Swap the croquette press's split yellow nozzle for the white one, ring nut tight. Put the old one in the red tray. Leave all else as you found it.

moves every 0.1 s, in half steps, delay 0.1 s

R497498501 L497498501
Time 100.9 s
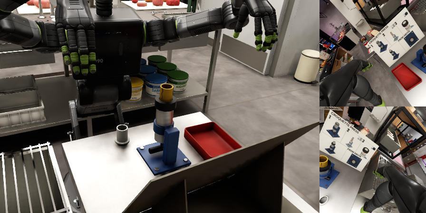C530 R461561404500600500537500407096t515488623i521606624m504606625r487607622l472604602e384550440 L567558451499600500463500593096t515512623i521394624m504394625r487393622l472396602e576556534

B504503496
B514511485
L500498500 B527521472
B536528463
B537529462
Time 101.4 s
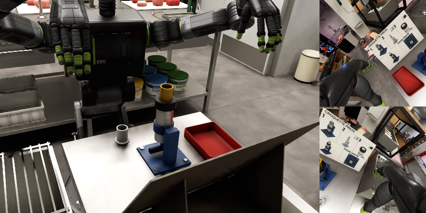C530 R460561400500600500532500405096t515488623i521606624m504606625r487607622l472604602e385550439 L568557442500600500468500595096t515512623i521394624m504394625r487393622l472396602e581556526

B529523470
B516513483
hold
hold
hold
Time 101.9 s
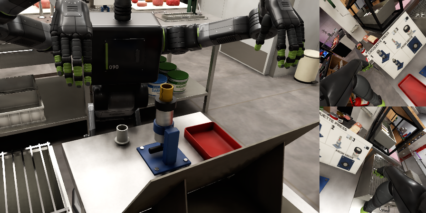C530 R462561392500600500525500403096t515488623i521606624m504606625r487607622l472604602e389551437 L573558425499600500475500597096t515512623i521394624m504394625r487393622l472396602e593556507

hold
hold
R506502496
hold
hold
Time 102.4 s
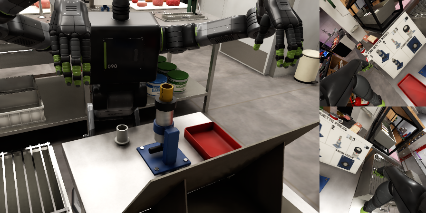C530 R463562392500600501525501403096t515488623i521606624m504606625r487607622l472604602e390551437 L574559425499600501475499597096t515512623i521394624m504394625r487393622l472396602e592557507

hold
hold
R492500510500496500500t500501500i500499500m500499500r500499500l500499500 L487500499500504500500t500499500i500501500m500501500r500501500l500501500
R482502523500490500500t500506501i500494501m500493500r500493500l500495503 L471502497500510500500t500494501i500506501m500507500r500507500l500505503
R463504543500478500500t500512501i500489501m500488500r500488500l500492504 L443502496500524500500t500491501i500508501m500512500r500512500l500508504
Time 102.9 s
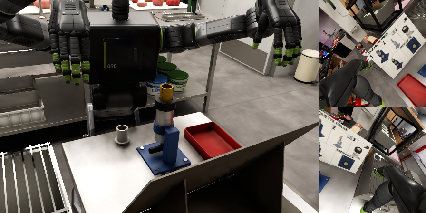C530 R462561393500600500527500404096t515489623i521604625m504606625r487606622l472603603e389551437 L572558426499600500477500597096t515511623i521396625m504394625r488394622l472397603e592556507

R447508560500464500500t500515501i500486501m500488500r500488500 L418502494500536500500t500492501i500507501m500511500r500511500
R432512576500446500500t500513500i500488500m500488500r500488500l501493503 L396504489500554500500t500494500i500506500m500505500r500505500l500501501
R425514586501434498500t500512500i500489500m500488500r500488500l501493503 L384506487500568500500t500496501i500502500r500502500l500502501
R426514589501430498500t500506500i500489500m500488500r500488500l500489503 L382508486500578500500t500485501i500507501m500503500e479506457
R431512584500436500500t500506500i500495500m500495500r500495500 L386508487500580500500t500497500i500501500m500501500e474504453
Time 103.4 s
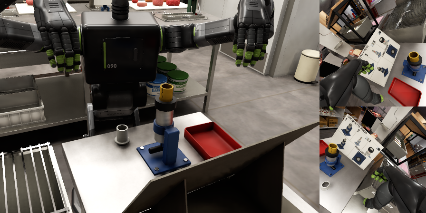C530 R448564409500600500560500420062t515509624i521585626m504586625r488586622l473592608e372558442 L551560423500600500516500599079t515500625i521405625m504406625r488406622l472404607e590557500

R442510571500448500500t500504500i500496500m500495500r500496500l500495500 L394508489500582500500t500491500i500505500m500503500
R454506559502462501500t500499500i500500499m500499500l500497499 L398506490499582502500t500507499i500498499m500499500
R469506543502476501500t500507500i500495500m500497500 L399510488499582502500
R480502528502486501500t500501500i500499500m500499500 L399514488499582502500
R489502515t500507499i500497500m500498499 L402528490500582500500
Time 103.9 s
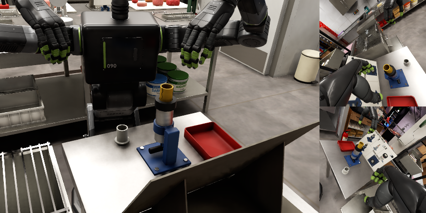C530 R436567423500600499584499445050t515514624i521578625m504580625r488580622l472582609e357567450 L526562420500600500574500567076t515498625i521407625m504407625r488406622l472406608e582559487

Rt500499500i500502500m500500499 L410544493500580500500e442524435
Rm500501500 L434564497500572500500e458536450
Ri500502500 L466578499500562500500e474548463
R503496503m500500501 L491586501500552500500e488556476
L501582503499544502500e497550486
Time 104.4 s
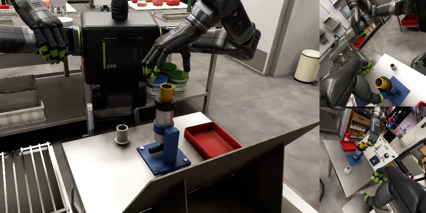C530 R435567424500600500584500446050t515515624i521579625m504580625r488580622l472582609e356568451 L509576418501600500599499513078t515499624i521407625m504407625r488406622l472406608e570566473

L502574505500532500500
L500566504500522500500t500497500i500504500m500503500r500503500l500502501
L501548503t500495500i500503500m500501500r500505500
L502532501t500483500i500509501m500505500r500504500
L504516502t500499500i500502500m500501500
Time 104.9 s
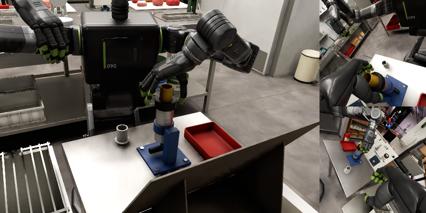C530 R435567424500600500584500446050t515515624i521579625m504579626r488580622l472582609e356567451 L509592418500600500600500493072t515496624i521410625m504408625r488410622l472408608e570576470

L501504503500500500500t500502500m500502500
Lt500506500
hold
L501498503t500501500
hold
L503498503
R503496503 L504496506
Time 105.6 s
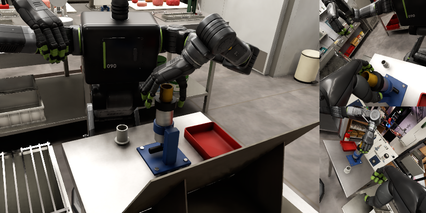C530 R435567424500600500584500446050t515515624i521579625m504579626r488580622l472582609e356567451 L509593418500600500600500493069t515495625i521412625m504411625r488411622l472408608e571578470

R504496506
hold
hold
hold
L502498501t500498500i500504500m500503500r500503500l500503501
L501498498t500492500i500509500m500508500r500508500l500508501
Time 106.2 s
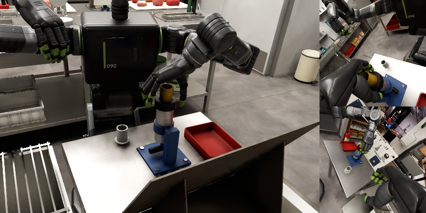C530 R436567424500600500584500446050t515515624i521579625m504579626r488580622l472582609e356567451 L510593418500600500600500493069t515495625i521412625m504411625r488411622l472409608e571578471

Lt500489500i500513500m500512500r500512500l500512501
Lt500489500i500511500m500512500r500512500l500511500
Lt500501500i500501500m500499500r500505500l500505499
Lt501487498i500507499m500500499
L503498503t502471494i499514498m500504498
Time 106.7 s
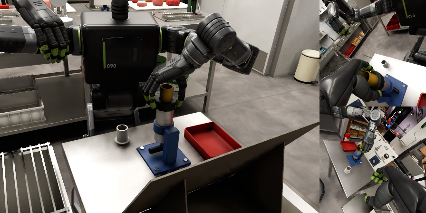C530 R436567424500600500584500446050t515515624i521579625m504579626r488580622l472582609e356567451 L509593417500600500600500493055t515490625i521420625m504420626r488424622l472423609e571578470

Lt503461490i499520496m500509498l500499500
Lt503464491i499521496m500509498
L498496504500498500500t503462489i500525495m500513497r500504500l500503500
L498496504500490500500
L498496504500478500500i499525495m501512498
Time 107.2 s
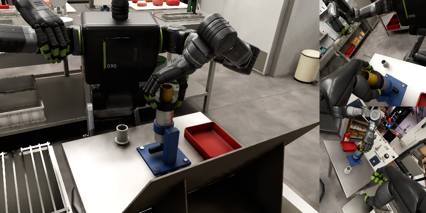C530 R436567424500600500584500446050t515515624i521579625m504579626r488580622l472582609e356567451 L510593417500600500600500494051t515486624i521419625m503421625r488425622l472424609e571578471

L500496504500454500500t504462489
L501496503500430500500
L500496500498404499500t510462489m500513497e551480549
R500498500 L500496500498386499500t509471494i498518497m500510498
L500496500498376499500t502490499i499506499m500503499
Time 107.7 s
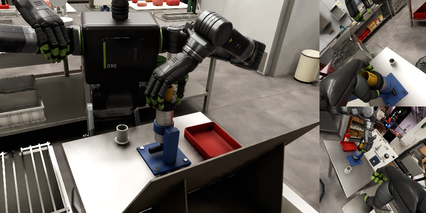C530 R436567424500600500584500446050t515515624i521579625m504579626r488580622l472582609e356567451 L510593418501600500590499543050t511486624i522420625m504420625r488427622l472425609e578577477

L501496503499376502500t496500500i501500500m500499500r500499500l500499500
L499498502499378502500
L501498503499378502500
R501498503 L499498502500376500500t507492500i498503500m500501500r500498500l500498500e451436473
L499496502500374500500t509482498i498507499m500504499
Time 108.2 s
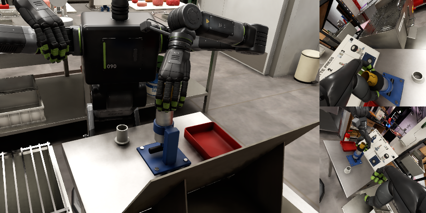C530 R436567424500600500584500446050t515515624i521579625m504579626r488580622l472582609e357567451 L510593418499600500512500599054t508488624i523419625m504419625r488426622l472424609e580566482

L499496502501374498500t509472495i498513499m500507499e416432457
L497496501501374498500t506466492i499517498m500508499e399410467
L498496499501372498500t504469493i499516498e381384485
L500496500501370498500t504472494i499515498m500507499e367384497
L503496499501370498500t505475496i499512499m501506499e365412496
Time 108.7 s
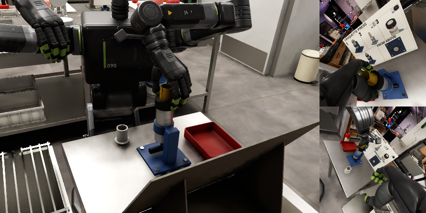C530 R436566424500600500584500447050t515515624i521579625m504579626r488580622l472582609e357567451 L510593418499600500421499561051t511485624i522419625m504420625r488425622l472423609e561547475

L504496500501374498500t504480497i499510499m501505499e371444492
L504494500500388500500t502492500i500504500m500502500e395474487
L504496502500410500500t501500500i500499500m499500500
L504496502500444500500t501500500m500499500r500499500l500499500
Lt501500500i500498500m500498500r500497500l500497500
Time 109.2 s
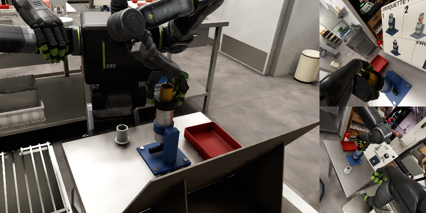C530 R435567424500600500584500446050t515515624i521579625m504579626r488580622l472582609e357567451 L510593418500600500402500478054t509488624i522418626m503419626r488425622l472423609e535534473

Lt501500500i500497500m500497500r500496500l500496500
Lt502503500i500495500m500495500r500494500l500494500
Lt504506500i500494500m500494500r500490500l501492500
Lt506506500i499497500m501497500
Lt504503500i499500500l501498500
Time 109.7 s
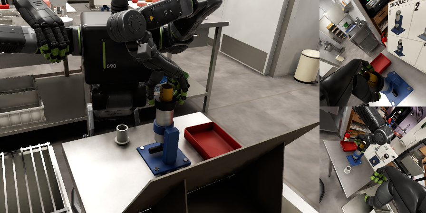C530 R436566424500600500584500446050t515515624i521579625m504579626r488580622l472582609e357567451 L510592418501600500404501472066t512493624i522412626m503413626r488415622l472413609e533535471

L498498504t502500500
L498498504l500500501
Lt500499500
Lt500499500l500499500
Ll500498500
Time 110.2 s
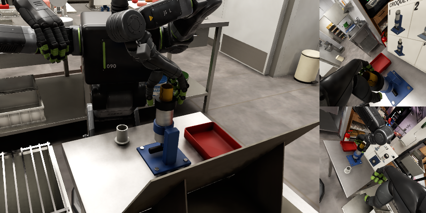C530 R436567424500600500584500446050t515515624i521579625m504579626r488580622l472582609e357567451 L509592418500600500404501472067t515494624i521413626m504413626r488412622l473412609e533536471

hold
L501498503499508502500
L501498503499530502500
L501498503500562500500
L503498503500594500500e553474535
L503498503500614500500
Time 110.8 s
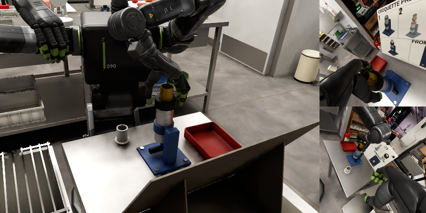C530 R435567424500600500584500446050t515515624i521579625m504579626r488580622l472582609e357567451 L509593417500600500400500498066t515494624i521413626m504413626r488412622l473412610e536534473

L503498503500624500500
L501498503500626500500e605508545
L501498503500626500500
L501498503500626500500e612538544
L501498503499626502500
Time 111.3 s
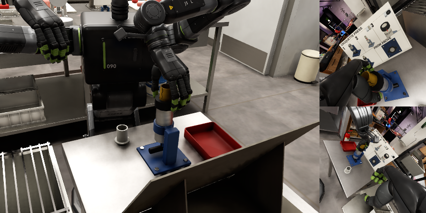C530 R436567424500600500584500446050t515515624i521579625m504579626r488580622l472582609e357567451 L509593418501600500445500584066t515494624i521413626m504413626r488412622l473412610e557533483

L501498503501624503500
L503500503501618503500e581574523
L504500502500614500500
L502498501499610502500e543586490
L500498500501608503500e530614465
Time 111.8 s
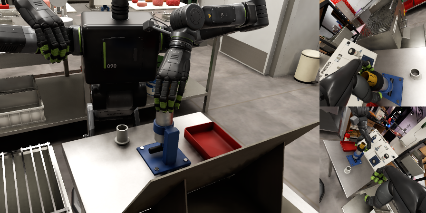C530 R436567424500600500584500446050t515515624i521579625m504579626r488580622l472582609e357567451 L509593418501600500540500592066t515494624i521413626m504413626r488412622l473412610e579548490

L502498501502612501500e505616446
L502500501502616501500t500499500i500499500r500501500
L501500503502608501500t500494500i500505500m500505500r500505500l499503500
L498498504501590503500t500495500i500510500l499508500
L498498504500560500500t500495500m500505500r500505500
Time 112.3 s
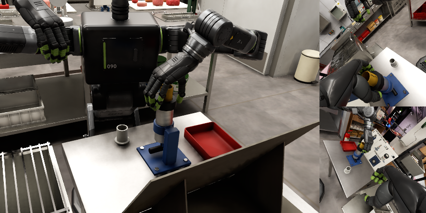C530 R436567424500600500584500446050t515515624i521579625m504579626r488580622l472582609e357567451 L510592417500600500596500527061t515491624i521415626m504415626r488415622l473415610e579570479

L498498504500530500500t500496500i500504500m500505500r500505500
L501498503500494500500t500499500i500501500m500501500r500506500
L503498503500462500500t501484499i500508499m500503499r500506500l500502499
L504498502500428500500t502469494i500516497m500506498e537478541
L501498503498402499500t504461490i499521495m500509497
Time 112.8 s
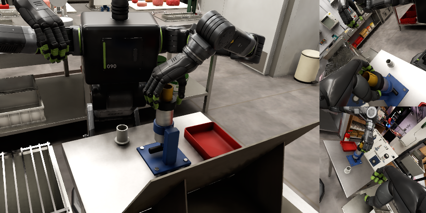C530 R436567424500600500584500446050t515515624i521579625m504579626r488580622l472582609e357567451 L510592418500600500597500522053t514488624i521420626m504420625r488424622l472422609e576572476

L501498503498388499500t504465491i499521496m500508498
L498496504497384501500t504467492i499522496m500510498r500503500l500503500
L497496501499384502500t504473494i499519497e496436524
L497498501499384502500t503478496i499517498m500508499
L497496501500382500500t503483497i499514498m500506499
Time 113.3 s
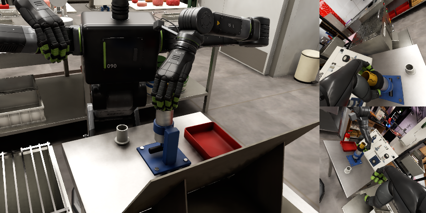C530 R436566424500600500584500446050t515515624i521579625m504579626r488580622l472582609e356567451 L510592418500600500543500590051t514486624i521420625m504420625r488427622l472425609e582561486

L499496502500380500500t503485499i500512499m500505500e435432473
L499496502500374500500t503488499i500511499
L499496502499372497500m500504499e403436458
L499498502499370497500t503486498
L498498504501372498500t503484498i499512498m500504499e378438465
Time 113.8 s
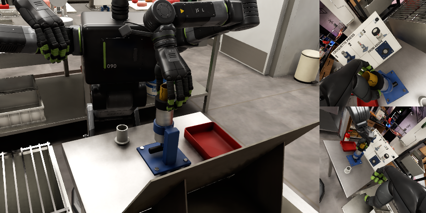C530 R436567424500600500584500446050t515515624i521579625m504579626r488580622l472582609e357567451 L510592418499600500447499585052t514488624i521420626m504421625r488427622l472425609e568546481

L499496502501374498500t503482497i499513498m501505499e374440476
L499496502501372498500t504479497i499515498m501506499e370448481
L499496502501376498500t503485499i500511499m500504500e387480475
L501496503500394500500t501496500i500503500m500501500e409492480
L501496503500420500500t500501500i500499500m499500500r500499500l500499500e433500485
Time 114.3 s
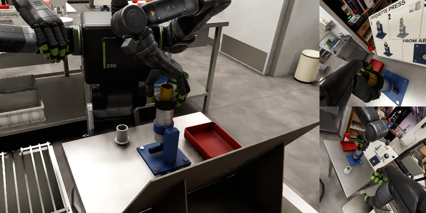C530 R435567424500600500584500446050t515515624i521579625m504579626r488580622l472582609e357567451 L510592418500600500400500499052t514487624i521420626m504420625r488427622l472425609e540534474

L501496503500456500500t500502500i500499500m500499500r500498500l500498500
Lt501502500i500498500m500498500r500497500l500497500
Lt501502500i500498500m500497500r500497500l500497500
Lt501506500i500494500m500494500r500492500l500492500
Lt501504500i500495500r500488500l500488500
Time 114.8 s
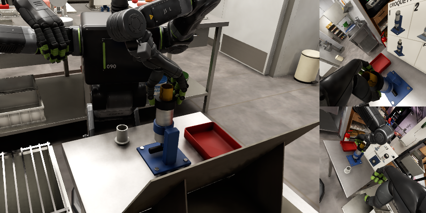C530 R436567424500600500584500446050t515515624i521579625m504579626r488580622l472582609e357567451 L510592417500600500404500472059t514491624i521417626m504417625r488424622l472422609e532534472

hold
L501498503500504500500r500494500l501496500
L501498503500524500500l501499500
L501498503500552500500
L500498504500586500500e548476531
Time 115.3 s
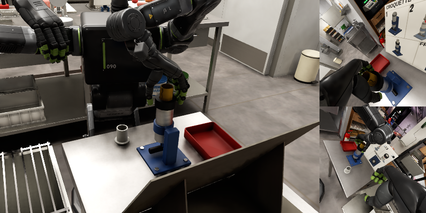C530 R435567424500600500584500446050t515515624i521579625m504579626r488580622l472582609e357567451 L509592417500600500402500481067t515494624i521413626m504413625r488412622l473410609e533534473

L503498503500610500500
L502496505500622500500t500499500e589484548
L501498503502626501500
L501498503502626501500e606514546
L501500503500628500500
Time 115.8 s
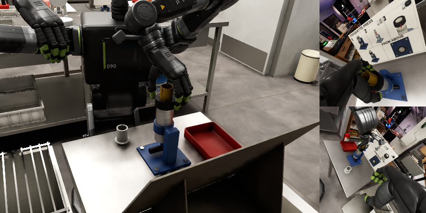C530 R436567424500600500584500446050t515515624i521579625m504579626r488580622l472582609e357567451 L509592418500600501426500567066t515494624i521413626m504413625r488412622l473410609e550530482

L500498504499626502500
L500498504499624502500e605568533
L504498502501618503500
L502500501500614500500
L502500501501612503500e553598487
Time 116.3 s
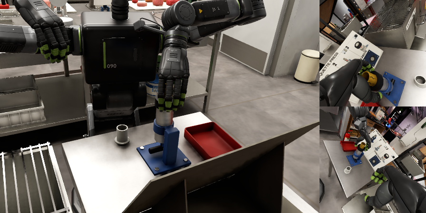C530 R436567424500600500584500446050t515515624i521579625m504579626r488580622l472582609e357567451 L509592418501600500518499598066t515494624i521413626m504413625r488412622l473410609e575543490

L499500502501614503500e537624463
L502500501502618501500e511636442
L504500502502622501500t500499500m500501500l500501500
L502500501502612501500t500495500i500505500m500505500r500506500l500505500
L498498504501592503500i500510500r500510500l500505500
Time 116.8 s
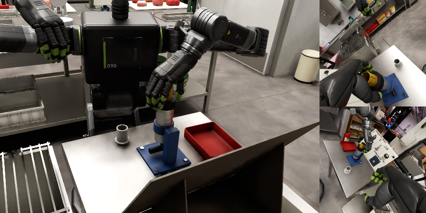C530 R436566424500600500584500446050t515515624i521579625m504579626r488580622l472582609e356567451 L510592418501600500590499543065t515493624i521413626m504413626r488412622l473411609e581568482

L498498504500560500500t500495500m500505500r500505500l500505500
L500498504500530500500t500495500m500505500r500505500l500505500
L501498503500494500500t500500501i500501500m500502500l500505500
L501498503500462500500t501485499i500508499m500503499r500505500l500505500
L503498503500430500500t502470494i499516497m501506498
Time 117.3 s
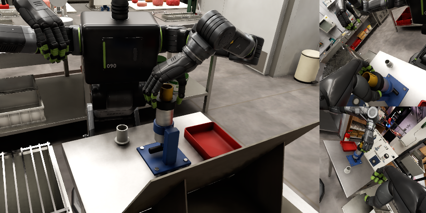C530 R436567424500600500584500446050t515515624i521579625m504579626r488580622l472582609e356567451 L509592418500600500599500514055t515490625i521420626m504420626r488422622l473420609e575572475

L503498503500404500500t504460490i499521496m501509498
L501498503500388500500t504464491e532454548
L498496504498384499500t504467492i499522496m500511498r500503500l500503500
L498496504498384499500t504474494i499518497m500509498
L499498502499384502500t504479497i499516498m500507499
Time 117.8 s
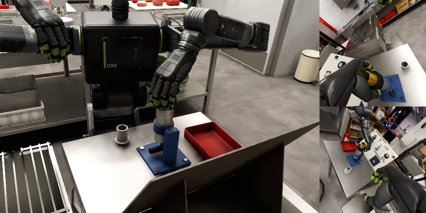C530 R436566424500600500584500446050t515515624i521579625m504579626r488580622l472582609e356567451 L510592418501600500558499582051t513486624i521420626m504420625r488426622l473424609e582565485

L499496502499384502500t504485498i499513498m500506499e458436487
L499496502500378500500t504488499i499511499m500505500
L499496502501374498500t503489499i499510499e417430461
L498496504501372498500i500511499
L498498504499372497500t502485498i500513498e393442456
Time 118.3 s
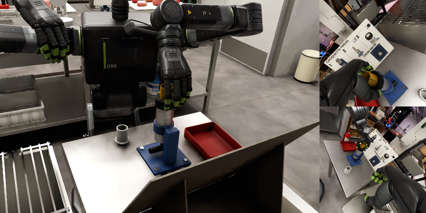C530 R436567424500600500584500446050t515515624i521579625m504579626r488580622l472582609e357567451 L510592418499600500464499593052t515487625i521420626m503421626r488427622l473425609e572550482

L498498504501372498500t502484498m501505499e379430469
L498496504501372498500t503483498e370430479
L500496504501372498500i499514499m500506499e370442485
L498496504501376498500t502488499i499510499m500504499e380468483
L499496502500396500500t500496500i500503500m500501500e404488480
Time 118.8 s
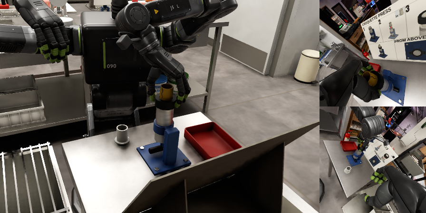C530 R435567424500600500584500446050t515515624i521579625m504579626r488580622l472582609e357567451 L510592418500600500401500517052t515487624i522420626m504421626r488427622l473425609e546536475

L499496502500422500500t499501500i500499500m500499500r500499500l500499500e432496487
L500496504500456500500t500502500i500499500m500499500r500498500l500498500
Lt501502500i500499500m500498500r500497500l500497500
Lt501502500i500498500m500498500r500497500l500497500
Lt500506500i500494500m500494500r500492500l500492500
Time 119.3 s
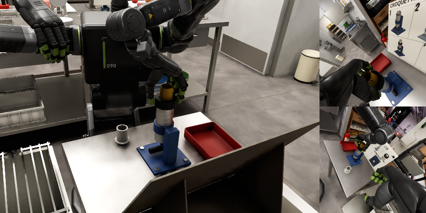C530 R436567424500600500584500446050t515515624i521579625m504579626r488580622l472582609e357567451 L509592418501600500404500471057t514489624i522417626m504418626r488425622l473423609e532534472

Lt500505500r500487500l500488500
Li499497500
L501498503500504500500t501500500
L501498503500522500500
L501498503500548500500e520482519
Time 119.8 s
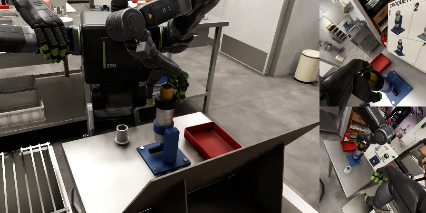C530 R435567424500600500584500446050t515515624i521579625m504579626r488580622l472582609e357567451 L509592418500600500404500473067t515494625i521412626m504413626r487412622l473410609e532534472

L503498503499582502500
L503498503502608501500
L503498503500622500500e587484547
L501498503500624500500
L501496503500626500500
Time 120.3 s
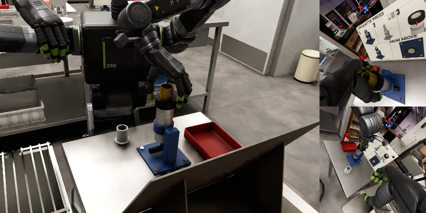C530 R436567424500600500584500446050t515515624i521579625m504579626r488580622l472582609e357567451 L509592418500600500412500548066t515494625i521412626m504412626r488412622l473410609e544530480

L501496503500628500500e616534544
L501498503499626502500
L501500503501626503500e607562535
L503500503501618503500
L504498502500614500500
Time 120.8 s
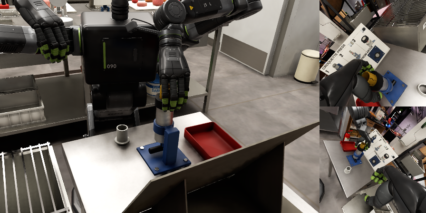C530 R436566424500600500584500446050t515515624i521579625m504579626r488580622l472582609e357567451 L509592418501600501496499600066t515494625i521412626m504412626r488412622l473410609e570538489

L502498501499612502500e558598490
L500498500501612503500e541622465
Re501502498 L502500501502616501500e516638442
L504502502502620501500
L502500501502612501500t500495500i500504500m500506500r500505500l500504500
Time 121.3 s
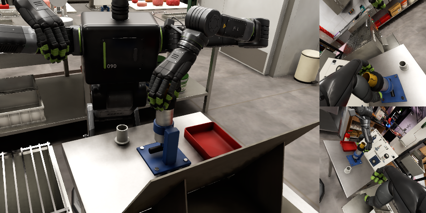C530 R436567424500600500584500446050t515515624i521579625m504579626r488580622l472582609e357568451 L509591418501600500578499562066t515494625i521412626m504412626r488412622l473410609e582562486

L499500502501592503500t500490500i500509500m500510500r500510500l500510500
L498498504500562500500t500495500i500509500m500505500r500506500l500504500
L498498504500532500500t500501500i500504500m500505500r500505500l500503500
L501498503500498500500t500494499i500502499m500502499r500505500l500505500
L501498503500468500500t501478497i500510498m500506498
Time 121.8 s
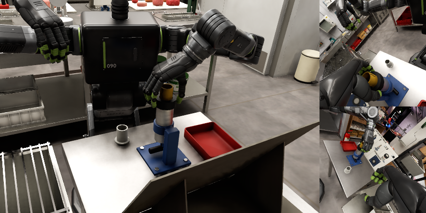C530 R436567424500600500584500446050t515515624i521579625m504579626r488580622l472582609e357567451 L509592418500600500599500510055t515490625i521419626m504421626r488420622l473418609e575572475

L503498503500434500500t502463492i500516497m501509498
L501498503500406500500t503462491i499519497m501510498
L499496502500390500500t504465492i499519497m501512498r500502500l500501500e532454548
Re499498502 L498496504498384499500t504470493i499518497r500503500l500502500
L499498502497382501500t504475495i499515498m500510498
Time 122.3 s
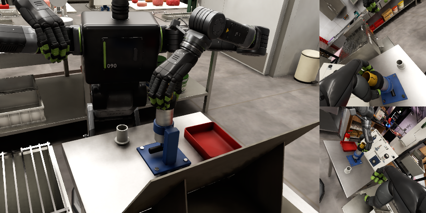C530 R436566424500600500584500446050t515515624i521579625m504579626r488580622l472582609e357567451 L510592418501600501573499568051t514486624i521420625m504421625r488425622l473424609e582567483

L499498502499384502500t503480497i499512499m500508499
L499498502499384502500t503485498i500510499m500507499
L499498502500380500500t502487499i500509500m500506499e437430474
L499498502501374498500t502488499m500507499
L499496502501372498500i499509499
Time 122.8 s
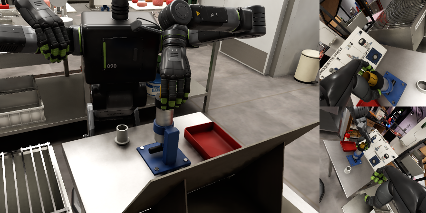C530 R436566424500600500584500446050t515515624i521579625m504579626r488580622l472582609e356567451 L510592418499600500486500599052t515487624i521419626m504420626r488427622l473425609e576553484

L498498504501370498500t502485498i499510498e392446453
L498498504501374498500t503484498e380432470
L500498504501374498500i500510499e372432479
L500496504501372498500t503483497i500511499m501508498e372446484
L500496504501374498500t502487499i500508500m501506499e380468483
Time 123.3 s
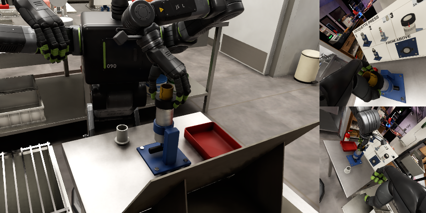C530 R436567424500600500584500446050t515515624i521579625m504579626r488580622l472582609e357567451 L510592418500600500408500539052t516487624i521419625m503421626r488427622l473425609e552537476

L499496502500394500500t500496500i499503500m500502500
L499496502500420500500t499501500i499500500m499499500r500499500l500499500e439506481
L501498503500456500500t499502500i500499500m499499500r500498500l500498500
L500496504t500502500i500498500m500498500r500497500l500497500
Lt501502500i500498500m500498500r500497500l500497500
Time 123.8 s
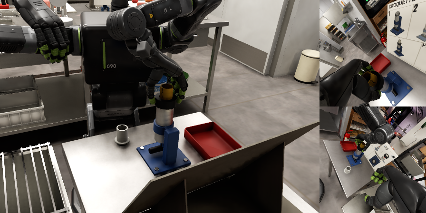C530 R436567424500600500584500446050t515515624i521579625m504579626r488580622l472582609e357567451 L510591417500600500404500472056t514489624i521418626m503419626r488426622l473424609e533535472

Lt501505500i500495500m500494500r500493500l500493500
Lt500505500m501494500r500488500l501491500
Lt500503500
Lm501499499
L504498502l500498500
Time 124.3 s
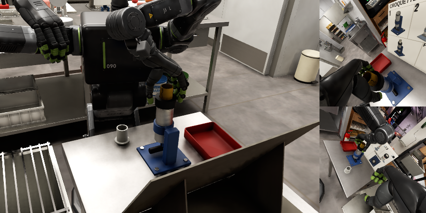C530 R436567424500600500584500446050t515515624i521579625m504579626r488580622l472582609e357567451 L509591418500600500404500472066t515494625i521413626m504412626r487413622l473413609e532535472

Ll499498500
Ll499498500
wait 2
L501498503500520500500
L501498503500546500500
L503498503500582500500
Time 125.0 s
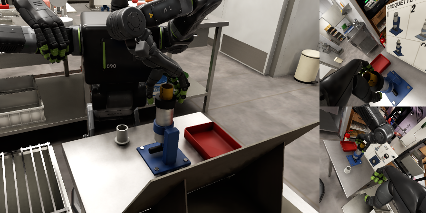C530 R435567424500600500584500446050t515515624i521579625m504579626r488580622l472582609e357567451 L510591417500600500402500479066t515494624i521413626m504413625r488413622l472411609e533534472

L503498503500608500500
L502498505500620500500e587486545
L500498504500624500500
L501498503502624501500e606514546
L501498503502624501500
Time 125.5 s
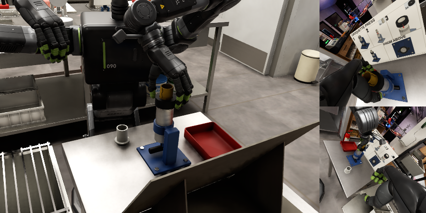C530 R436567424500600500584500446050t515515624i521579625m504579626r488580622l472582609e357567451 L510591418501600500423500564066t515494624i521413626m504413625r488413622l472411609e550531481

L501500503501624503500e611548541
L501500503499624502500
L502500501499620502500
L501500503499616502500e571574516
L502500501501614503500e555588497
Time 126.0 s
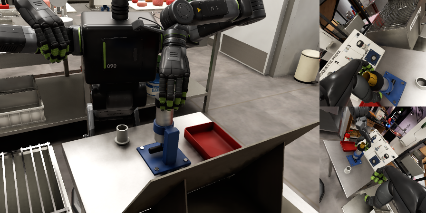C530 R436567424500600500584500446050t515515624i521579625m504579626r488580622l472582609e356567451 L509591418501600500513500599066t515494624i521413626m504413625r488413622l472411609e574543489

L502498501501610503500e536606471
Re499496502 L502500501502610501500e516620450
L502500501502614501500
L501500503502608501500t500495500i500504500m500505500r500505500l500503500
L499498502499590502500t500490500i500509500r500510500l500508500
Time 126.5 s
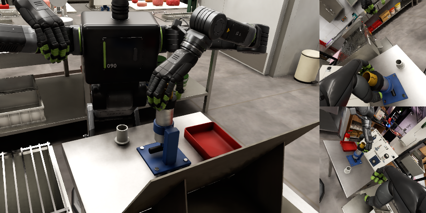C530 R436567424500600500584500446050t515515624i521579625m504579626r488580622l472582609e356567451 L510591418501600500587499550066t515494624i521413626m504413625r488413622l472411609e581566483

L498498504499562502500t500495500i500509500m500505500r500504500l500508499
L500498504500534500500t500496500i500504500m500505500r500505500
L501498503500502500500t500501500i500499500m500505500
L501498503500472500500t500494500i500503500m500501500r500504500l500501500
L504498502500440500500t501479497i500511498m500503499
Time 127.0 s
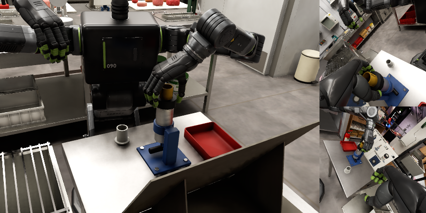C530 R435567424500600500584500446050t515515624i521579625m504579626r488580622l472582609e356567451 L509591418500600500598500518055t515490625i521419626m504420625r488422622l473421609e576571476

L503498503500410500500t503465492i500518497m500506498e534466544
L501498503498392499500t504462490i499520496m500509498
L498496504498386499500t504465491i499522496m500511498r500502500l500501500
L499496502499384502500t503469493i499521497r500504500l500503500e495436524
L499496502499382502500t503473494i499518497m500510498
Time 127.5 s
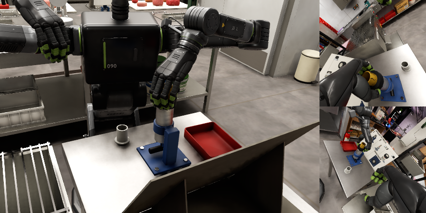C530 R436566424500600500584500446050t515515624i521579625m504579626r488580622l472582609e356567451 L510592418501600500558499581051t515485624i521419625m504420625r488424622l473422609e582563485

L499496502500380500500t503480496i499514498m500507499
L499496502500378500500t502484498i499512499m500506500
L499496502500374500500t502486498i499511499m500505499e416432463
L499496502498374499500t502487498i499510499
L501496503499374497500t502487499e394448454
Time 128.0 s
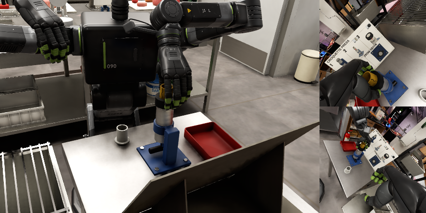C530 R436567424500600500584500446050t515515624i521579625m504579626r488580622l472582609e356567451 L510591418499600500463499593052t515487624i521419625m504420625r488427622l473425609e572548483

L501496503501374498500t502484498i500511499e383444464
L501496503500372500500t502479497i500513498m501506499e375440477
L501496503500374500500t503477496i500514498e373450482
L501496503500376500500t502482498i499511499m500505500e384474478
L501496503500398500500t501494500i500503500m500502500e406490481
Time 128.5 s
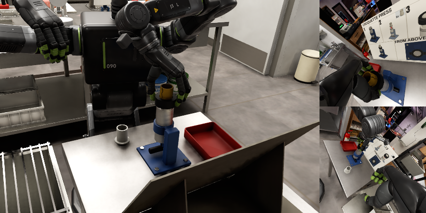C530 R435567424500600500584500446050t515515624i521579625m504579626r488580622l472582609e356567451 L510591418500600500401500517052t514487624i521420625m504421625r488427622l473425609e545535475

L501496503500424500500t500501500i500499500m500499500r500499500l500499500e434500486
L501496503502458501500t501502500i500499500r500498500l500498500
Lt501502500i500498500m500498500r500497500l500497500
L500498504502496501500t501502500i500497500m500497500r500497500l500497500
Lt501505500i500494500m500494500r500493500l500493500
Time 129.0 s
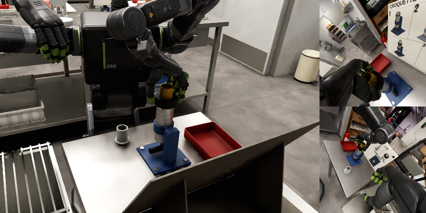C530 R436567424500600500584500446050t515515624i521579625m504579626r488580622l472582609e357567451 L510591417500600500404500472057t514490624i521418626m504418625r488425622l473422609e532534472

Lr500488500l501491500
Lt500503500i500497500
L501498503500504500500l500497500
L501498503500522500500t500499500
L501498503499546502500t500499500
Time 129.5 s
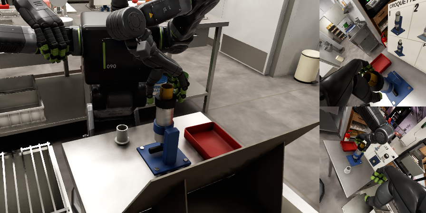C530 R436567424500600500584500446050t515515624i521579625m504579626r488580622l472582609e357567451 L510591418501600500404501473067t515495624i521412626m504413625r487413622l473413609e532534472

L503498503499578502500l500499500e544476529
L503498503500602500500
L503496503500618500500
L501498503500622500500l500498500e598498545
L501498503500620500500
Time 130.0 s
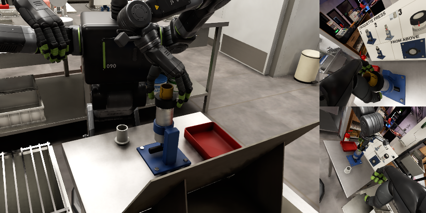C530 R435566424500600500584500446050t515515624i521579625m504579626r488580622l472582609e356567451 L510591418500600500411500546066t515494624i521412626m504413625r487412622l473412609e544530479

L501498503500620500500e608528543
L501498503501622503500
L501498503501622503500e607560535
L501500503499618502500
L501500503500614500500
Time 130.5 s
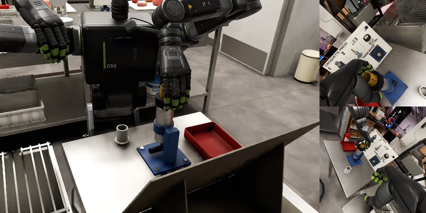C530 R436567424500600500584500446050t515515624i521579625m504579626r488580622l472582609e356567451 L510591418500600501490499599066t515494624i521412626m504413625r487412622l473410609e569538489

L501500503500612500500
L502498501501610503500e544612473
L502498501501610503500e524626452
L504502502502614501500
L502500501502606501500t500494500i500505500m500506500r500505500l500505500
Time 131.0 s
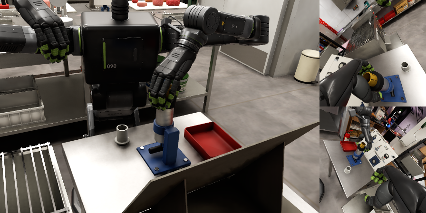C530 R436567424500600500584500446050t515515624i521579625m504579626r488580622l472582609e356567451 L510591418501600500573500568066t515494624i521412626m504413625r487412622l473410609e582560487

L499498502501586503500t500489500i500510500m500511500r500511500l500511500
L498498504501558503500t500489500i500511500m500511500r500511500l500511500
L500500504500530500500t500492500i500503500m500501500r500504499l500504500
Lt501477497i499508499m501503499
L501500503501504498500t503463491i499515498m501507498
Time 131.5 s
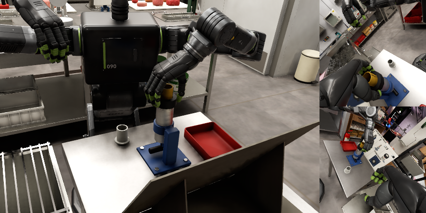C530 R436567424500600500584500446050t515515624i521579625m504579626r488580622l472582609e356567451 L510591418500600500598500522054t515488625i521419626m504419626r488423622l473421609e577570478

Lt503462490i499518497m501510498
L497498501500502500500t503461489i500522496m500514497r500502500l500501500
L497498501500490500500i500523496r500504500l500503500
L497498501500470500500t502463489i499522496e516488520
L499498502500440500500t502465490i499520496m501513497
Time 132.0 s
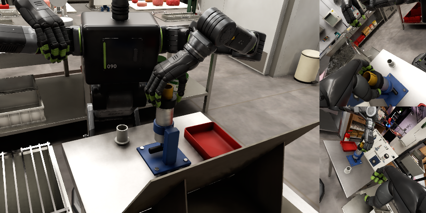C530 R436567424500600500584500446050t515515624i521579625m504579626r488580622l472582609e356567451 L510591418500600500597500524051t515485625i522419626m504419626r487424621l473422609e577570477

L499498502498410499500t502468492i499518497m501512497
L499498502498392499500t502472494i499516498m501511498e524450547
L499498502497384501500t502473494i499515498m500510498
L499498502499384502500t502475495i499514498
L499498502499384502500e467432501
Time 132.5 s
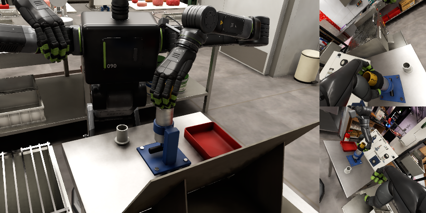C530 R436566424500600500584500446050t515515624i521579625m504579626r488580622l472582609e356567451 L510591418500600500553500585051t515486625i522419626m504419626r487425621l473423609e582561486

L500498500500382500500
L500498500500380500500t502473494i499515498
L500496500500378500500t502472494i499516498e413434464
L502496501498378499500t502470493m500511498
L502496501498376499500i499517498
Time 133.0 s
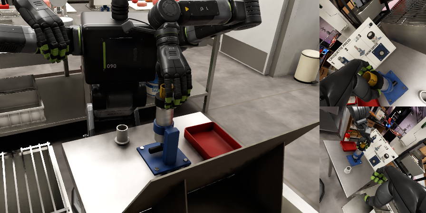C530 R436567424500600500584500446050t515515624i521579625m504579626r488580622l472582609e356567451 L509591418499600500460499592051t515486625i521419626m504419626r487425621l473423609e570545483

L502498501500378500500t503470493e388454462
L504498502500380500500e383452473
L503496503501394498500e394458484
L503496503501410498500e414480484
L503496503502428501500e430486491
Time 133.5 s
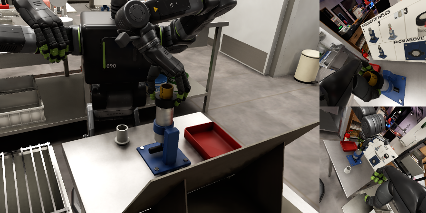C530 R435567424500600500584500446050t515515624i521579625m504579626r488580622l472582609e356567451 L509591418500600500403500522051t515486624i521419626m503419626r487425621l473423609e546535476

L503496503500440500500
L503494503500452500500
L503494503500462500500e472506489
L503492503500470500500t502471493i499516497
L503494503500478500500
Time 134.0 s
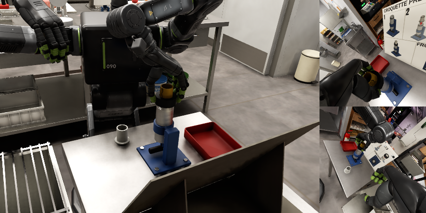C530 R436566424500600500584500446050t515515624i521579625m504579626r488580622l472582609e357567451 L509590417501600500402500479051t515486624i521419626m503420626r487425621l473423609e534534473

L503496503502488501500
L501498503
hold
hold
hold
hold
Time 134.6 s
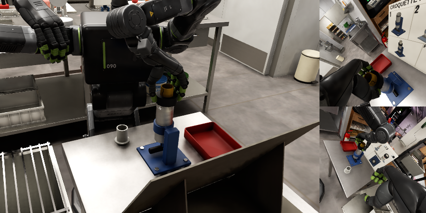C530 R436567424500600500584500446050t515515624i521579625m504579626r488580622l472582609e357567451 L510590418500600500404501472051t515485624i521419625m503419626r487425621l473423609e532534472

L500498504
hold
Lt501472494m501511497
hold
hold
L502490501
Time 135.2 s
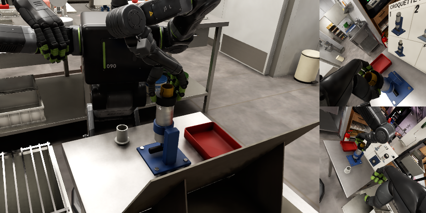C530 R436567424500600500584500446050t515515624i521579625m504579626r488580622l472582609e356567451 L509590418500600501404501472051t515485624i521419625m503419625r487425621l473423609e532534472

L500482500
L499470502
R503498503 L499460502t501471493e480480516
R514496502 L501452503e474472522
R530496501 L501444503e465466527
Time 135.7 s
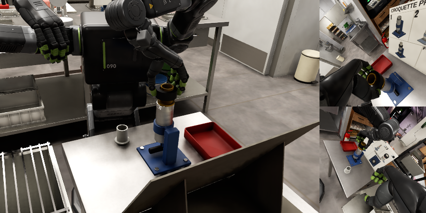C530 R436567424500600500584500446050t515515624i521579625m504579626r488580622l472582609e356567451 L509584417500600501404500472051t514485624i521419625m503419625r487425621l473423609e531533473

R555494499 L503430503e455464531
R578494495 L507418503e447462539
R600492494 L533414503497506501500e473464539
R613492493 L563424504499516502500e517468537
R622492492 L597452506500538500500e581472540
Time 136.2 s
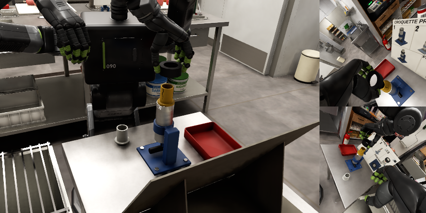C530 R451566423500600500584500447050t515515624i521579625m504579626r488580622l472582609e366563444 L512567417500600500403500474051t514485624i521419625m503419625r487426621l473423609e522524481

R624492493 L612480507500560500500e618478549
R624492493 L612500507500576500500e646496554
R622492492 L604504506500580500500e644508560
R616490492 L595506505498582499500e634518562
R607492492 L591506505498582499500e633536561
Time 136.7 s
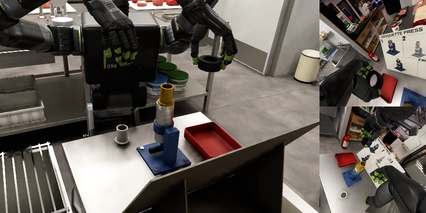C530 R481564420500600500585501447050t515515624i521580625m504579626r488580622l472582609e390555435 L537564418500600501404500526051t514485624i521419625m504419625r487426621l473423609e548521493

R597496495 L590508507500582500500e634558558
R588500496 L593508506500580500500
R580510494 L595508505500576500500
R571524495 L594506504500570500500
R554538496 L582506506500558500500
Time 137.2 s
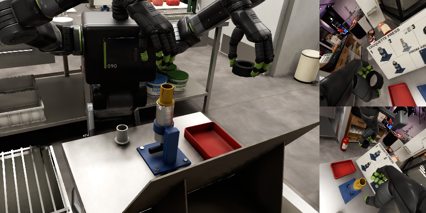C530 R503565419500600500585501447050t515515624i521580625m504579626r488580622l472582609e410551433 L560566419500600500440500580051t514485624i521419625m504419625r487426621l473423609e578533507

R531548498 L568504504498544499500t503471493
R512542498 L544502503499528497500
R500530500 L528498501499516497500e512512512
R497514503 L512498503
L506498502500502500500
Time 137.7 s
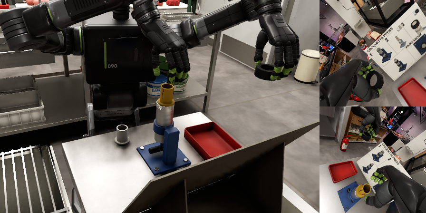C530 R510574418500600500584500447050t515515624i521580625m504579626r488580622l472582609e415555431 L573567419501600500465500594051t515485624i521419625m504419625r487426621l473423609e588543514

hold
hold
hold
R496498500
L495496502
R494498500 L493496501
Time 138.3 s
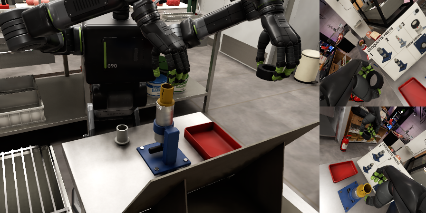C530 R510575418500600500584500446050t515515624i521580625m504579626r488580622l472582609e415555431 L574567419500600500465500594051t515485624i521419625m504419625r487426621l473423609e588543514

R492498499 L491494501
hold
hold
hold
hold
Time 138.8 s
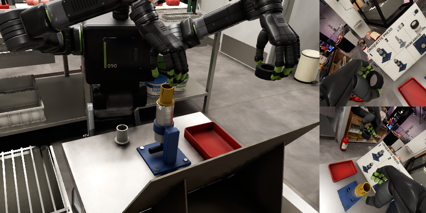C530 R509575417500600500584500446050t515515624i521580625m504579626r488580622l472582609e415555431 L573567419500600500465500594051t515485624i521419625m504419625r487426621l473423609e588543514

R498510504t500501500i500499500m500499500r500499500l500499500
R498524504
R498542504
R498548504t500503500i500498500m500497500r500497500l500497500
R498544504t500504500m500498500
R497532501t501512498i500494499m500496499r500494500l500494500
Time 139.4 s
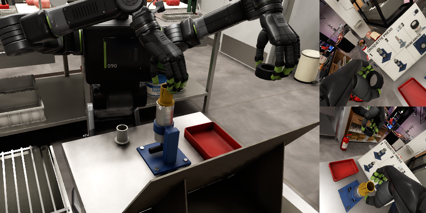C530 R509582418500600500584500446047t515516624i521578625m504578626r488579622l472581609e414558430 L573567419500600500465500594051t515485624i521419625m504419625r487426621l473423609e588543514

R497514501t500504500i500496500m500495500r500496500l500494500
Rt500506500i500492500m500490500r500492500l500494500
Rt499501501i500491501m500495500r500495500l500494500
Rt499503500i500496500m500495500r500495500l500494500
R497498501t500506499i500498499m500498499r500495500l500495500
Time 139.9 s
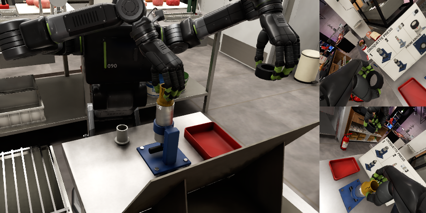C530 R509586418500600500584500446030t515524624i521570626m504569625r488570622l472572609e413561429 L573567419500600500465500594051t515485624i521419625m504419625r487426621l473423609e588543514

Rt502521494i500491497m500495498
Rt504533488i499484495m500491497
Rt504534486i499481494m500490496
Rt504533486i499478493m501488496r500499500l500498500
Rm501487496r500498500
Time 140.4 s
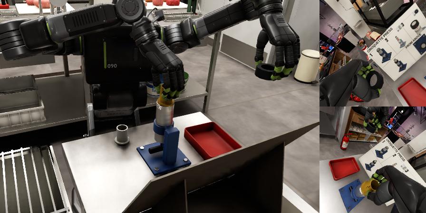C530 R509586418500600500584500446026t516528623i521571625m503568625r488565622l472567609e413561429 L573567419500600500465500594051t515485624i521419625m504419625r487426621l473423609e588543514

Rt503531487
Rt502529488i498479494m501488496
Rt502526490i498481495m501489496
R498498504t502523492i499484496m501490497
Rt501521493i500484496m501491497
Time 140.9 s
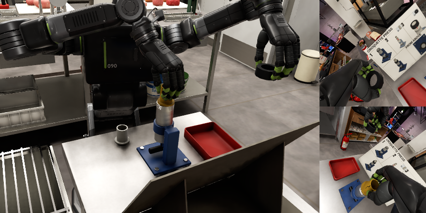C530 R509586418500600500584500446026t516529624i521571625m503568626r488563622l472565609e413561429 L573567419500600500465500594051t515485624i521419625m504419625r487426621l473423609e588543514

Rt501519494 Lt501471493m501512497
Rt501518495i499485496
Rt501517495i499486496m501492497
Ri499487497
R497492503
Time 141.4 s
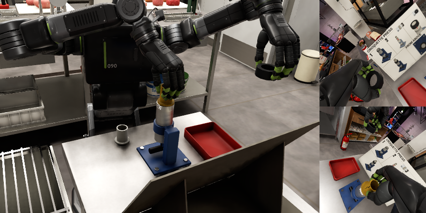C530 R510586418500600500584500446027t516527624i522570625m504567625r488563622l472565609e413561429 L573567419500600500465500594051t514485624i521419625m504419625r487426621l473423609e588543514

R497480503t501521493i499486496
R499464502t501523492i499485496m500492497
R499448502
R517444507t502524492i499484496
R546448519m501491497
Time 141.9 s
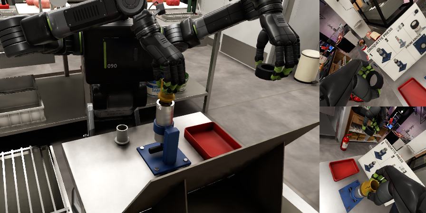C530 R510581418500600500584500446026t515527624i522570625m503567625r488563622l472565609e414558430 L573567419500600500465500594051t514485624i521419625m504419625r487426621l473423609e588543514

R579466528
R600488535t502523492
R608512538t502522493i498485496m501492497
R608524538e595488533
R596544535t502520493i499486496e583496530
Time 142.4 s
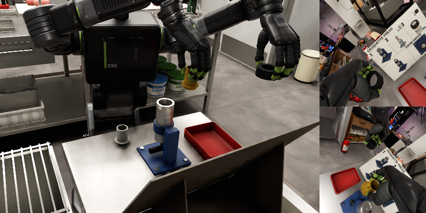C530 R528575424500600500585501447026t515527624i522570626m504567625r488563622l472565609e433552435 L573567419500600500465500594051t514485624i521419625m504419625r487426621l473423609e588543514

R579566528t502520494e568516519
R558590522
R538606513t502522493
R522610509
R512606507
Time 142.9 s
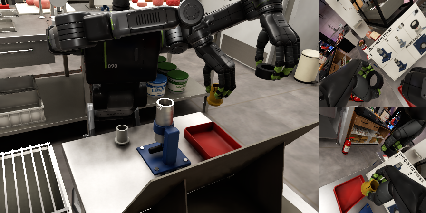C530 R546592430500600500584500446027t515527624i522569625m504567625r488563622l472565609e447557438 L573567419500600500465500594051t514485624i521419625m504419625r487426621l473423609e588543514

R508594508
R504576506
R503558503
R501538503
R499522502
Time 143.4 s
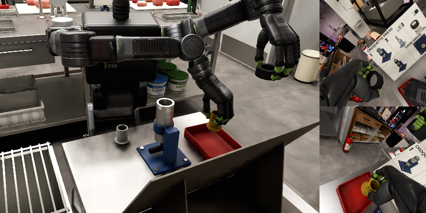C530 R549614431500600500584500446026t515527624i522569625m504567625r488563622l472565609e449567436 L573567419500600500465500594051t514485624i521419625m504419625r487426621l473423609e588543514

Rt503523493i499485496
hold
hold
R497506501
R497518501 Lt503471493
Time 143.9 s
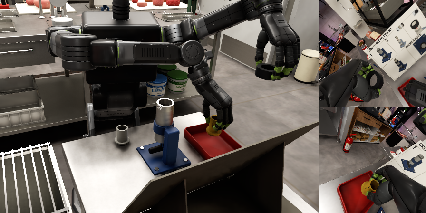C530 R549617432500600500584500447026t516527624i522569625m504567625r488563622l472565609e449568436 L573567419500600500465500594051t514485624i521419625m504419625r487426621l473423609e588543514

R497534501
R496540500
R496540500
R497532501
R497522501e505524498
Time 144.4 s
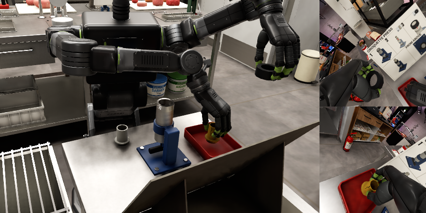C530 R549624431500600500584500446026t516527624i522570625m504567625r488563622l472565609e449572435 L573567419500600500465500594051t515485624i521419625m504419625r487426621l473423609e588543514

R499514502t501517495i499489497m500494498e501524498
R497506501t500506499i499496500m500498500
Rt500499500i500501500m500501500r500501500l500501500
Rt500499500i500501500m500501500r500502500l500502500
Rt500499500i500502500m500502500r500503500l500503500
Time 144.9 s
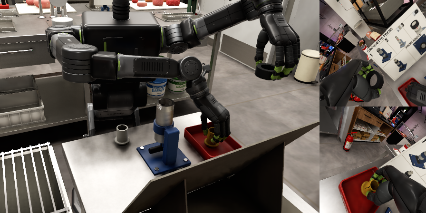C530 R549628431500600500584500446029t516526624i521571626m504568626r488563622l472565609e449576434 L573567419500600500465500594051t515485624i521419625m504419625r487426621l473423609e588543514

Rt500498500i500502500m500502500r500503500l500503500
Rt500494500i500505500m500506500r500507500l500507500
Rt500489500i500509500m500510500r500511500l500514500
Rt500491500i500506500r500511500
Rt499495500r500509500l501507500
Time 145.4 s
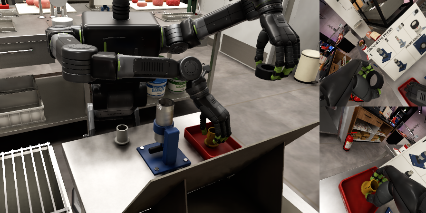C530 R549628431500600500584500446042t516519624i522577626m504575626r488571622l472575609e449576434 L573567419500600500465500594051t515485624i521419625m504419625r487426621l473423609e588543514

hold
Rr500502500
R497490503
R497478503
R497454501
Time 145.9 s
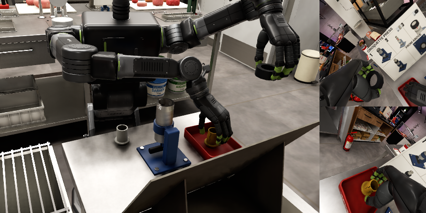C530 R549628431500600500584500446051t515514624i522580626m504580626r488580622l473582609e449576434 L573567419500600500465500594051t515485624i521419625m504419625r487426621l473423609e588543514

R497428501
R492404499
R478390495
R460386488e471434503
R441390480e450430501
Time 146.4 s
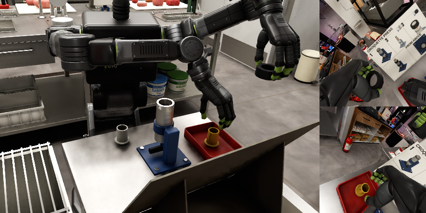C530 R548611431500600500584500446051t515514624i522580626m504580626r488580622l473582609e448567435 L573567419500600500465500594051t515485624i521419625m504419625r487426621l473423609e588543514

R427398476e436438497
R417404474
R409418480
R396434489
R384456502
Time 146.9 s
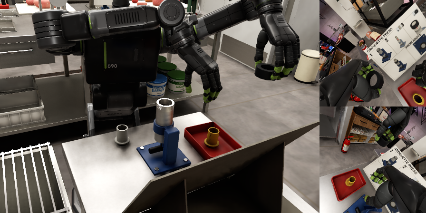C530 R531588425500600500584500446051t515514624i522580626m504580626r488580622l473582609e432554434 L573567419500600500465500594051t515485624i521419625m504419625r487426621l473423609e588543514

R376476511e391506487
R373490519 L497498503500500500500t501471493i500518497
R373498523
R376510522
R385530522
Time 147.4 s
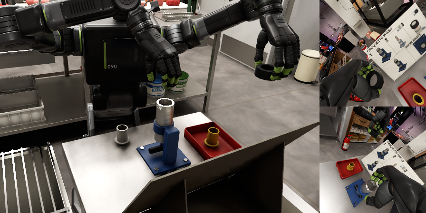C530 R503582427501600500584499446051t515514624i522580626m504580626r488580622l473582609e406554432 L573567419500600500465500594051t515485624i522419625m504419625r487426621l473423609e588543514

R402560516
R428590511 Li499517498
R452608506
R468614504
R478600502e470552500
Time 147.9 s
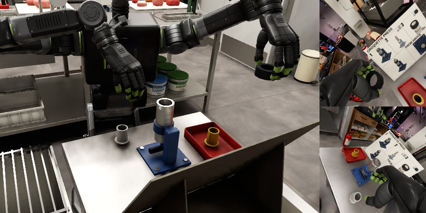C530 R482597430500600500584500446051t515514624i522580626m504580626r488580622l473582609e385565433 L573567419500600500465500594051t514485624i522419625m504419625r487426621l473423609e588543514

R484584502e478540502
R488562502e484526502
R490544502e491524501
R493524501e496516500
Re496508500
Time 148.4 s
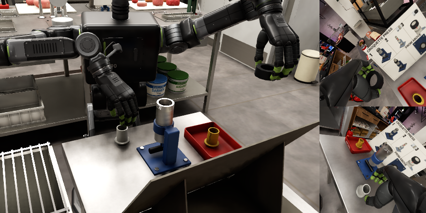C530 R479616431500600500584500447051t515514624i522580626m504580626r488580622l473582609e380574433 L573567420500600500465500594051t514485624i522419626m504419625r487426621l473423609e588543514

R497500501 L497496501
Lt503471493
R499498502
hold
hold
hold
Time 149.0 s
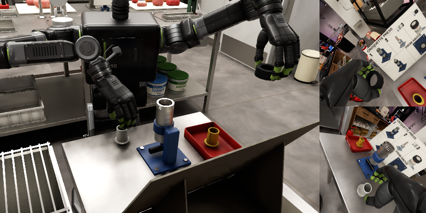C530 R479618430500600500584500446051t515514624i522580626m504580626r488580622l473582609e379575433 L573567419500600500465500594051t515485624i522419626m504419625r487426621l473423609e588543514

R500498500
hold
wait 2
R498512504t500501500i499499500m500499500r500499500l500499500
R499524502
R499542502
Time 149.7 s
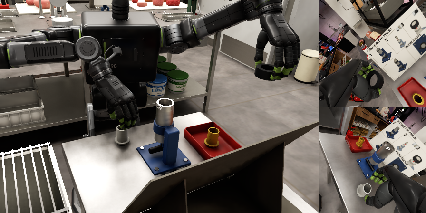C530 R479618430500600500584500446050t515514624i521580626m504580626r488580622l473581609e379576433 L573567419500600500465500594051t515485624i522419626m504419625r487426621l473423609e588543514

R499548502t500503500i500497500m500497500r500497500l500497500
R497546503t500504499i500497499m500498499
R497532501t501512499i500493499m500496499r500494500l500494500
R497516501t500503500i500495500m500495500
Rt500506500i500491500m500490500r500495500l500495500
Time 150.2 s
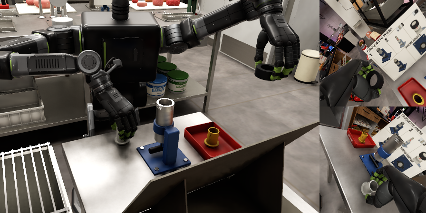C530 R479628430500600500584500446041t515520624i521575625m504576625r488576622l473577609e379581433 L573567419500600500465500594051t515485624i522419626m504419625r487426621l473423609e588543514

Rt499501500i500496500m500490500r500494500l500495500
Rt500502500i500495500m500495500r500494500l500495500
Rt500505499i500497499m500500499r500493500l500494500
Rt502519495i500490497m500497498
Rt502526492i500487496m501495498l500497500
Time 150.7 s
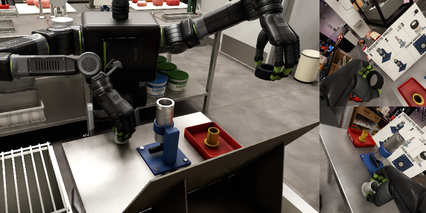C530 R479629430500600500584500446030t515523624i521568625m504567625r488566622l472569609e379582433 L573567419500600500465500594051t515485624i522419626m504419625r487426621l473423609e588543514

Rm501494498
Rt502525493i499484496m501492498r500499500l500498500
Rt502525492i499483495m500491497
Rt503526491i499482495m500490497r500498500l500498500
R499492502
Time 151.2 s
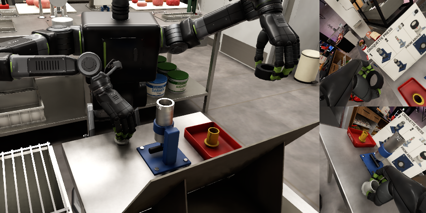C530 R479629430500600500584500446027t515527624i521569625m504568625r488563622l472565609e379582433 L573567419500600500465500594051t515485624i522419626m504419625r487426621l473423609e588543514

R499480502
R502460501t502525492
R503438499 Lt504471493
R504414500t502523492i499483495m501491497
R505396498t502522493i499485495m501492497e509440504
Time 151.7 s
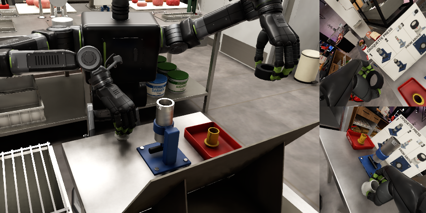C530 R479623430500600500584500446026t516527624i522568625m504568625r488562622l472564609e380579433 L573567419500600500465500594051t515485624i522419626m504419625r487426621l473423609e588543514

R507386499t502520494i499485496m500492498
R507380499i498486496
R512382496 Lt501471493
R520384493t501519494m501493497
R534392486
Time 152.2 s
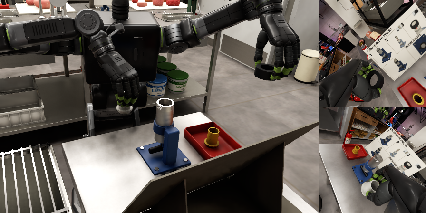C530 R481597429500600500584500446027t516526624i521568625m503567625r488562622l472564609e383565434 L573567419500600500465500594051t517485624i522418626m504419625r487426621l473423609e588543514

R551400480
R570420473t501522494i500485496e580452496
R585444466t501524492i500484495m500492497e588462496
R589472463t501525492i500483495
R583490467t501524492 Lt500471493
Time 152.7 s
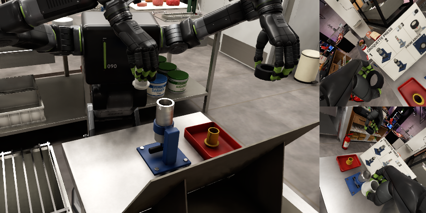C530 R495576424500600500585500447027t516526624i521568625m504567625r488562622l472564609e400553433 L573567419500600500465500594051t517485624i522418626m504419625r487426621l473423609e588543514

R563510474i499484495
R540526482
R519534491
R505530498
R499520502
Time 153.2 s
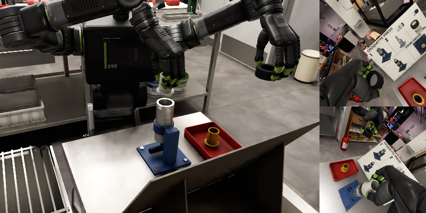C530 R509579418499600500584501446026t516526624i521568625m503567625r488562622l472564609e413554432 L573567419500600500465500594051t515485624i522418626m504419625r487426621l473423609e588543514

hold
hold
Rt502523493i499485496
hold
hold
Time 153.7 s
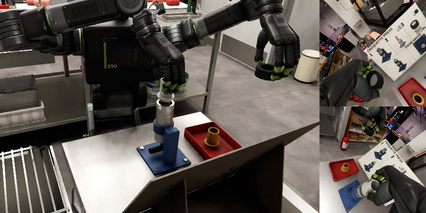C530 R510582418500600500584500446026t516526624i521568625m503567625r488562622l472564609e413555431 L573567419500600500465500594051t515485624i522418626m504419625r487426621l473423609e588543514

hold
Rt501522494m501493498
R495496502
hold
Rt501520494i499486496
Rt501519494
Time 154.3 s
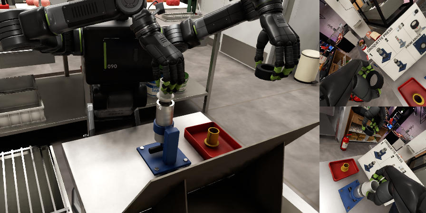C530 R509581418500600500584500446027t515526624i521568626m504568625r488562622l472564609e412555431 L573567419500600500465500594051t515485624i522418626m504419625r487426621l473423609e588543514

Rt501518495i499487497
R499500502
R499504502t502519494i499487496
R501508503
R499510502t501518495
R499510502t501520494i499486496
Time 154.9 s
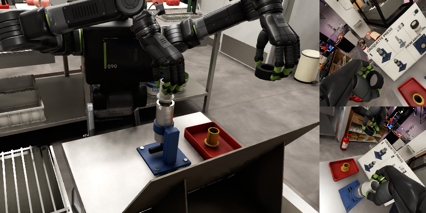C530 R510582418500600500584500446027t516526624i521568625m504567625r488562622l472564609e413556431 L573567419500600500465500594051t515485624i522418626m504419625r487426621l473423609e588543514

R497510503t501522493i499485496
R497510503t502523493
R497510501
R497512501t501522493
R497512501
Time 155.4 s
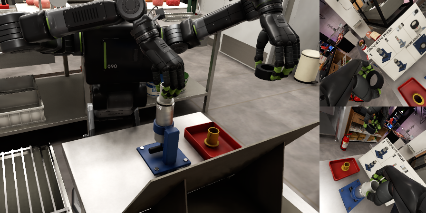C530 R510585418500600500584500446027t516526624i520568626m504567625r488562622l472564609e412557430 L573567419500600500465500594051t515485624i522418626m504419625r487426621l473423609e588543514

R497510503
R497498501
hold
hold
hold
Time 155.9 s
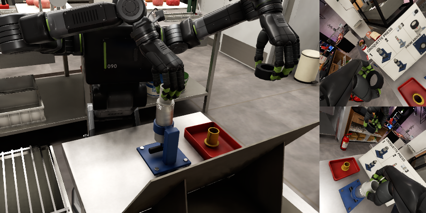C530 R510586418500600500584500446027t516526624i520568626m504567625r488562622l472564609e412558430 L573567419500600500465500594051t515485624i522418626m504419625r487426621l473423609e588543514

R497498503
hold
Rt501514496i500490497m500495498
Rt500503500i500498500m500499500
Rt500499500i500501500m500501500r500501500l500501500
Rt500499500i500502500m500502500r500502500l500502500
Rt500499500i500502500m500502500r500503500l500503500
Rt500498500i500502500m500503500r500503500l500503500
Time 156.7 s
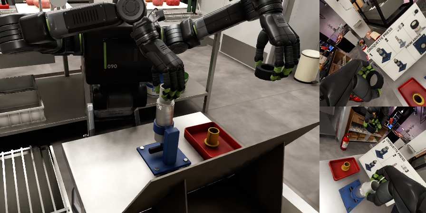C530 R510586418500600500584500446031t516524624i521570626m504569625r488563622l472565609e412557430 L573567419500600500465500594051t515485624i522418626m504419625r487426621l473423609e588543514

Rt500494500i500506500m500506500r500509500l500509500
Rt500489500i500511500m500511500r500514500l500515500
Ri500509500l501513500
Rr500510500
Rl500504500
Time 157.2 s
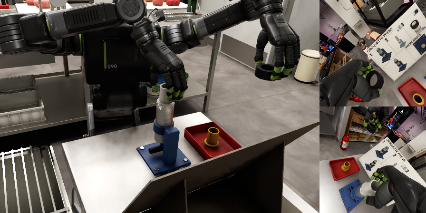C530 R510586418500600500584500446052t515514624i521581626m504580626r488578622l473581609e412558430 L573567419500600500465500594051t515485624i522418626m504419625r487426621l473423609e588543514

hold
R497488501
R497474501
R497448503 L488496502500496500500
R497424503 L475496503500490500500
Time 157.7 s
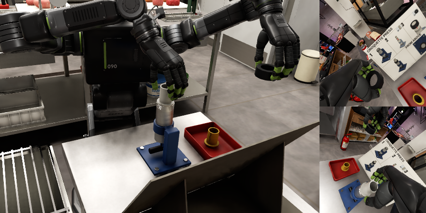C530 R510583418500600500584500446054t515512624i521582626m504581626r488582622l472584609e412557431 L573567419500600500465500594051t515485624i522418626m504419625r487426621l473423609e588543514

R479408504 L450496501500476500500
R453404504 L425494499500460500500
R417430507 L403494499501442498500e435440458
R390460509 L392492499501428498500e413432444
R374488513 L392494499501420498500e396434437
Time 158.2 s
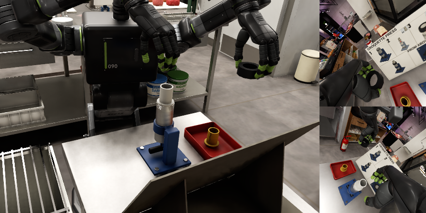C530 R500565419500600500584500446054t515512624i521582626m504581626r488582622l472584609e409549434 L558567419500600500439500579051t515485624i522418626m504419625r487426621l473423609e581536509

R371498514 L399494499498416499500e388446430
R374502513 L405496500498416499500e382458429
R375504513 L405494500500416500500e376472427
R374504513 L400496500500416500500e371488425
R374502513 L394496499500418500500e365500429
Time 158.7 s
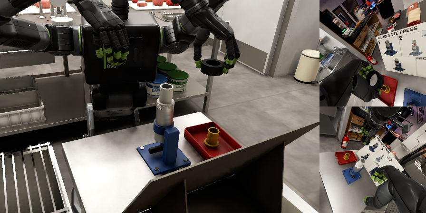C530 R470565421501600500584499446054t515512624i521582626m504581626r488582622l472584609e383554438 L535566418500600500403500522051t515485624i522418626m504419625r487426621l473423609e555524493

R377502514 L396500500500428500500e359502448
R386502513 L405504500500440500500e354498472
R401502513 L424508501497460501500e381498485
R420500510 L443516502497480501500e427506489
R444500509 L469528502499494502500e476512486
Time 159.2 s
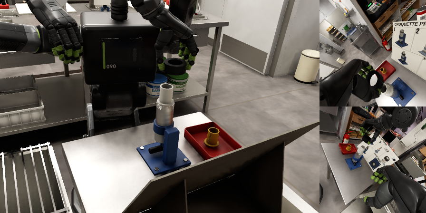C530 R442566423501600500584499446054t515512624i521582626m504581626r488582622l472584609e361563448 L512567418501600500404501473051t515485624i522418626m504419625r487426621l473423609e523523482

R465498505 L487538501e505516483
R481498503 L497542501e521516481
L499544502e526520478
L500538504e523518481
L500530504e520516484
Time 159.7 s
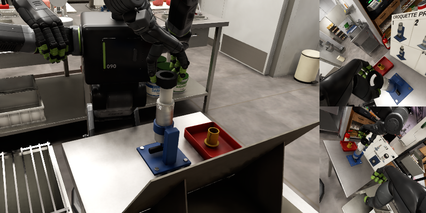C530 R435566424500600500584500447054t515512624i521582626m504581626r488582622l472584609e355566453 L508577417500600500404500472051t515485624i522418626m504419625r487426621l473423609e523526478

L501518503e511510489
Le505506493
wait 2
L503498503
hold
R505498504
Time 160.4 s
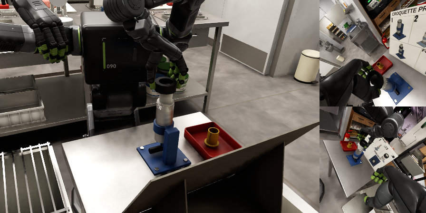C530 R435566424500600500584500446054t515512624i521582626m504581626r488582622l472584609e355565453 L508580417500600500404500472051t515485624i522418626m504419625r487426621l473423609e526529476

R507498505
hold
hold
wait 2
L503502503
L506506502e507508494
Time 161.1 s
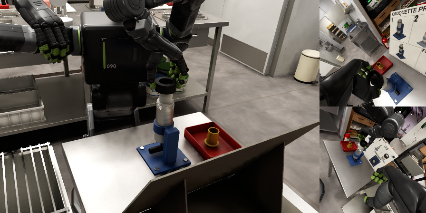C530 R436567424500600500584500446054t515512624i521582626m504581626r488582622l472584609e356565453 L508580417500600500404500472051t515485624i522418626m504419625r487426621l473423609e526529476

L506510502e513512490
L506510502e514514488
L503510503e511512489
L503510503e509512489
L501510503e506510490
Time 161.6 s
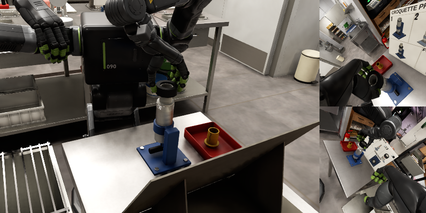C530 R436567424500600500584500446054t515512624i521582626m504581626r488582622l472584609e356565452 L509583417500600500404500472051t515485624i522418626m504419625r487426621l473423609e529531475

L501510503e506510492
L501512503
L501512503
L501512503
L501512503
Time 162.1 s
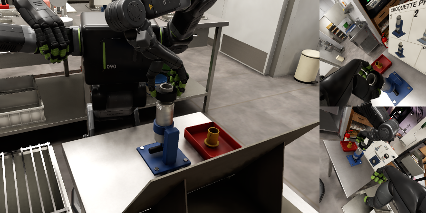C530 R436567424500600500584500446054t515512624i521582626m504581626r488582622l472584609e356566452 L509586417500600500404500472051t515485624i522418626m504419625r487426621l473423609e530533473

L501512503
L501510503
L503510503
L503510503
L503510503
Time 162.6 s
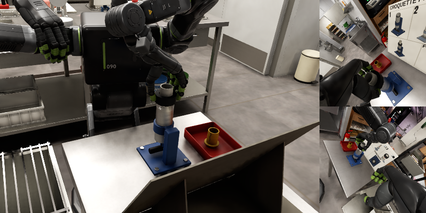C530 R436567424500600500584500446054t515512624i521582626m504581626r488582622l472584609e356565452 L509589417500600500404500472051t515485624i522418626m504419625r487426621l473423609e531534473

L501512503
L501512503
L501512503
L501498503
hold
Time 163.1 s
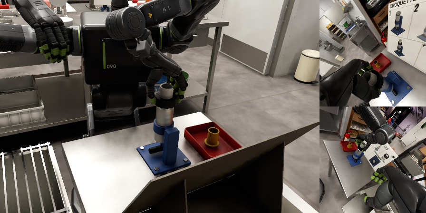C530 R436566424500600500584500446054t515512624i521582626m504581626r488582622l472584609e356565452 L509591417500600500404500472051t515485624i522418626m504419625r487426621l473423609e532534472

hold
hold
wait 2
L501498503500512500500t502473494i499516497m500510498
L501498503500526500500t501478496i499514498m500509499
L501498503500550500500t501481497i499512499m501508499
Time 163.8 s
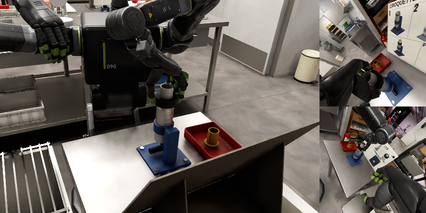C530 R436567424500600500584500446054t515512624i521582626m504581626r488582622l472584609e356565452 L509591417500600500404500474051t515485624i521418626m504419625r487426621l473423609e532534472

L501500503500570500500t501484498i499511499m501509499
L501500503500596500500t501485498i499510499e559478535
L501500503500612500500t501484498i499512499
L501500503500624500500t501481497i500512499
L501500503500626500500t501479496i500513498m501509498e609514545
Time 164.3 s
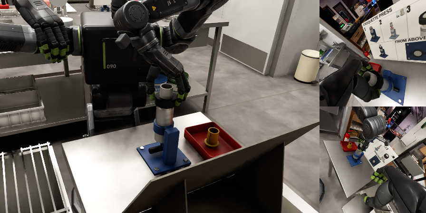C530 R436566424500600500584500446054t515512624i521582626m504581626r488582622l472584609e356565452 L509591418500600500406500535052t515486624i520418625m504419626r487426621l473423609e543530479

L501500503500626500500t501478496
L499500502500626500500e611544541
L499500502500624500500i500512499
L499502502499622502500
L499502502499616502500e576576516
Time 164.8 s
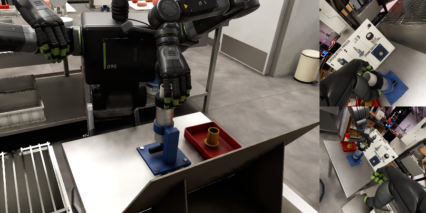C530 R436566424500600500584500446054t515512624i521582626m504581626r488582622l472584609e356566453 L509591418501600500482500598052t514486624i521419625m504419625r487426621l473423609e569538489

L500500500502612501500e555584497
L498500499500612500500t504478497i499512499e538608470
Re500498500 L498502499502614501500e520632446
L497502501502616501500e494622437
L497502501502620501500
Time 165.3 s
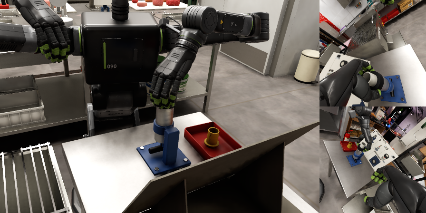C530 R436566424500600500584500446054t515512624i521582626m504581626r488582622l472584609e356566453 L510591418501600499569500572052t516487625i521420625m504420625r487426621l473423609e582561486

L497502503502616501500t500487498i500506499m500504499
L497502503502598501500t499499500i500501500m500501500
L497502503502568501500t498501500i500499500m500499500r500499500l500499500
L498502504503536499500t499501500i500498500m500498500r500498500l500498500
Lt499501500i500498500m500497500r500497500l500497500
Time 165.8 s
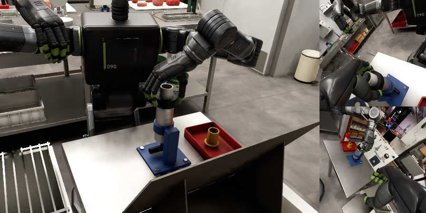C530 R436567424500600500584500446054t515512624i521582626m504581626r488582622l472584609e356566452 L509591417499600499600501499055t517490625i521419625m504420625r487425621l473423609e573573473

Lt499501500i500497500m500496500r500497500l500496500
Lt499506500i500495500m500494500r500490500l500490500
Lr500490500
Lt499503500r500492500
Lt500499500l500498500
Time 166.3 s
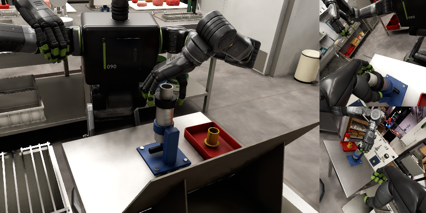C530 R436566424500600500584500446054t515512624i521582626m504581626r488582622l472584609e356566452 L509592418500600500600500493066t515495625i521414625m504414625r487416621l472412609e571574471

L505498504
Lt500499500
L505498504
hold
hold
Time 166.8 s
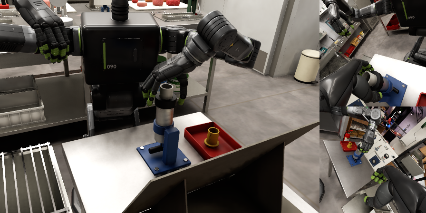C530 R436566424500600500584500446054t515512624i521582626m504581626r488582622l472584609e356566452 L510592418500600500600500493066t515494625i521413625m504413625r487412621l473412610e572574472

hold
L501498503500468500500
L501498503500434500500e542486539
L503498503498400499500
L503496503497386501500
L500496504497380501500
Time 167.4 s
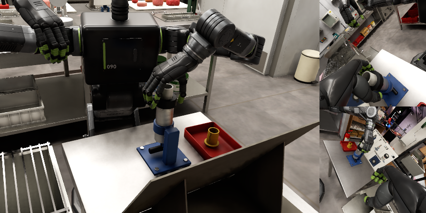C530 R436566424500600500584500446054t515512624i521582626m504581626r488582622l472584609e356566452 L510592418501600501596499528066t515494625i521413625m504413625r487412621l473412610e578571478

L501496503497382501500
L499498502499384502500e499440523
L499498502499384502500
L499496502497382501500
L499496502498378499500e436432471
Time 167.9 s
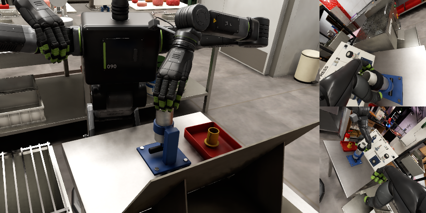C530 R436566424500600500584500446054t515512624i521582626m504581626r488582622l472584609e356566452 L510592418500600501532499595066t515494625i521413625m504413625r487412621l473412610e581560486

L499496502498374499500
L499496502500372500500e404440454
L499496502500372500500e390430463
L500496504501372498500e371412481
L502496505501372498500e365422485
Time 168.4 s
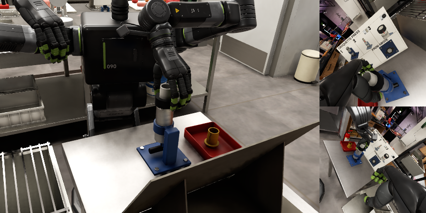C530 R436566424500600500584500446054t515512624i521582626m504581626r488582622l472584609e356566452 L510592418499600500436500577066t515494625i521413625m504413625r487412621l473412610e563545477

L503496503501372498500i500501500m500501500r500501500e372450484
L501496503500382500500t500495500i500505500m500505500r500505500l500503500e395482476
L501498503500396500500t500490500l500508500e409494480
L501496503500428500500i500505500m500505500r500505500
L501496503500462500500t500501500i500505500m500505500r500505500
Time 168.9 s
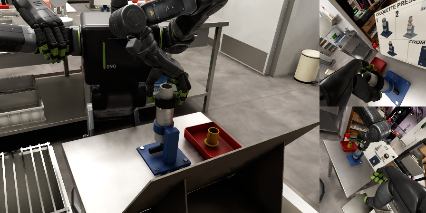C530 R435567424500600500584500446054t515512624i521582626m504581626r488582622l472584609e356566452 L510592418500600500401500489058t515490625i521417625m504417625r487416621l473416611e536534473

L503498503500506500500i500505500m500505500r500505500e498494504
L503500503500546500500t501491499m500501500r500504500l500501499e518482518
L503498503500582500500t502475496i499511499m500504499
L501498503500608500500t502461491i499518497m500507498l500501500
L501498503500622500500t502463491i499519497m500509498
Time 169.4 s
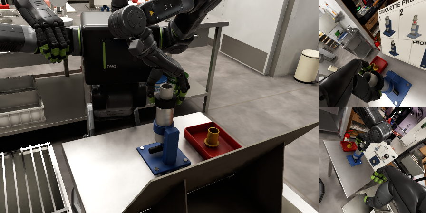C530 R436567424500600500584500446054t515512624i521582626m504581626r488582622l472584609e356566452 L510592418500600500400500498053t516488624i521420625m504421625r487422621l473421609e536532475

L503498503500628500500i500522496m500511498r500503500l500502500
L503498503499628502500t501469493i500520497m501510498r500504500l500503500
L503498503499628502500t500473494i500517497m501509498
L503498503500628500500t500478496i499514498m501506499e615552541
L501500503500628500500t499482497i499512498m500505499
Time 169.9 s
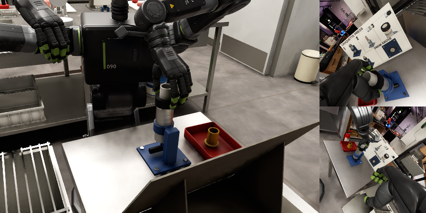C530 R436566424500600500584500446054t515512624i521582626m504581626r488582622l472584609e356566452 L510592418500600500446500584051t516486624i521419626m504421625r487426621l473424609e561534485

L501498503500622500500t499485498i500510499
L503500503501618503500t499487498i500510499e571574516
L501498503499616502500i500512499e553584498
L501498503499614502500t500484498i499513499m500507499e537610472
Re501502498 L501498503500616500500t500482498i499514499e516630446
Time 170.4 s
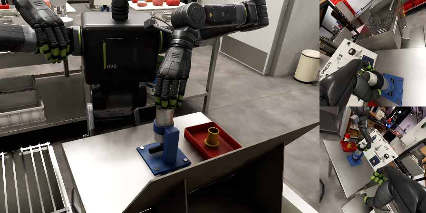C530 R436567424500600500584500446054t515512624i521582626m504581626r488582622l472584609e356566452 L510592418501600500540500591052t515486624i521419625m504420625r487427621l473424609e580550490

L503500503502620501500t501480497i500514498m501508499
L503500503502622501500t501486498i500510499m501505499
L501500503502608501500t500496500i500503500m500502500
L501498503500588500500t500501500i499500500m499500500r500499500l500499500
L500498504500554500500t500502500i500499500m500499500r500498500l500498500
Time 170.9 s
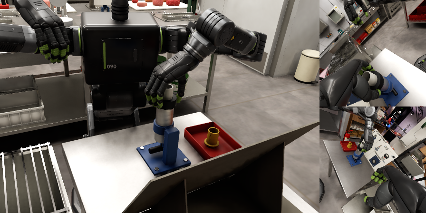C530 R436567424500600500584500446054t515512624i521582626m504581626r488582622l472584609e356566452 L510592418500600500598500521053t514487624i521419626m504420625r487427621l473424609e577571477

Lt500502500i500498500m500498500r500497500l500497500
Lt500502500i500497500m500497500r500497500l500497500
Lt500506500i500494500m500494500r500492500l500492500
Lt500505500i500496500r500489500l500489500
L502498501
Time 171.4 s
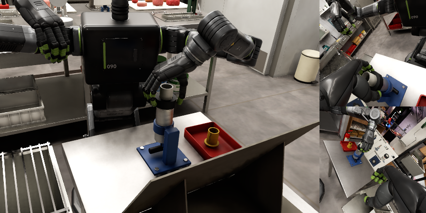C530 R436566424500600500584500446054t515512624i521582626m504581626r488582622l472584609e356566452 L510592418500600500600500497061t514491625i521414626m503416625r487422621l472419609e573573473

L502498501498496499500t501500500r500495500
L502498501498470499500
L503498503500440500500
L503498503500410500500
L503498503498392499500e546468556
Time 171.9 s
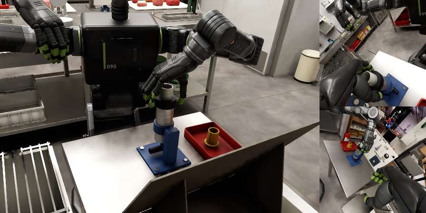C530 R436567424500600500584500446054t515512624i521582626m504581626r488582622l472584609e356566452 L510592418500600500599500515066t515494625i521413626m503413625r487413621l472410609e576572476

L500498504497384501500
L498496504497384501500e514442538
L499498502499386502500
L500496500499384502500
L499496502499382502500e457432489
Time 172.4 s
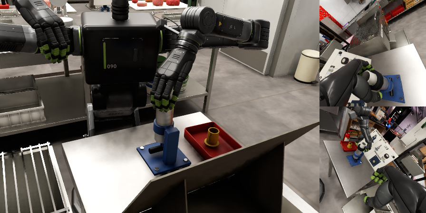C530 R436567424500600500584500446054t515512624i521582626m504581626r488582622l472584609e356566452 L510592418501600500549499587066t515494625i521413626m503413625r487413621l472410609e582562486

L499496502498378499500
L499498502498374499500
L499498502500374500500e406444455
L499498502500372500500e392442457
L501498503501372498500e380430472
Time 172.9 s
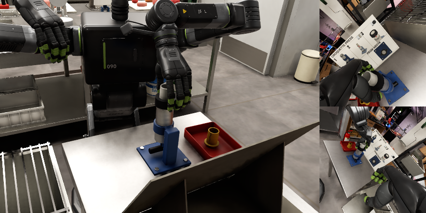C530 R436566424500600500584500446054t515512624i521582626m504581626r488582622l472584609e356566452 L510592418500600500453500588066t515494625i521413626m503413625r487413621l472410609e568547480

L501498503501372498500e372434479
L502496505501372498500e370444485
L500496504500382500500t500495500i500505500m501505500r500505500l500504500e386470483
L501494503500398500500t500490500i500510500l500510500
L502498501500428500500t500496500m500505500r500505500
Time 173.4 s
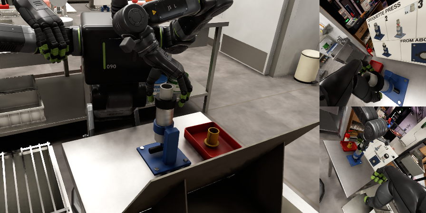C530 R435566424500600500584500446054t515512624i521582626m504581626r488582622l472584609e356566452 L510592418500600500400500505064t515493625i521414626m504414625r487414621l473412609e540534474

L504500502500460500500t500501500m500505500r500505500
L503500503500502500500i500499500m500505500r500505500
L500498504500542500500t501485498i500506499m500503499r500505500l500501500e517484516
L500498504500578500500t502469495i500513498m500505499
L501496503500604500500t502460490i499520496m500508498
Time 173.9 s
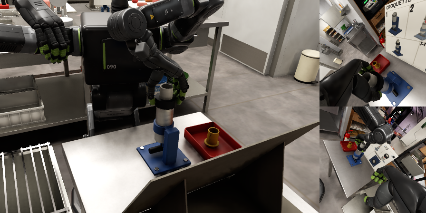C530 R436567424500600500584500446054t515512624i521582626m504581626r488582622l472584609e356566452 L510592417500600500402500482054t515490624i521420626m504421625r487422621l472421609e535535472

L503498503500620500500t501464491e586484544
L506498502500628500500t501466492i499522496m501511498r500504500l500504500
L505498504500628500500t501470493i500519497m501510498e607510549
L506498502502628501500t500474495i500516498m501508499
L503498503500628500500t499479496i500513498m500506499
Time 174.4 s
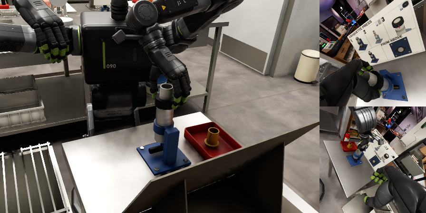C530 R436566424500600500584500446054t515512624i521582626m504581626r488582622l472584609e356566452 L510592418500600500427500569051t516487625i521420625m504421625r487426622l472424609e555532482

L503498503499628502500t498484498i499511499m500505499e608564538
L503498503499626502500t498487498i499510499m500504499
L503498503500618500500t497488498i499509499
L504498502500614500500t498487498i500512499m501506499
L502498501499614502500t498483498i500514499e538602477
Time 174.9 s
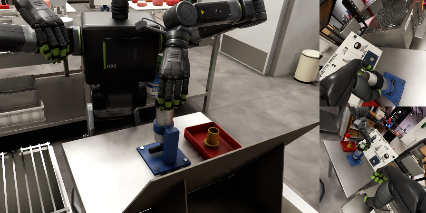C530 R436567424500600500584500446054t515512624i521582626m504581626r488582622l472584609e356566452 L510592418501600500521500598052t515487624i521419626m504420625r487427621l472425609e578547490

Re500500500 L504498502501616503500t499479497i500515498m500508499e519624454
L506500502501618503500i499514498
L504500502502618501500t500483498i499511499m500506499
L504498502500608500500t500494500i500505500m500502500
L502498501500592500500t500501500i500501500m501500500
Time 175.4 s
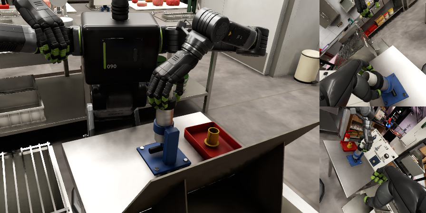C530 R436567424500600500584500446054t515512624i521582626m504581626r488582622l472584609e356566452 L510592418500600500591500541052t514487624i522420626m504420626r487427621l472425609e580569481

L504498502502558501500t499502500i500499500m500499500r500498500l500498500
L501500503502528501500t499502500i500499500m500498500r500497500l500497500
Lt499502500i500498500m500497500r500497500l500497500
L502498505t500505500i500496500m500495500r500494500l500494500
Lt501505500i500495500m500495500r500488500l501490500
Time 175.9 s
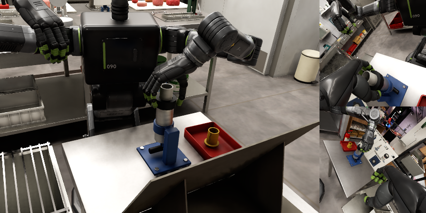C530 R436567424500600500584500446054t515512624i521582626m504581626r488582622l472584609e356566452 L510592418499600500600501498057t514490625i522417626m504418626r487425622l472423609e573572473

Lr500489500l501492500
L499498502500496500500t501501500
L499498502500474500500l500499500
L501498503500444500500i499500500l500498500e534486533
L503498503498412499500
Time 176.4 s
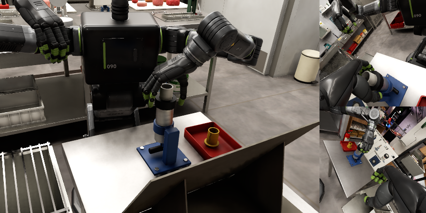C530 R436567424500600500584500446054t515512624i521582626m504581626r488582622l472584609e356566452 L510592418500600500600500503066t515494625i522412626m504413626r487413622l473413609e574572474

L503496503498392499500l500498500
L501496503498384499500
L501496503499384502500e514446538
L499498502499384502500
L499498502499386502500
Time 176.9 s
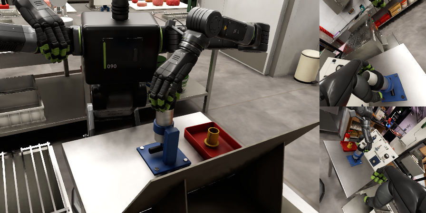C530 R436566424500600500584500446054t515512624i521582626m504581626r488582622l472584609e356566452 L510592418501600500565499576066t515494625i521412626m504413626r487412622l473412609e582564485

L499496502497382501500e454428490
L499496502498378499500
L499496502500374500500
L499498502500374500500e402440455
L500498500500372500500
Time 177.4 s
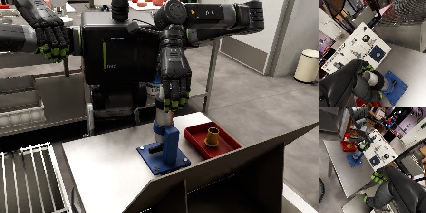C530 R436566424500600500584500446054t515512624i521582626m504581626r488582622l472584609e356566452 L510592418500600500474500597066t515494625i521412626m504413626r487412622l473412609e572548483

L499498502501372498500e380440465
L500498504501372498500e374442474
L500496504501372498500e373450482
L500496504500382500500t500496500i500503500m500505500r500505500l499502500e392478479
L501498503500398500500t500490500i500508500l499508500e408492481
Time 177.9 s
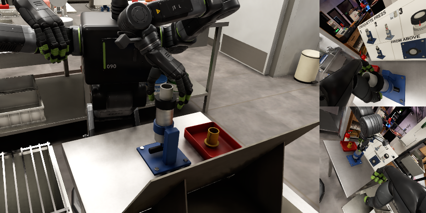C530 R435566424500600500584500446054t515512624i521582626m504581626r488582622l472584609e356566452 L510592417500600500403500525066t515494625i521412626m504413626r487412622l473412609e545535475

L503496503500426500500i500510500m500505500r500505500
L503496503500458500500t500497500i500503500m500505500r500505500
L502498505500498500500t501497499i500502499m500502499r500506500e494498500
L502498505500540500500t502482498i500509499m500504499l500502500e514484514
L501498503500576500500t503467493i499517497m500507498
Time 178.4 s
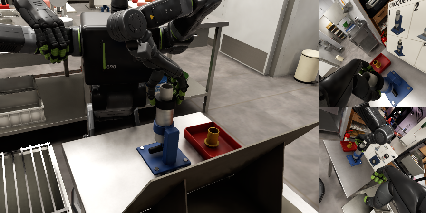C530 R436567424500600500584500446054t515512624i521582626m504581626r488582622l472584609e356566452 L510592417500600500404500473055t515489625i521419626m504419626r487421622l472420609e533535472

L501498503500604500500t502461490i499520496m500509498
L503498503500620500500i499521496m500511498r500501500
L505498504500626500500t501467492r500503500l500503500
L506498502500628500500t500471493i500518497m501510498
L504500502500628500500t499476495i500515498m501508499e614532543
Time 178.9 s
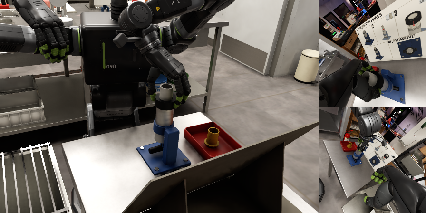C530 R435567424500600500584500446054t515512624i521582626m504581626r488582622l472584609e356566452 L509592418500600500414500551051t517486624i521420625m503420625r487424622l472423610e549531480

L503500503500628500500t498481497i500512499m501506499r500501500
L503500503500628500500t497484497i500510499m500505499
L503500503500626500500t497486498i500509499e595572531
L504500502500620500500t497487498
L504500502499616502500t498484498i499511499
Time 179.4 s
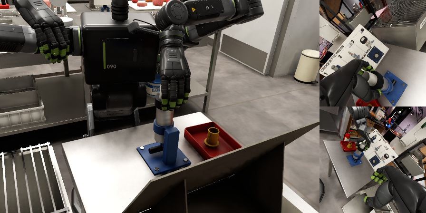C530 R436567424500600500584500446054t515512624i521582626m504581626r488582622l472584609e356566452 L509592418501600501500499600052t516486624i522419625m504419625r487426622l472425610e574543489

L502500501499614502500t499480497i499513499m501507499e542606476
Re499496502 L502498501499616502500t500478496e522628453
L504500502502620501500e494620437
L504500500502624501500t500483498i500510499m500506500
L502500501502614501500t500494500i500504500m500502500
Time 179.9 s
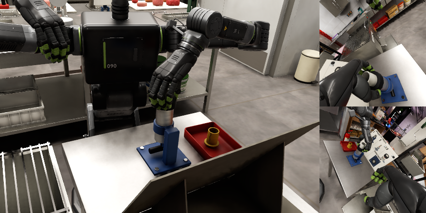C530 R436566424500600500584500446054t515512624i521582626m504581626r488582622l472584609e356566452 L510592418501600500581500559052t515486624i521420626m505419625r487426622l472425610e582566483

L502500501499594502500t499501500i499500500m499500500
L501500503500560500500t499501500i499499500m500499500r500498500l500498500
L502500501500528500500t499501500i500498500m500498500r500497500l500497500
Lt499502500i500498500m500497500r500497500l500497500
Lt499505500i500495500m500495500r500494500l500494500
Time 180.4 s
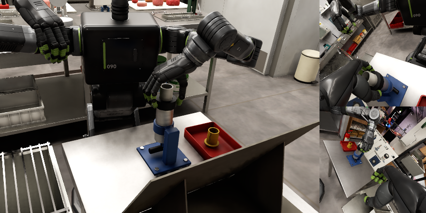C530 R436567424500600500584500446054t515512624i521582626m504581626r488582622l472584609e356566452 L510592418500600500600500498056t515489625i521418626m504418626r487425622l472423610e573573473

Lt500506500i500495500m500495500r500488500l501491500
Lt500503500r500490500
L501498503500498500500
L501498503500474500500l500497499
L503498503500444500500e536486534
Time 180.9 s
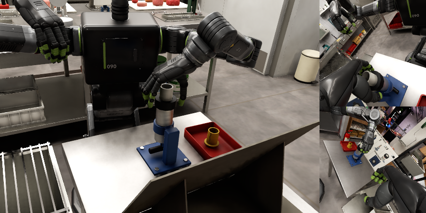C530 R436566424500600500584500446054t515512624i521582626m504581626r488582622l472584609e356566452 L510593418500600500600500498067t515494625i521413626m504413626r487413622l473413610e573574473

L503496503498412499500
L502496505498394499500
L500496504497384501500
L501498503499384502500e518448540
L499496502499386502500
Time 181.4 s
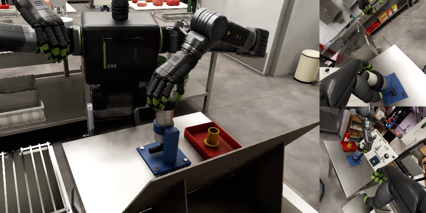C530 R436566424500600500584500446054t515512624i521582626m504581626r488582622l472584609e356566452 L510593418501600500578499562067t515494625i521412626m504413626r487412622l473410609e582568483

L499496502499386502500
L497496501497382501500
L499498502498378499500e439430475
L499498502500374500500
L499496502500372500500
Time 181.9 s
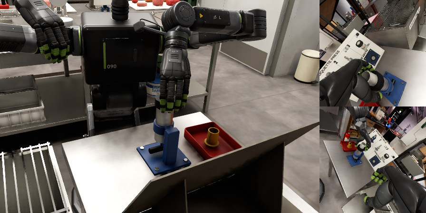C530 R436566424500600500584500446054t515512624i521582626m504581626r488582622l472584609e356566452 L510593418500600500495500600067t515494625i521412626m504413626r487412622l473410609e576553484

L499498502500372500500e394446454
L501498503501374498500e379430469
L503496503501372498500e372430479
L502496505501372498500e368442484
L500496504500378500500t500495500i500503500m500505500r500505500l500507500e381466483
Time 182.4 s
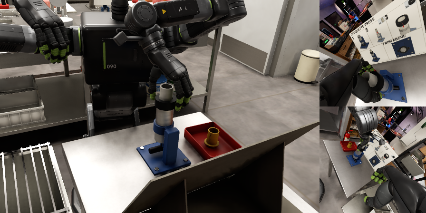C530 R436567424500600500584500446054t515512624i521582626m504581626r488582622l472584609e356566452 L510592417500600500411500546067t515494625i521412626m504412626r487412622l473410609e552538476

L501496503500396500500t500490500i500509500m500510500
L501496503500424500500t500497500i500501500m500501500l500503500e441502486
L503500503500460500500t501485498i500507499m500503499r500505500l500502500
L503498503500498500500t502472494i499513498m500506498e484486508
L503498503500540500500t504461490i499519497m500510498
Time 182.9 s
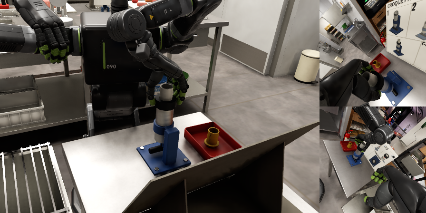C530 R436567424500600500584500446054t515512624i521582626m504581626r488582622l472584609e356566452 L510592417500600500404500473056t514488624i521417626m504417625r487418622l473417609e533534472

L505498504500576500500t503464491
L505498504500606500500t503464490i500521496m500512498r500504500l500505500
L506498502500620500500t502468492i500519497m501511498
L506498502500628500500t501472494i500515498m501509499
L504498502500630500500t501476496i500512499m501507499
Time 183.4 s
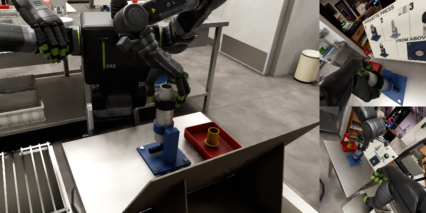C530 R435566424500600500584500446054t515512624i521582626m504581626r488582622l472584609e356566452 L509592418500600500405500532051t515485624i521419625m504420625r487424622l473422609e543530479

L504498502500632500500t500480497i500510499m500506499e618532545
L504498502500630500500t500484497i500508499m500505499
L502498501500630500500t500486498i499507500m500504500
L501500503497628501500t499485498i499508500e597572532
L501500503497622501500t499481497i500510499m500505499
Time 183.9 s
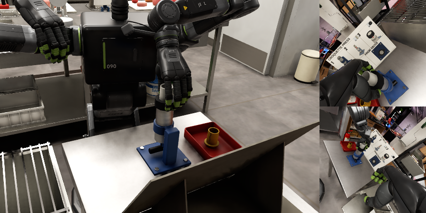C530 R436567424500600500584500446054t515512624i521582626m504581626r488582622l472584609e356566452 L510592418500600502479499598052t515486624i521419625m504420625r487425622l473423609e569538488

L501498503497616501500t500478497i500512499m500506499
L502498501500616500500t500478496e545610475
Re500500500 L500498500499616502500m500507499e523630451
L502500501499620502500e496624436
L502500501499624502500t500483497i500509499m501506499
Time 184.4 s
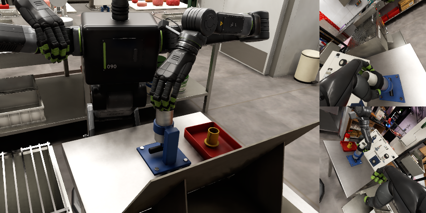C530 R436566424500600500584500446054t515512624i521582626m504581626r488582622l472584609e356566452 L510592418501600501568499573052t514486624i521419626m504419625r487425622l473423609e582560486

L500500500499616502500t500494500i500504500m500502500
L499498502499596502500t500501500i500499500m500499500
L499498502498562499500t500501500r500498500l500498500
L501498503498530499500t499501500i500498500m500498500r500497500l500497500
Lt499501500i500497500m500497500r500497500l500497500
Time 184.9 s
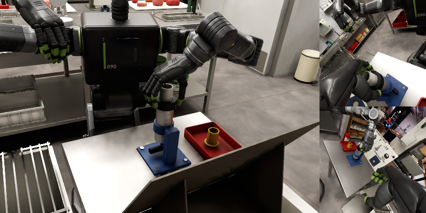C530 R436567424500600500584500446054t515512624i521582626m504581626r488582622l472584609e356566452 L510593418500600500600500500055t515488625i521417626m504419625r487424622l473423609e574573473

Lt499505500i500495500m500495500r500494500l500494500
Lt500506500m500495500r500490500l500489500
Lt500504500i500498500l500491500
hold
L501498503500480500500
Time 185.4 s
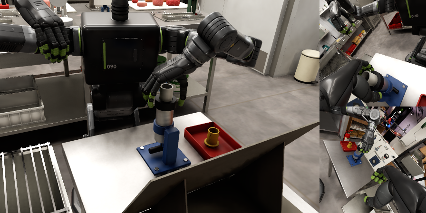C530 R436566424500600500584500446054t515512624i521582626m504581626r488582622l472584609e356566452 L510593418500600500600500497066t514494625i521412626m504413625r487414622l472410609e573573473

L501498503500452500500t501500500e531488530
L503498503500418500500
L502498505498398499500
L500498504497386501500e539460553
L499496502497384501500
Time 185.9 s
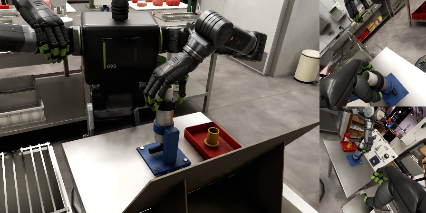C530 R436566424500600500584500446054t515512624i521582626m504581626r488582622l472584609e356566453 L510593418501600501591499541067t515494625i521412626m504413625r487412622l472410609e580570480

L499496502499384502500
L499496502499386502500
L499498502499382502500e465430496
L499498502498378499500
L499496502498376499500
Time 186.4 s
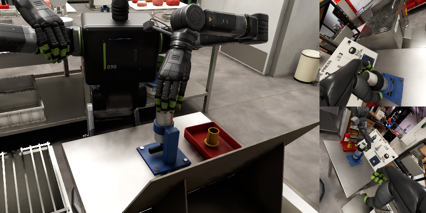C530 R436566424500600500584500446054t515512624i521582626m504581626r488582622l472584609e356566452 L510593418500600500520500598067t515494625i521412626m504413625r487412622l472410609e580557486

L499498502500374500500e406440455
L502498501500372500500
L501498503501372498500e383440463
L500498504501372498500e374436474
L500496504501372498500e371440483
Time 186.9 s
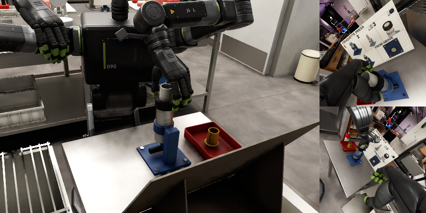C530 R436567424500600500584500446054t515512624i521582626m504581626r488582622l472584609e356566452 L510593417499600500426500568067t515494625i521412626m504413625r487412622l472410609e559543477

L500496504500380500500t500496500i500504500m500505500r500504500l500504500e384464482
L501496503500398500500t500490500i500509500m500510500r500510500l500509500e405482484
L503498503500428500500t500489500i500511500m500512500r500512500l500511500
L503498503500460500500t500489500i500511500m500507500r500510500l500509500
L503498503500484500500t501496500i499501500m500501500r500503500l500503500
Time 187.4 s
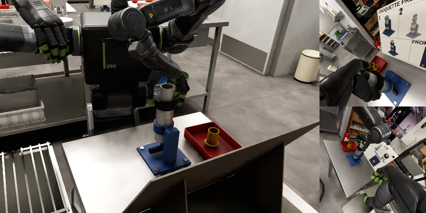C530 R435567424500600500584500446054t515512624i521582626m504581626r488582622l472584609e356566452 L510593417500600500401500485054t515488625i521419626m504420626r487421622l473419609e535534473

Lt502481497i499508498m500503498
Lt503466492i499515497m501507497
Lt504461489i499519496m501510497
Lt504460489i499522496m501513498r500501500
L503498503500502500500i499523496r500503500l500503500
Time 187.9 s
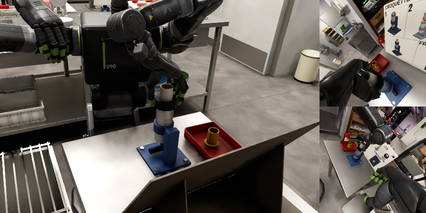C530 R435567424500600500584500446054t515512624i521582626m504581626r488582622l472584609e356566452 L509593417500600500402500478051t515486624i521419625m504420625r487424622l473422609e534535472

L503498503500518500500t504462489m500514497
L503498503500540500500
L504498502500574500500e542480528
L504498502500602500500
L504498502500620500500e587486547
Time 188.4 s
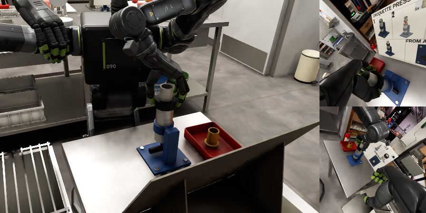C530 R435567424500600500584500446054t515512624i521582626m504581626r488582622l472584609e356566452 L509593418500600500401500510051t516486625i521420625m503421625r487427622l472425609e538533474

L504500502500626500500
L504500502500626500500e608516547
L504500502500626500500t501461488
L502500501500628500500e612548542
L502500501500626500500
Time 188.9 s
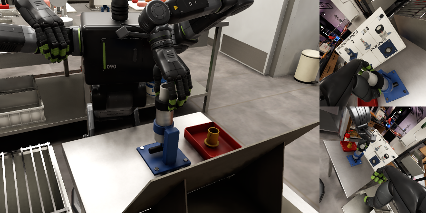C530 R436566424500600500584500446054t515512624i521582626m504581626r488582622l472584609e356566452 L510593418500600500457500590050t517486625i521419625m503421625r487427622l472425609e561534485

L502500501499602502500
L502500501499576502500
L502498501499556502500t501462489
L502500501500550500500e526530506
L502500501500548500500
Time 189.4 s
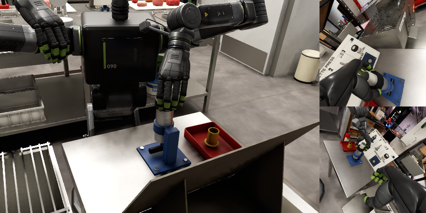C530 R436567424500600500584500446054t515512624i521582626m504581626r488582622l472584609e356566452 L510593418500600500525500597050t516486625i521419625m503421625r487427622l472425609e578547490

L502500501500548500500t500463489i500523496m501513497
L502500501500548500500
L502500501500548500500
L499500502500548500500t497464490
L499500502502548501500
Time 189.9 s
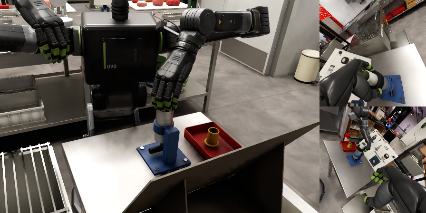C530 R436566424500600500584500446054t515512624i521582626m504581626r488582622l472584609e356566452 L510593418501600499559500581050t519485625i521419625m503421625r487427622l472425609e582554490

L499500502502540501500
L499500502500530500500
L498500506500522500500t493464490i501523496m502511498e497506492
L498498504500500500500
L498498504t490464490
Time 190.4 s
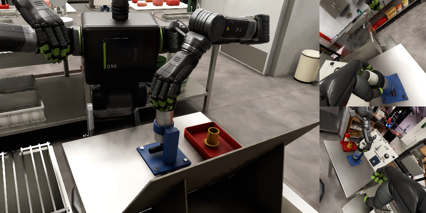C530 R436566424500600500584500446054t515512624i521582626m504581626r488582622l472584609e356566452 L510593417500600500577500564050t521485625i520419625m503423625r487427622l472425609e582559487

hold
Lt490464489
hold
Lt496468492i501521497m502510498
Lt495485498i501509499m501504499
L495498507500502500500t501500500i499500500m499500500
Lt500501500i500499500m500499500r500499500l500499500
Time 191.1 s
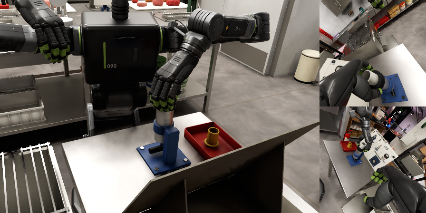C530 R436567424500600500584500446054t515512624i521582626m504581626r488582622l472584609e356566453 L510593417500600500573500568051t519486625i521418626m503422626r487427622l472425609e582558488

L495498507t500501500i500498500m500498500r500498500l500498500
L498498504500504500500t501501500i500498500m501498500r500497500l500497500
Lt501503500i500496500m500497500r500495500l500495500
Lt499509499i500491500m501491499r500487500l500487500
L501498503500498500500t497513499i501487500m501487499r500484500l501486499
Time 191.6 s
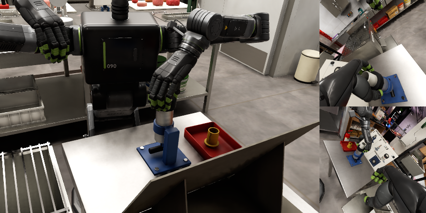C530 R436566424500600500584500446054t515512624i521582626m504581626r488582622l472584609e355566453 L509593418500600500575500567059t519490625i520414626m503418626r487423622l472420609e582558488

Lt497509500i501491500m501490500r500486500
L501496503500500500500t497504500i500497500m500496500l500494498
L501488503t498500500i500502500
L501478503t499499500i500503500
L499454502
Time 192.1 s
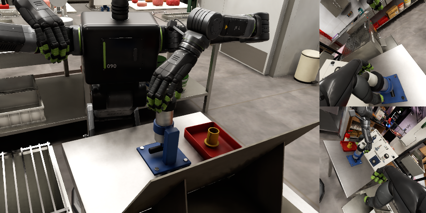C530 R436566424500600500584500446054t515512624i521582626m504581626r488582622l472584609e356566453 L509592418500600500574500567080t515501624i521405626m504407625r487406622l472405607e582558488

L499430502
L501406503500498500500
L501392503500494500500
L514390514500484500500
L528398531500474500500e494448534
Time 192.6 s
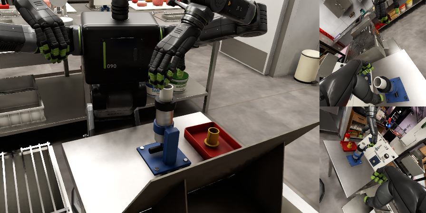C530 R436566424500600500584500446054t515512624i521582626m504581626r488582622l472584609e356566453 L509573418500600500573500568078t515500624i521407626m504407625r487406622l472405607e578552487

L552420552500464500500e520460562
L570448570500458500500e538474581
L578474578500458500500e546490586
L578484578501462498500
L566490566501468498500
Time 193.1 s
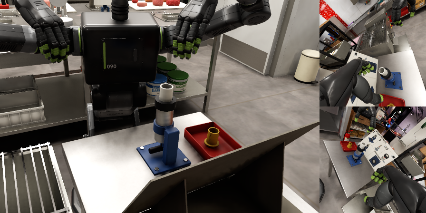C530 R436566424500600500584500447054t515512624i521582626m504581626r488582622l472584609e356566452 L523559431500600500549501587078t515500624i521407626m504407625r487406622l472405607e583544501

L553494555501476498500
L538496539500486500500
L527496529500492500500
L515496517
hold
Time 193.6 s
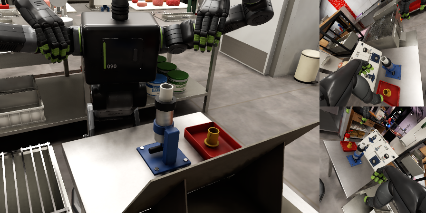C530 R436566424500600500584500446054t515512624i521582626m504581626r488582622l472584609e356566452 L534558442500600500535500594078t515500624i521407626m504407625r487406622l472405607e590547514

hold
hold
hold
hold
hold
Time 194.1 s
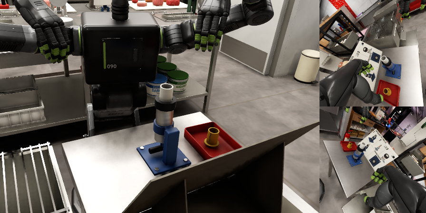C530 R436566424500600500584500446054t515512624i521582626m504581626r488582622l472584609e356566452 L534558442500600500535500594078t515500624i521407626m504407625r487406622l472405607e590547515

hold
hold
hold
hold
hold
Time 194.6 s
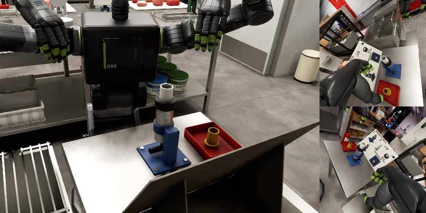C530 R436566424500600500584500446054t515512624i521582626m504581626r488582622l472584609e356566452 L534558442500600500535500594078t515500624i521407626m504407625r487406622l472405607e590547515

done
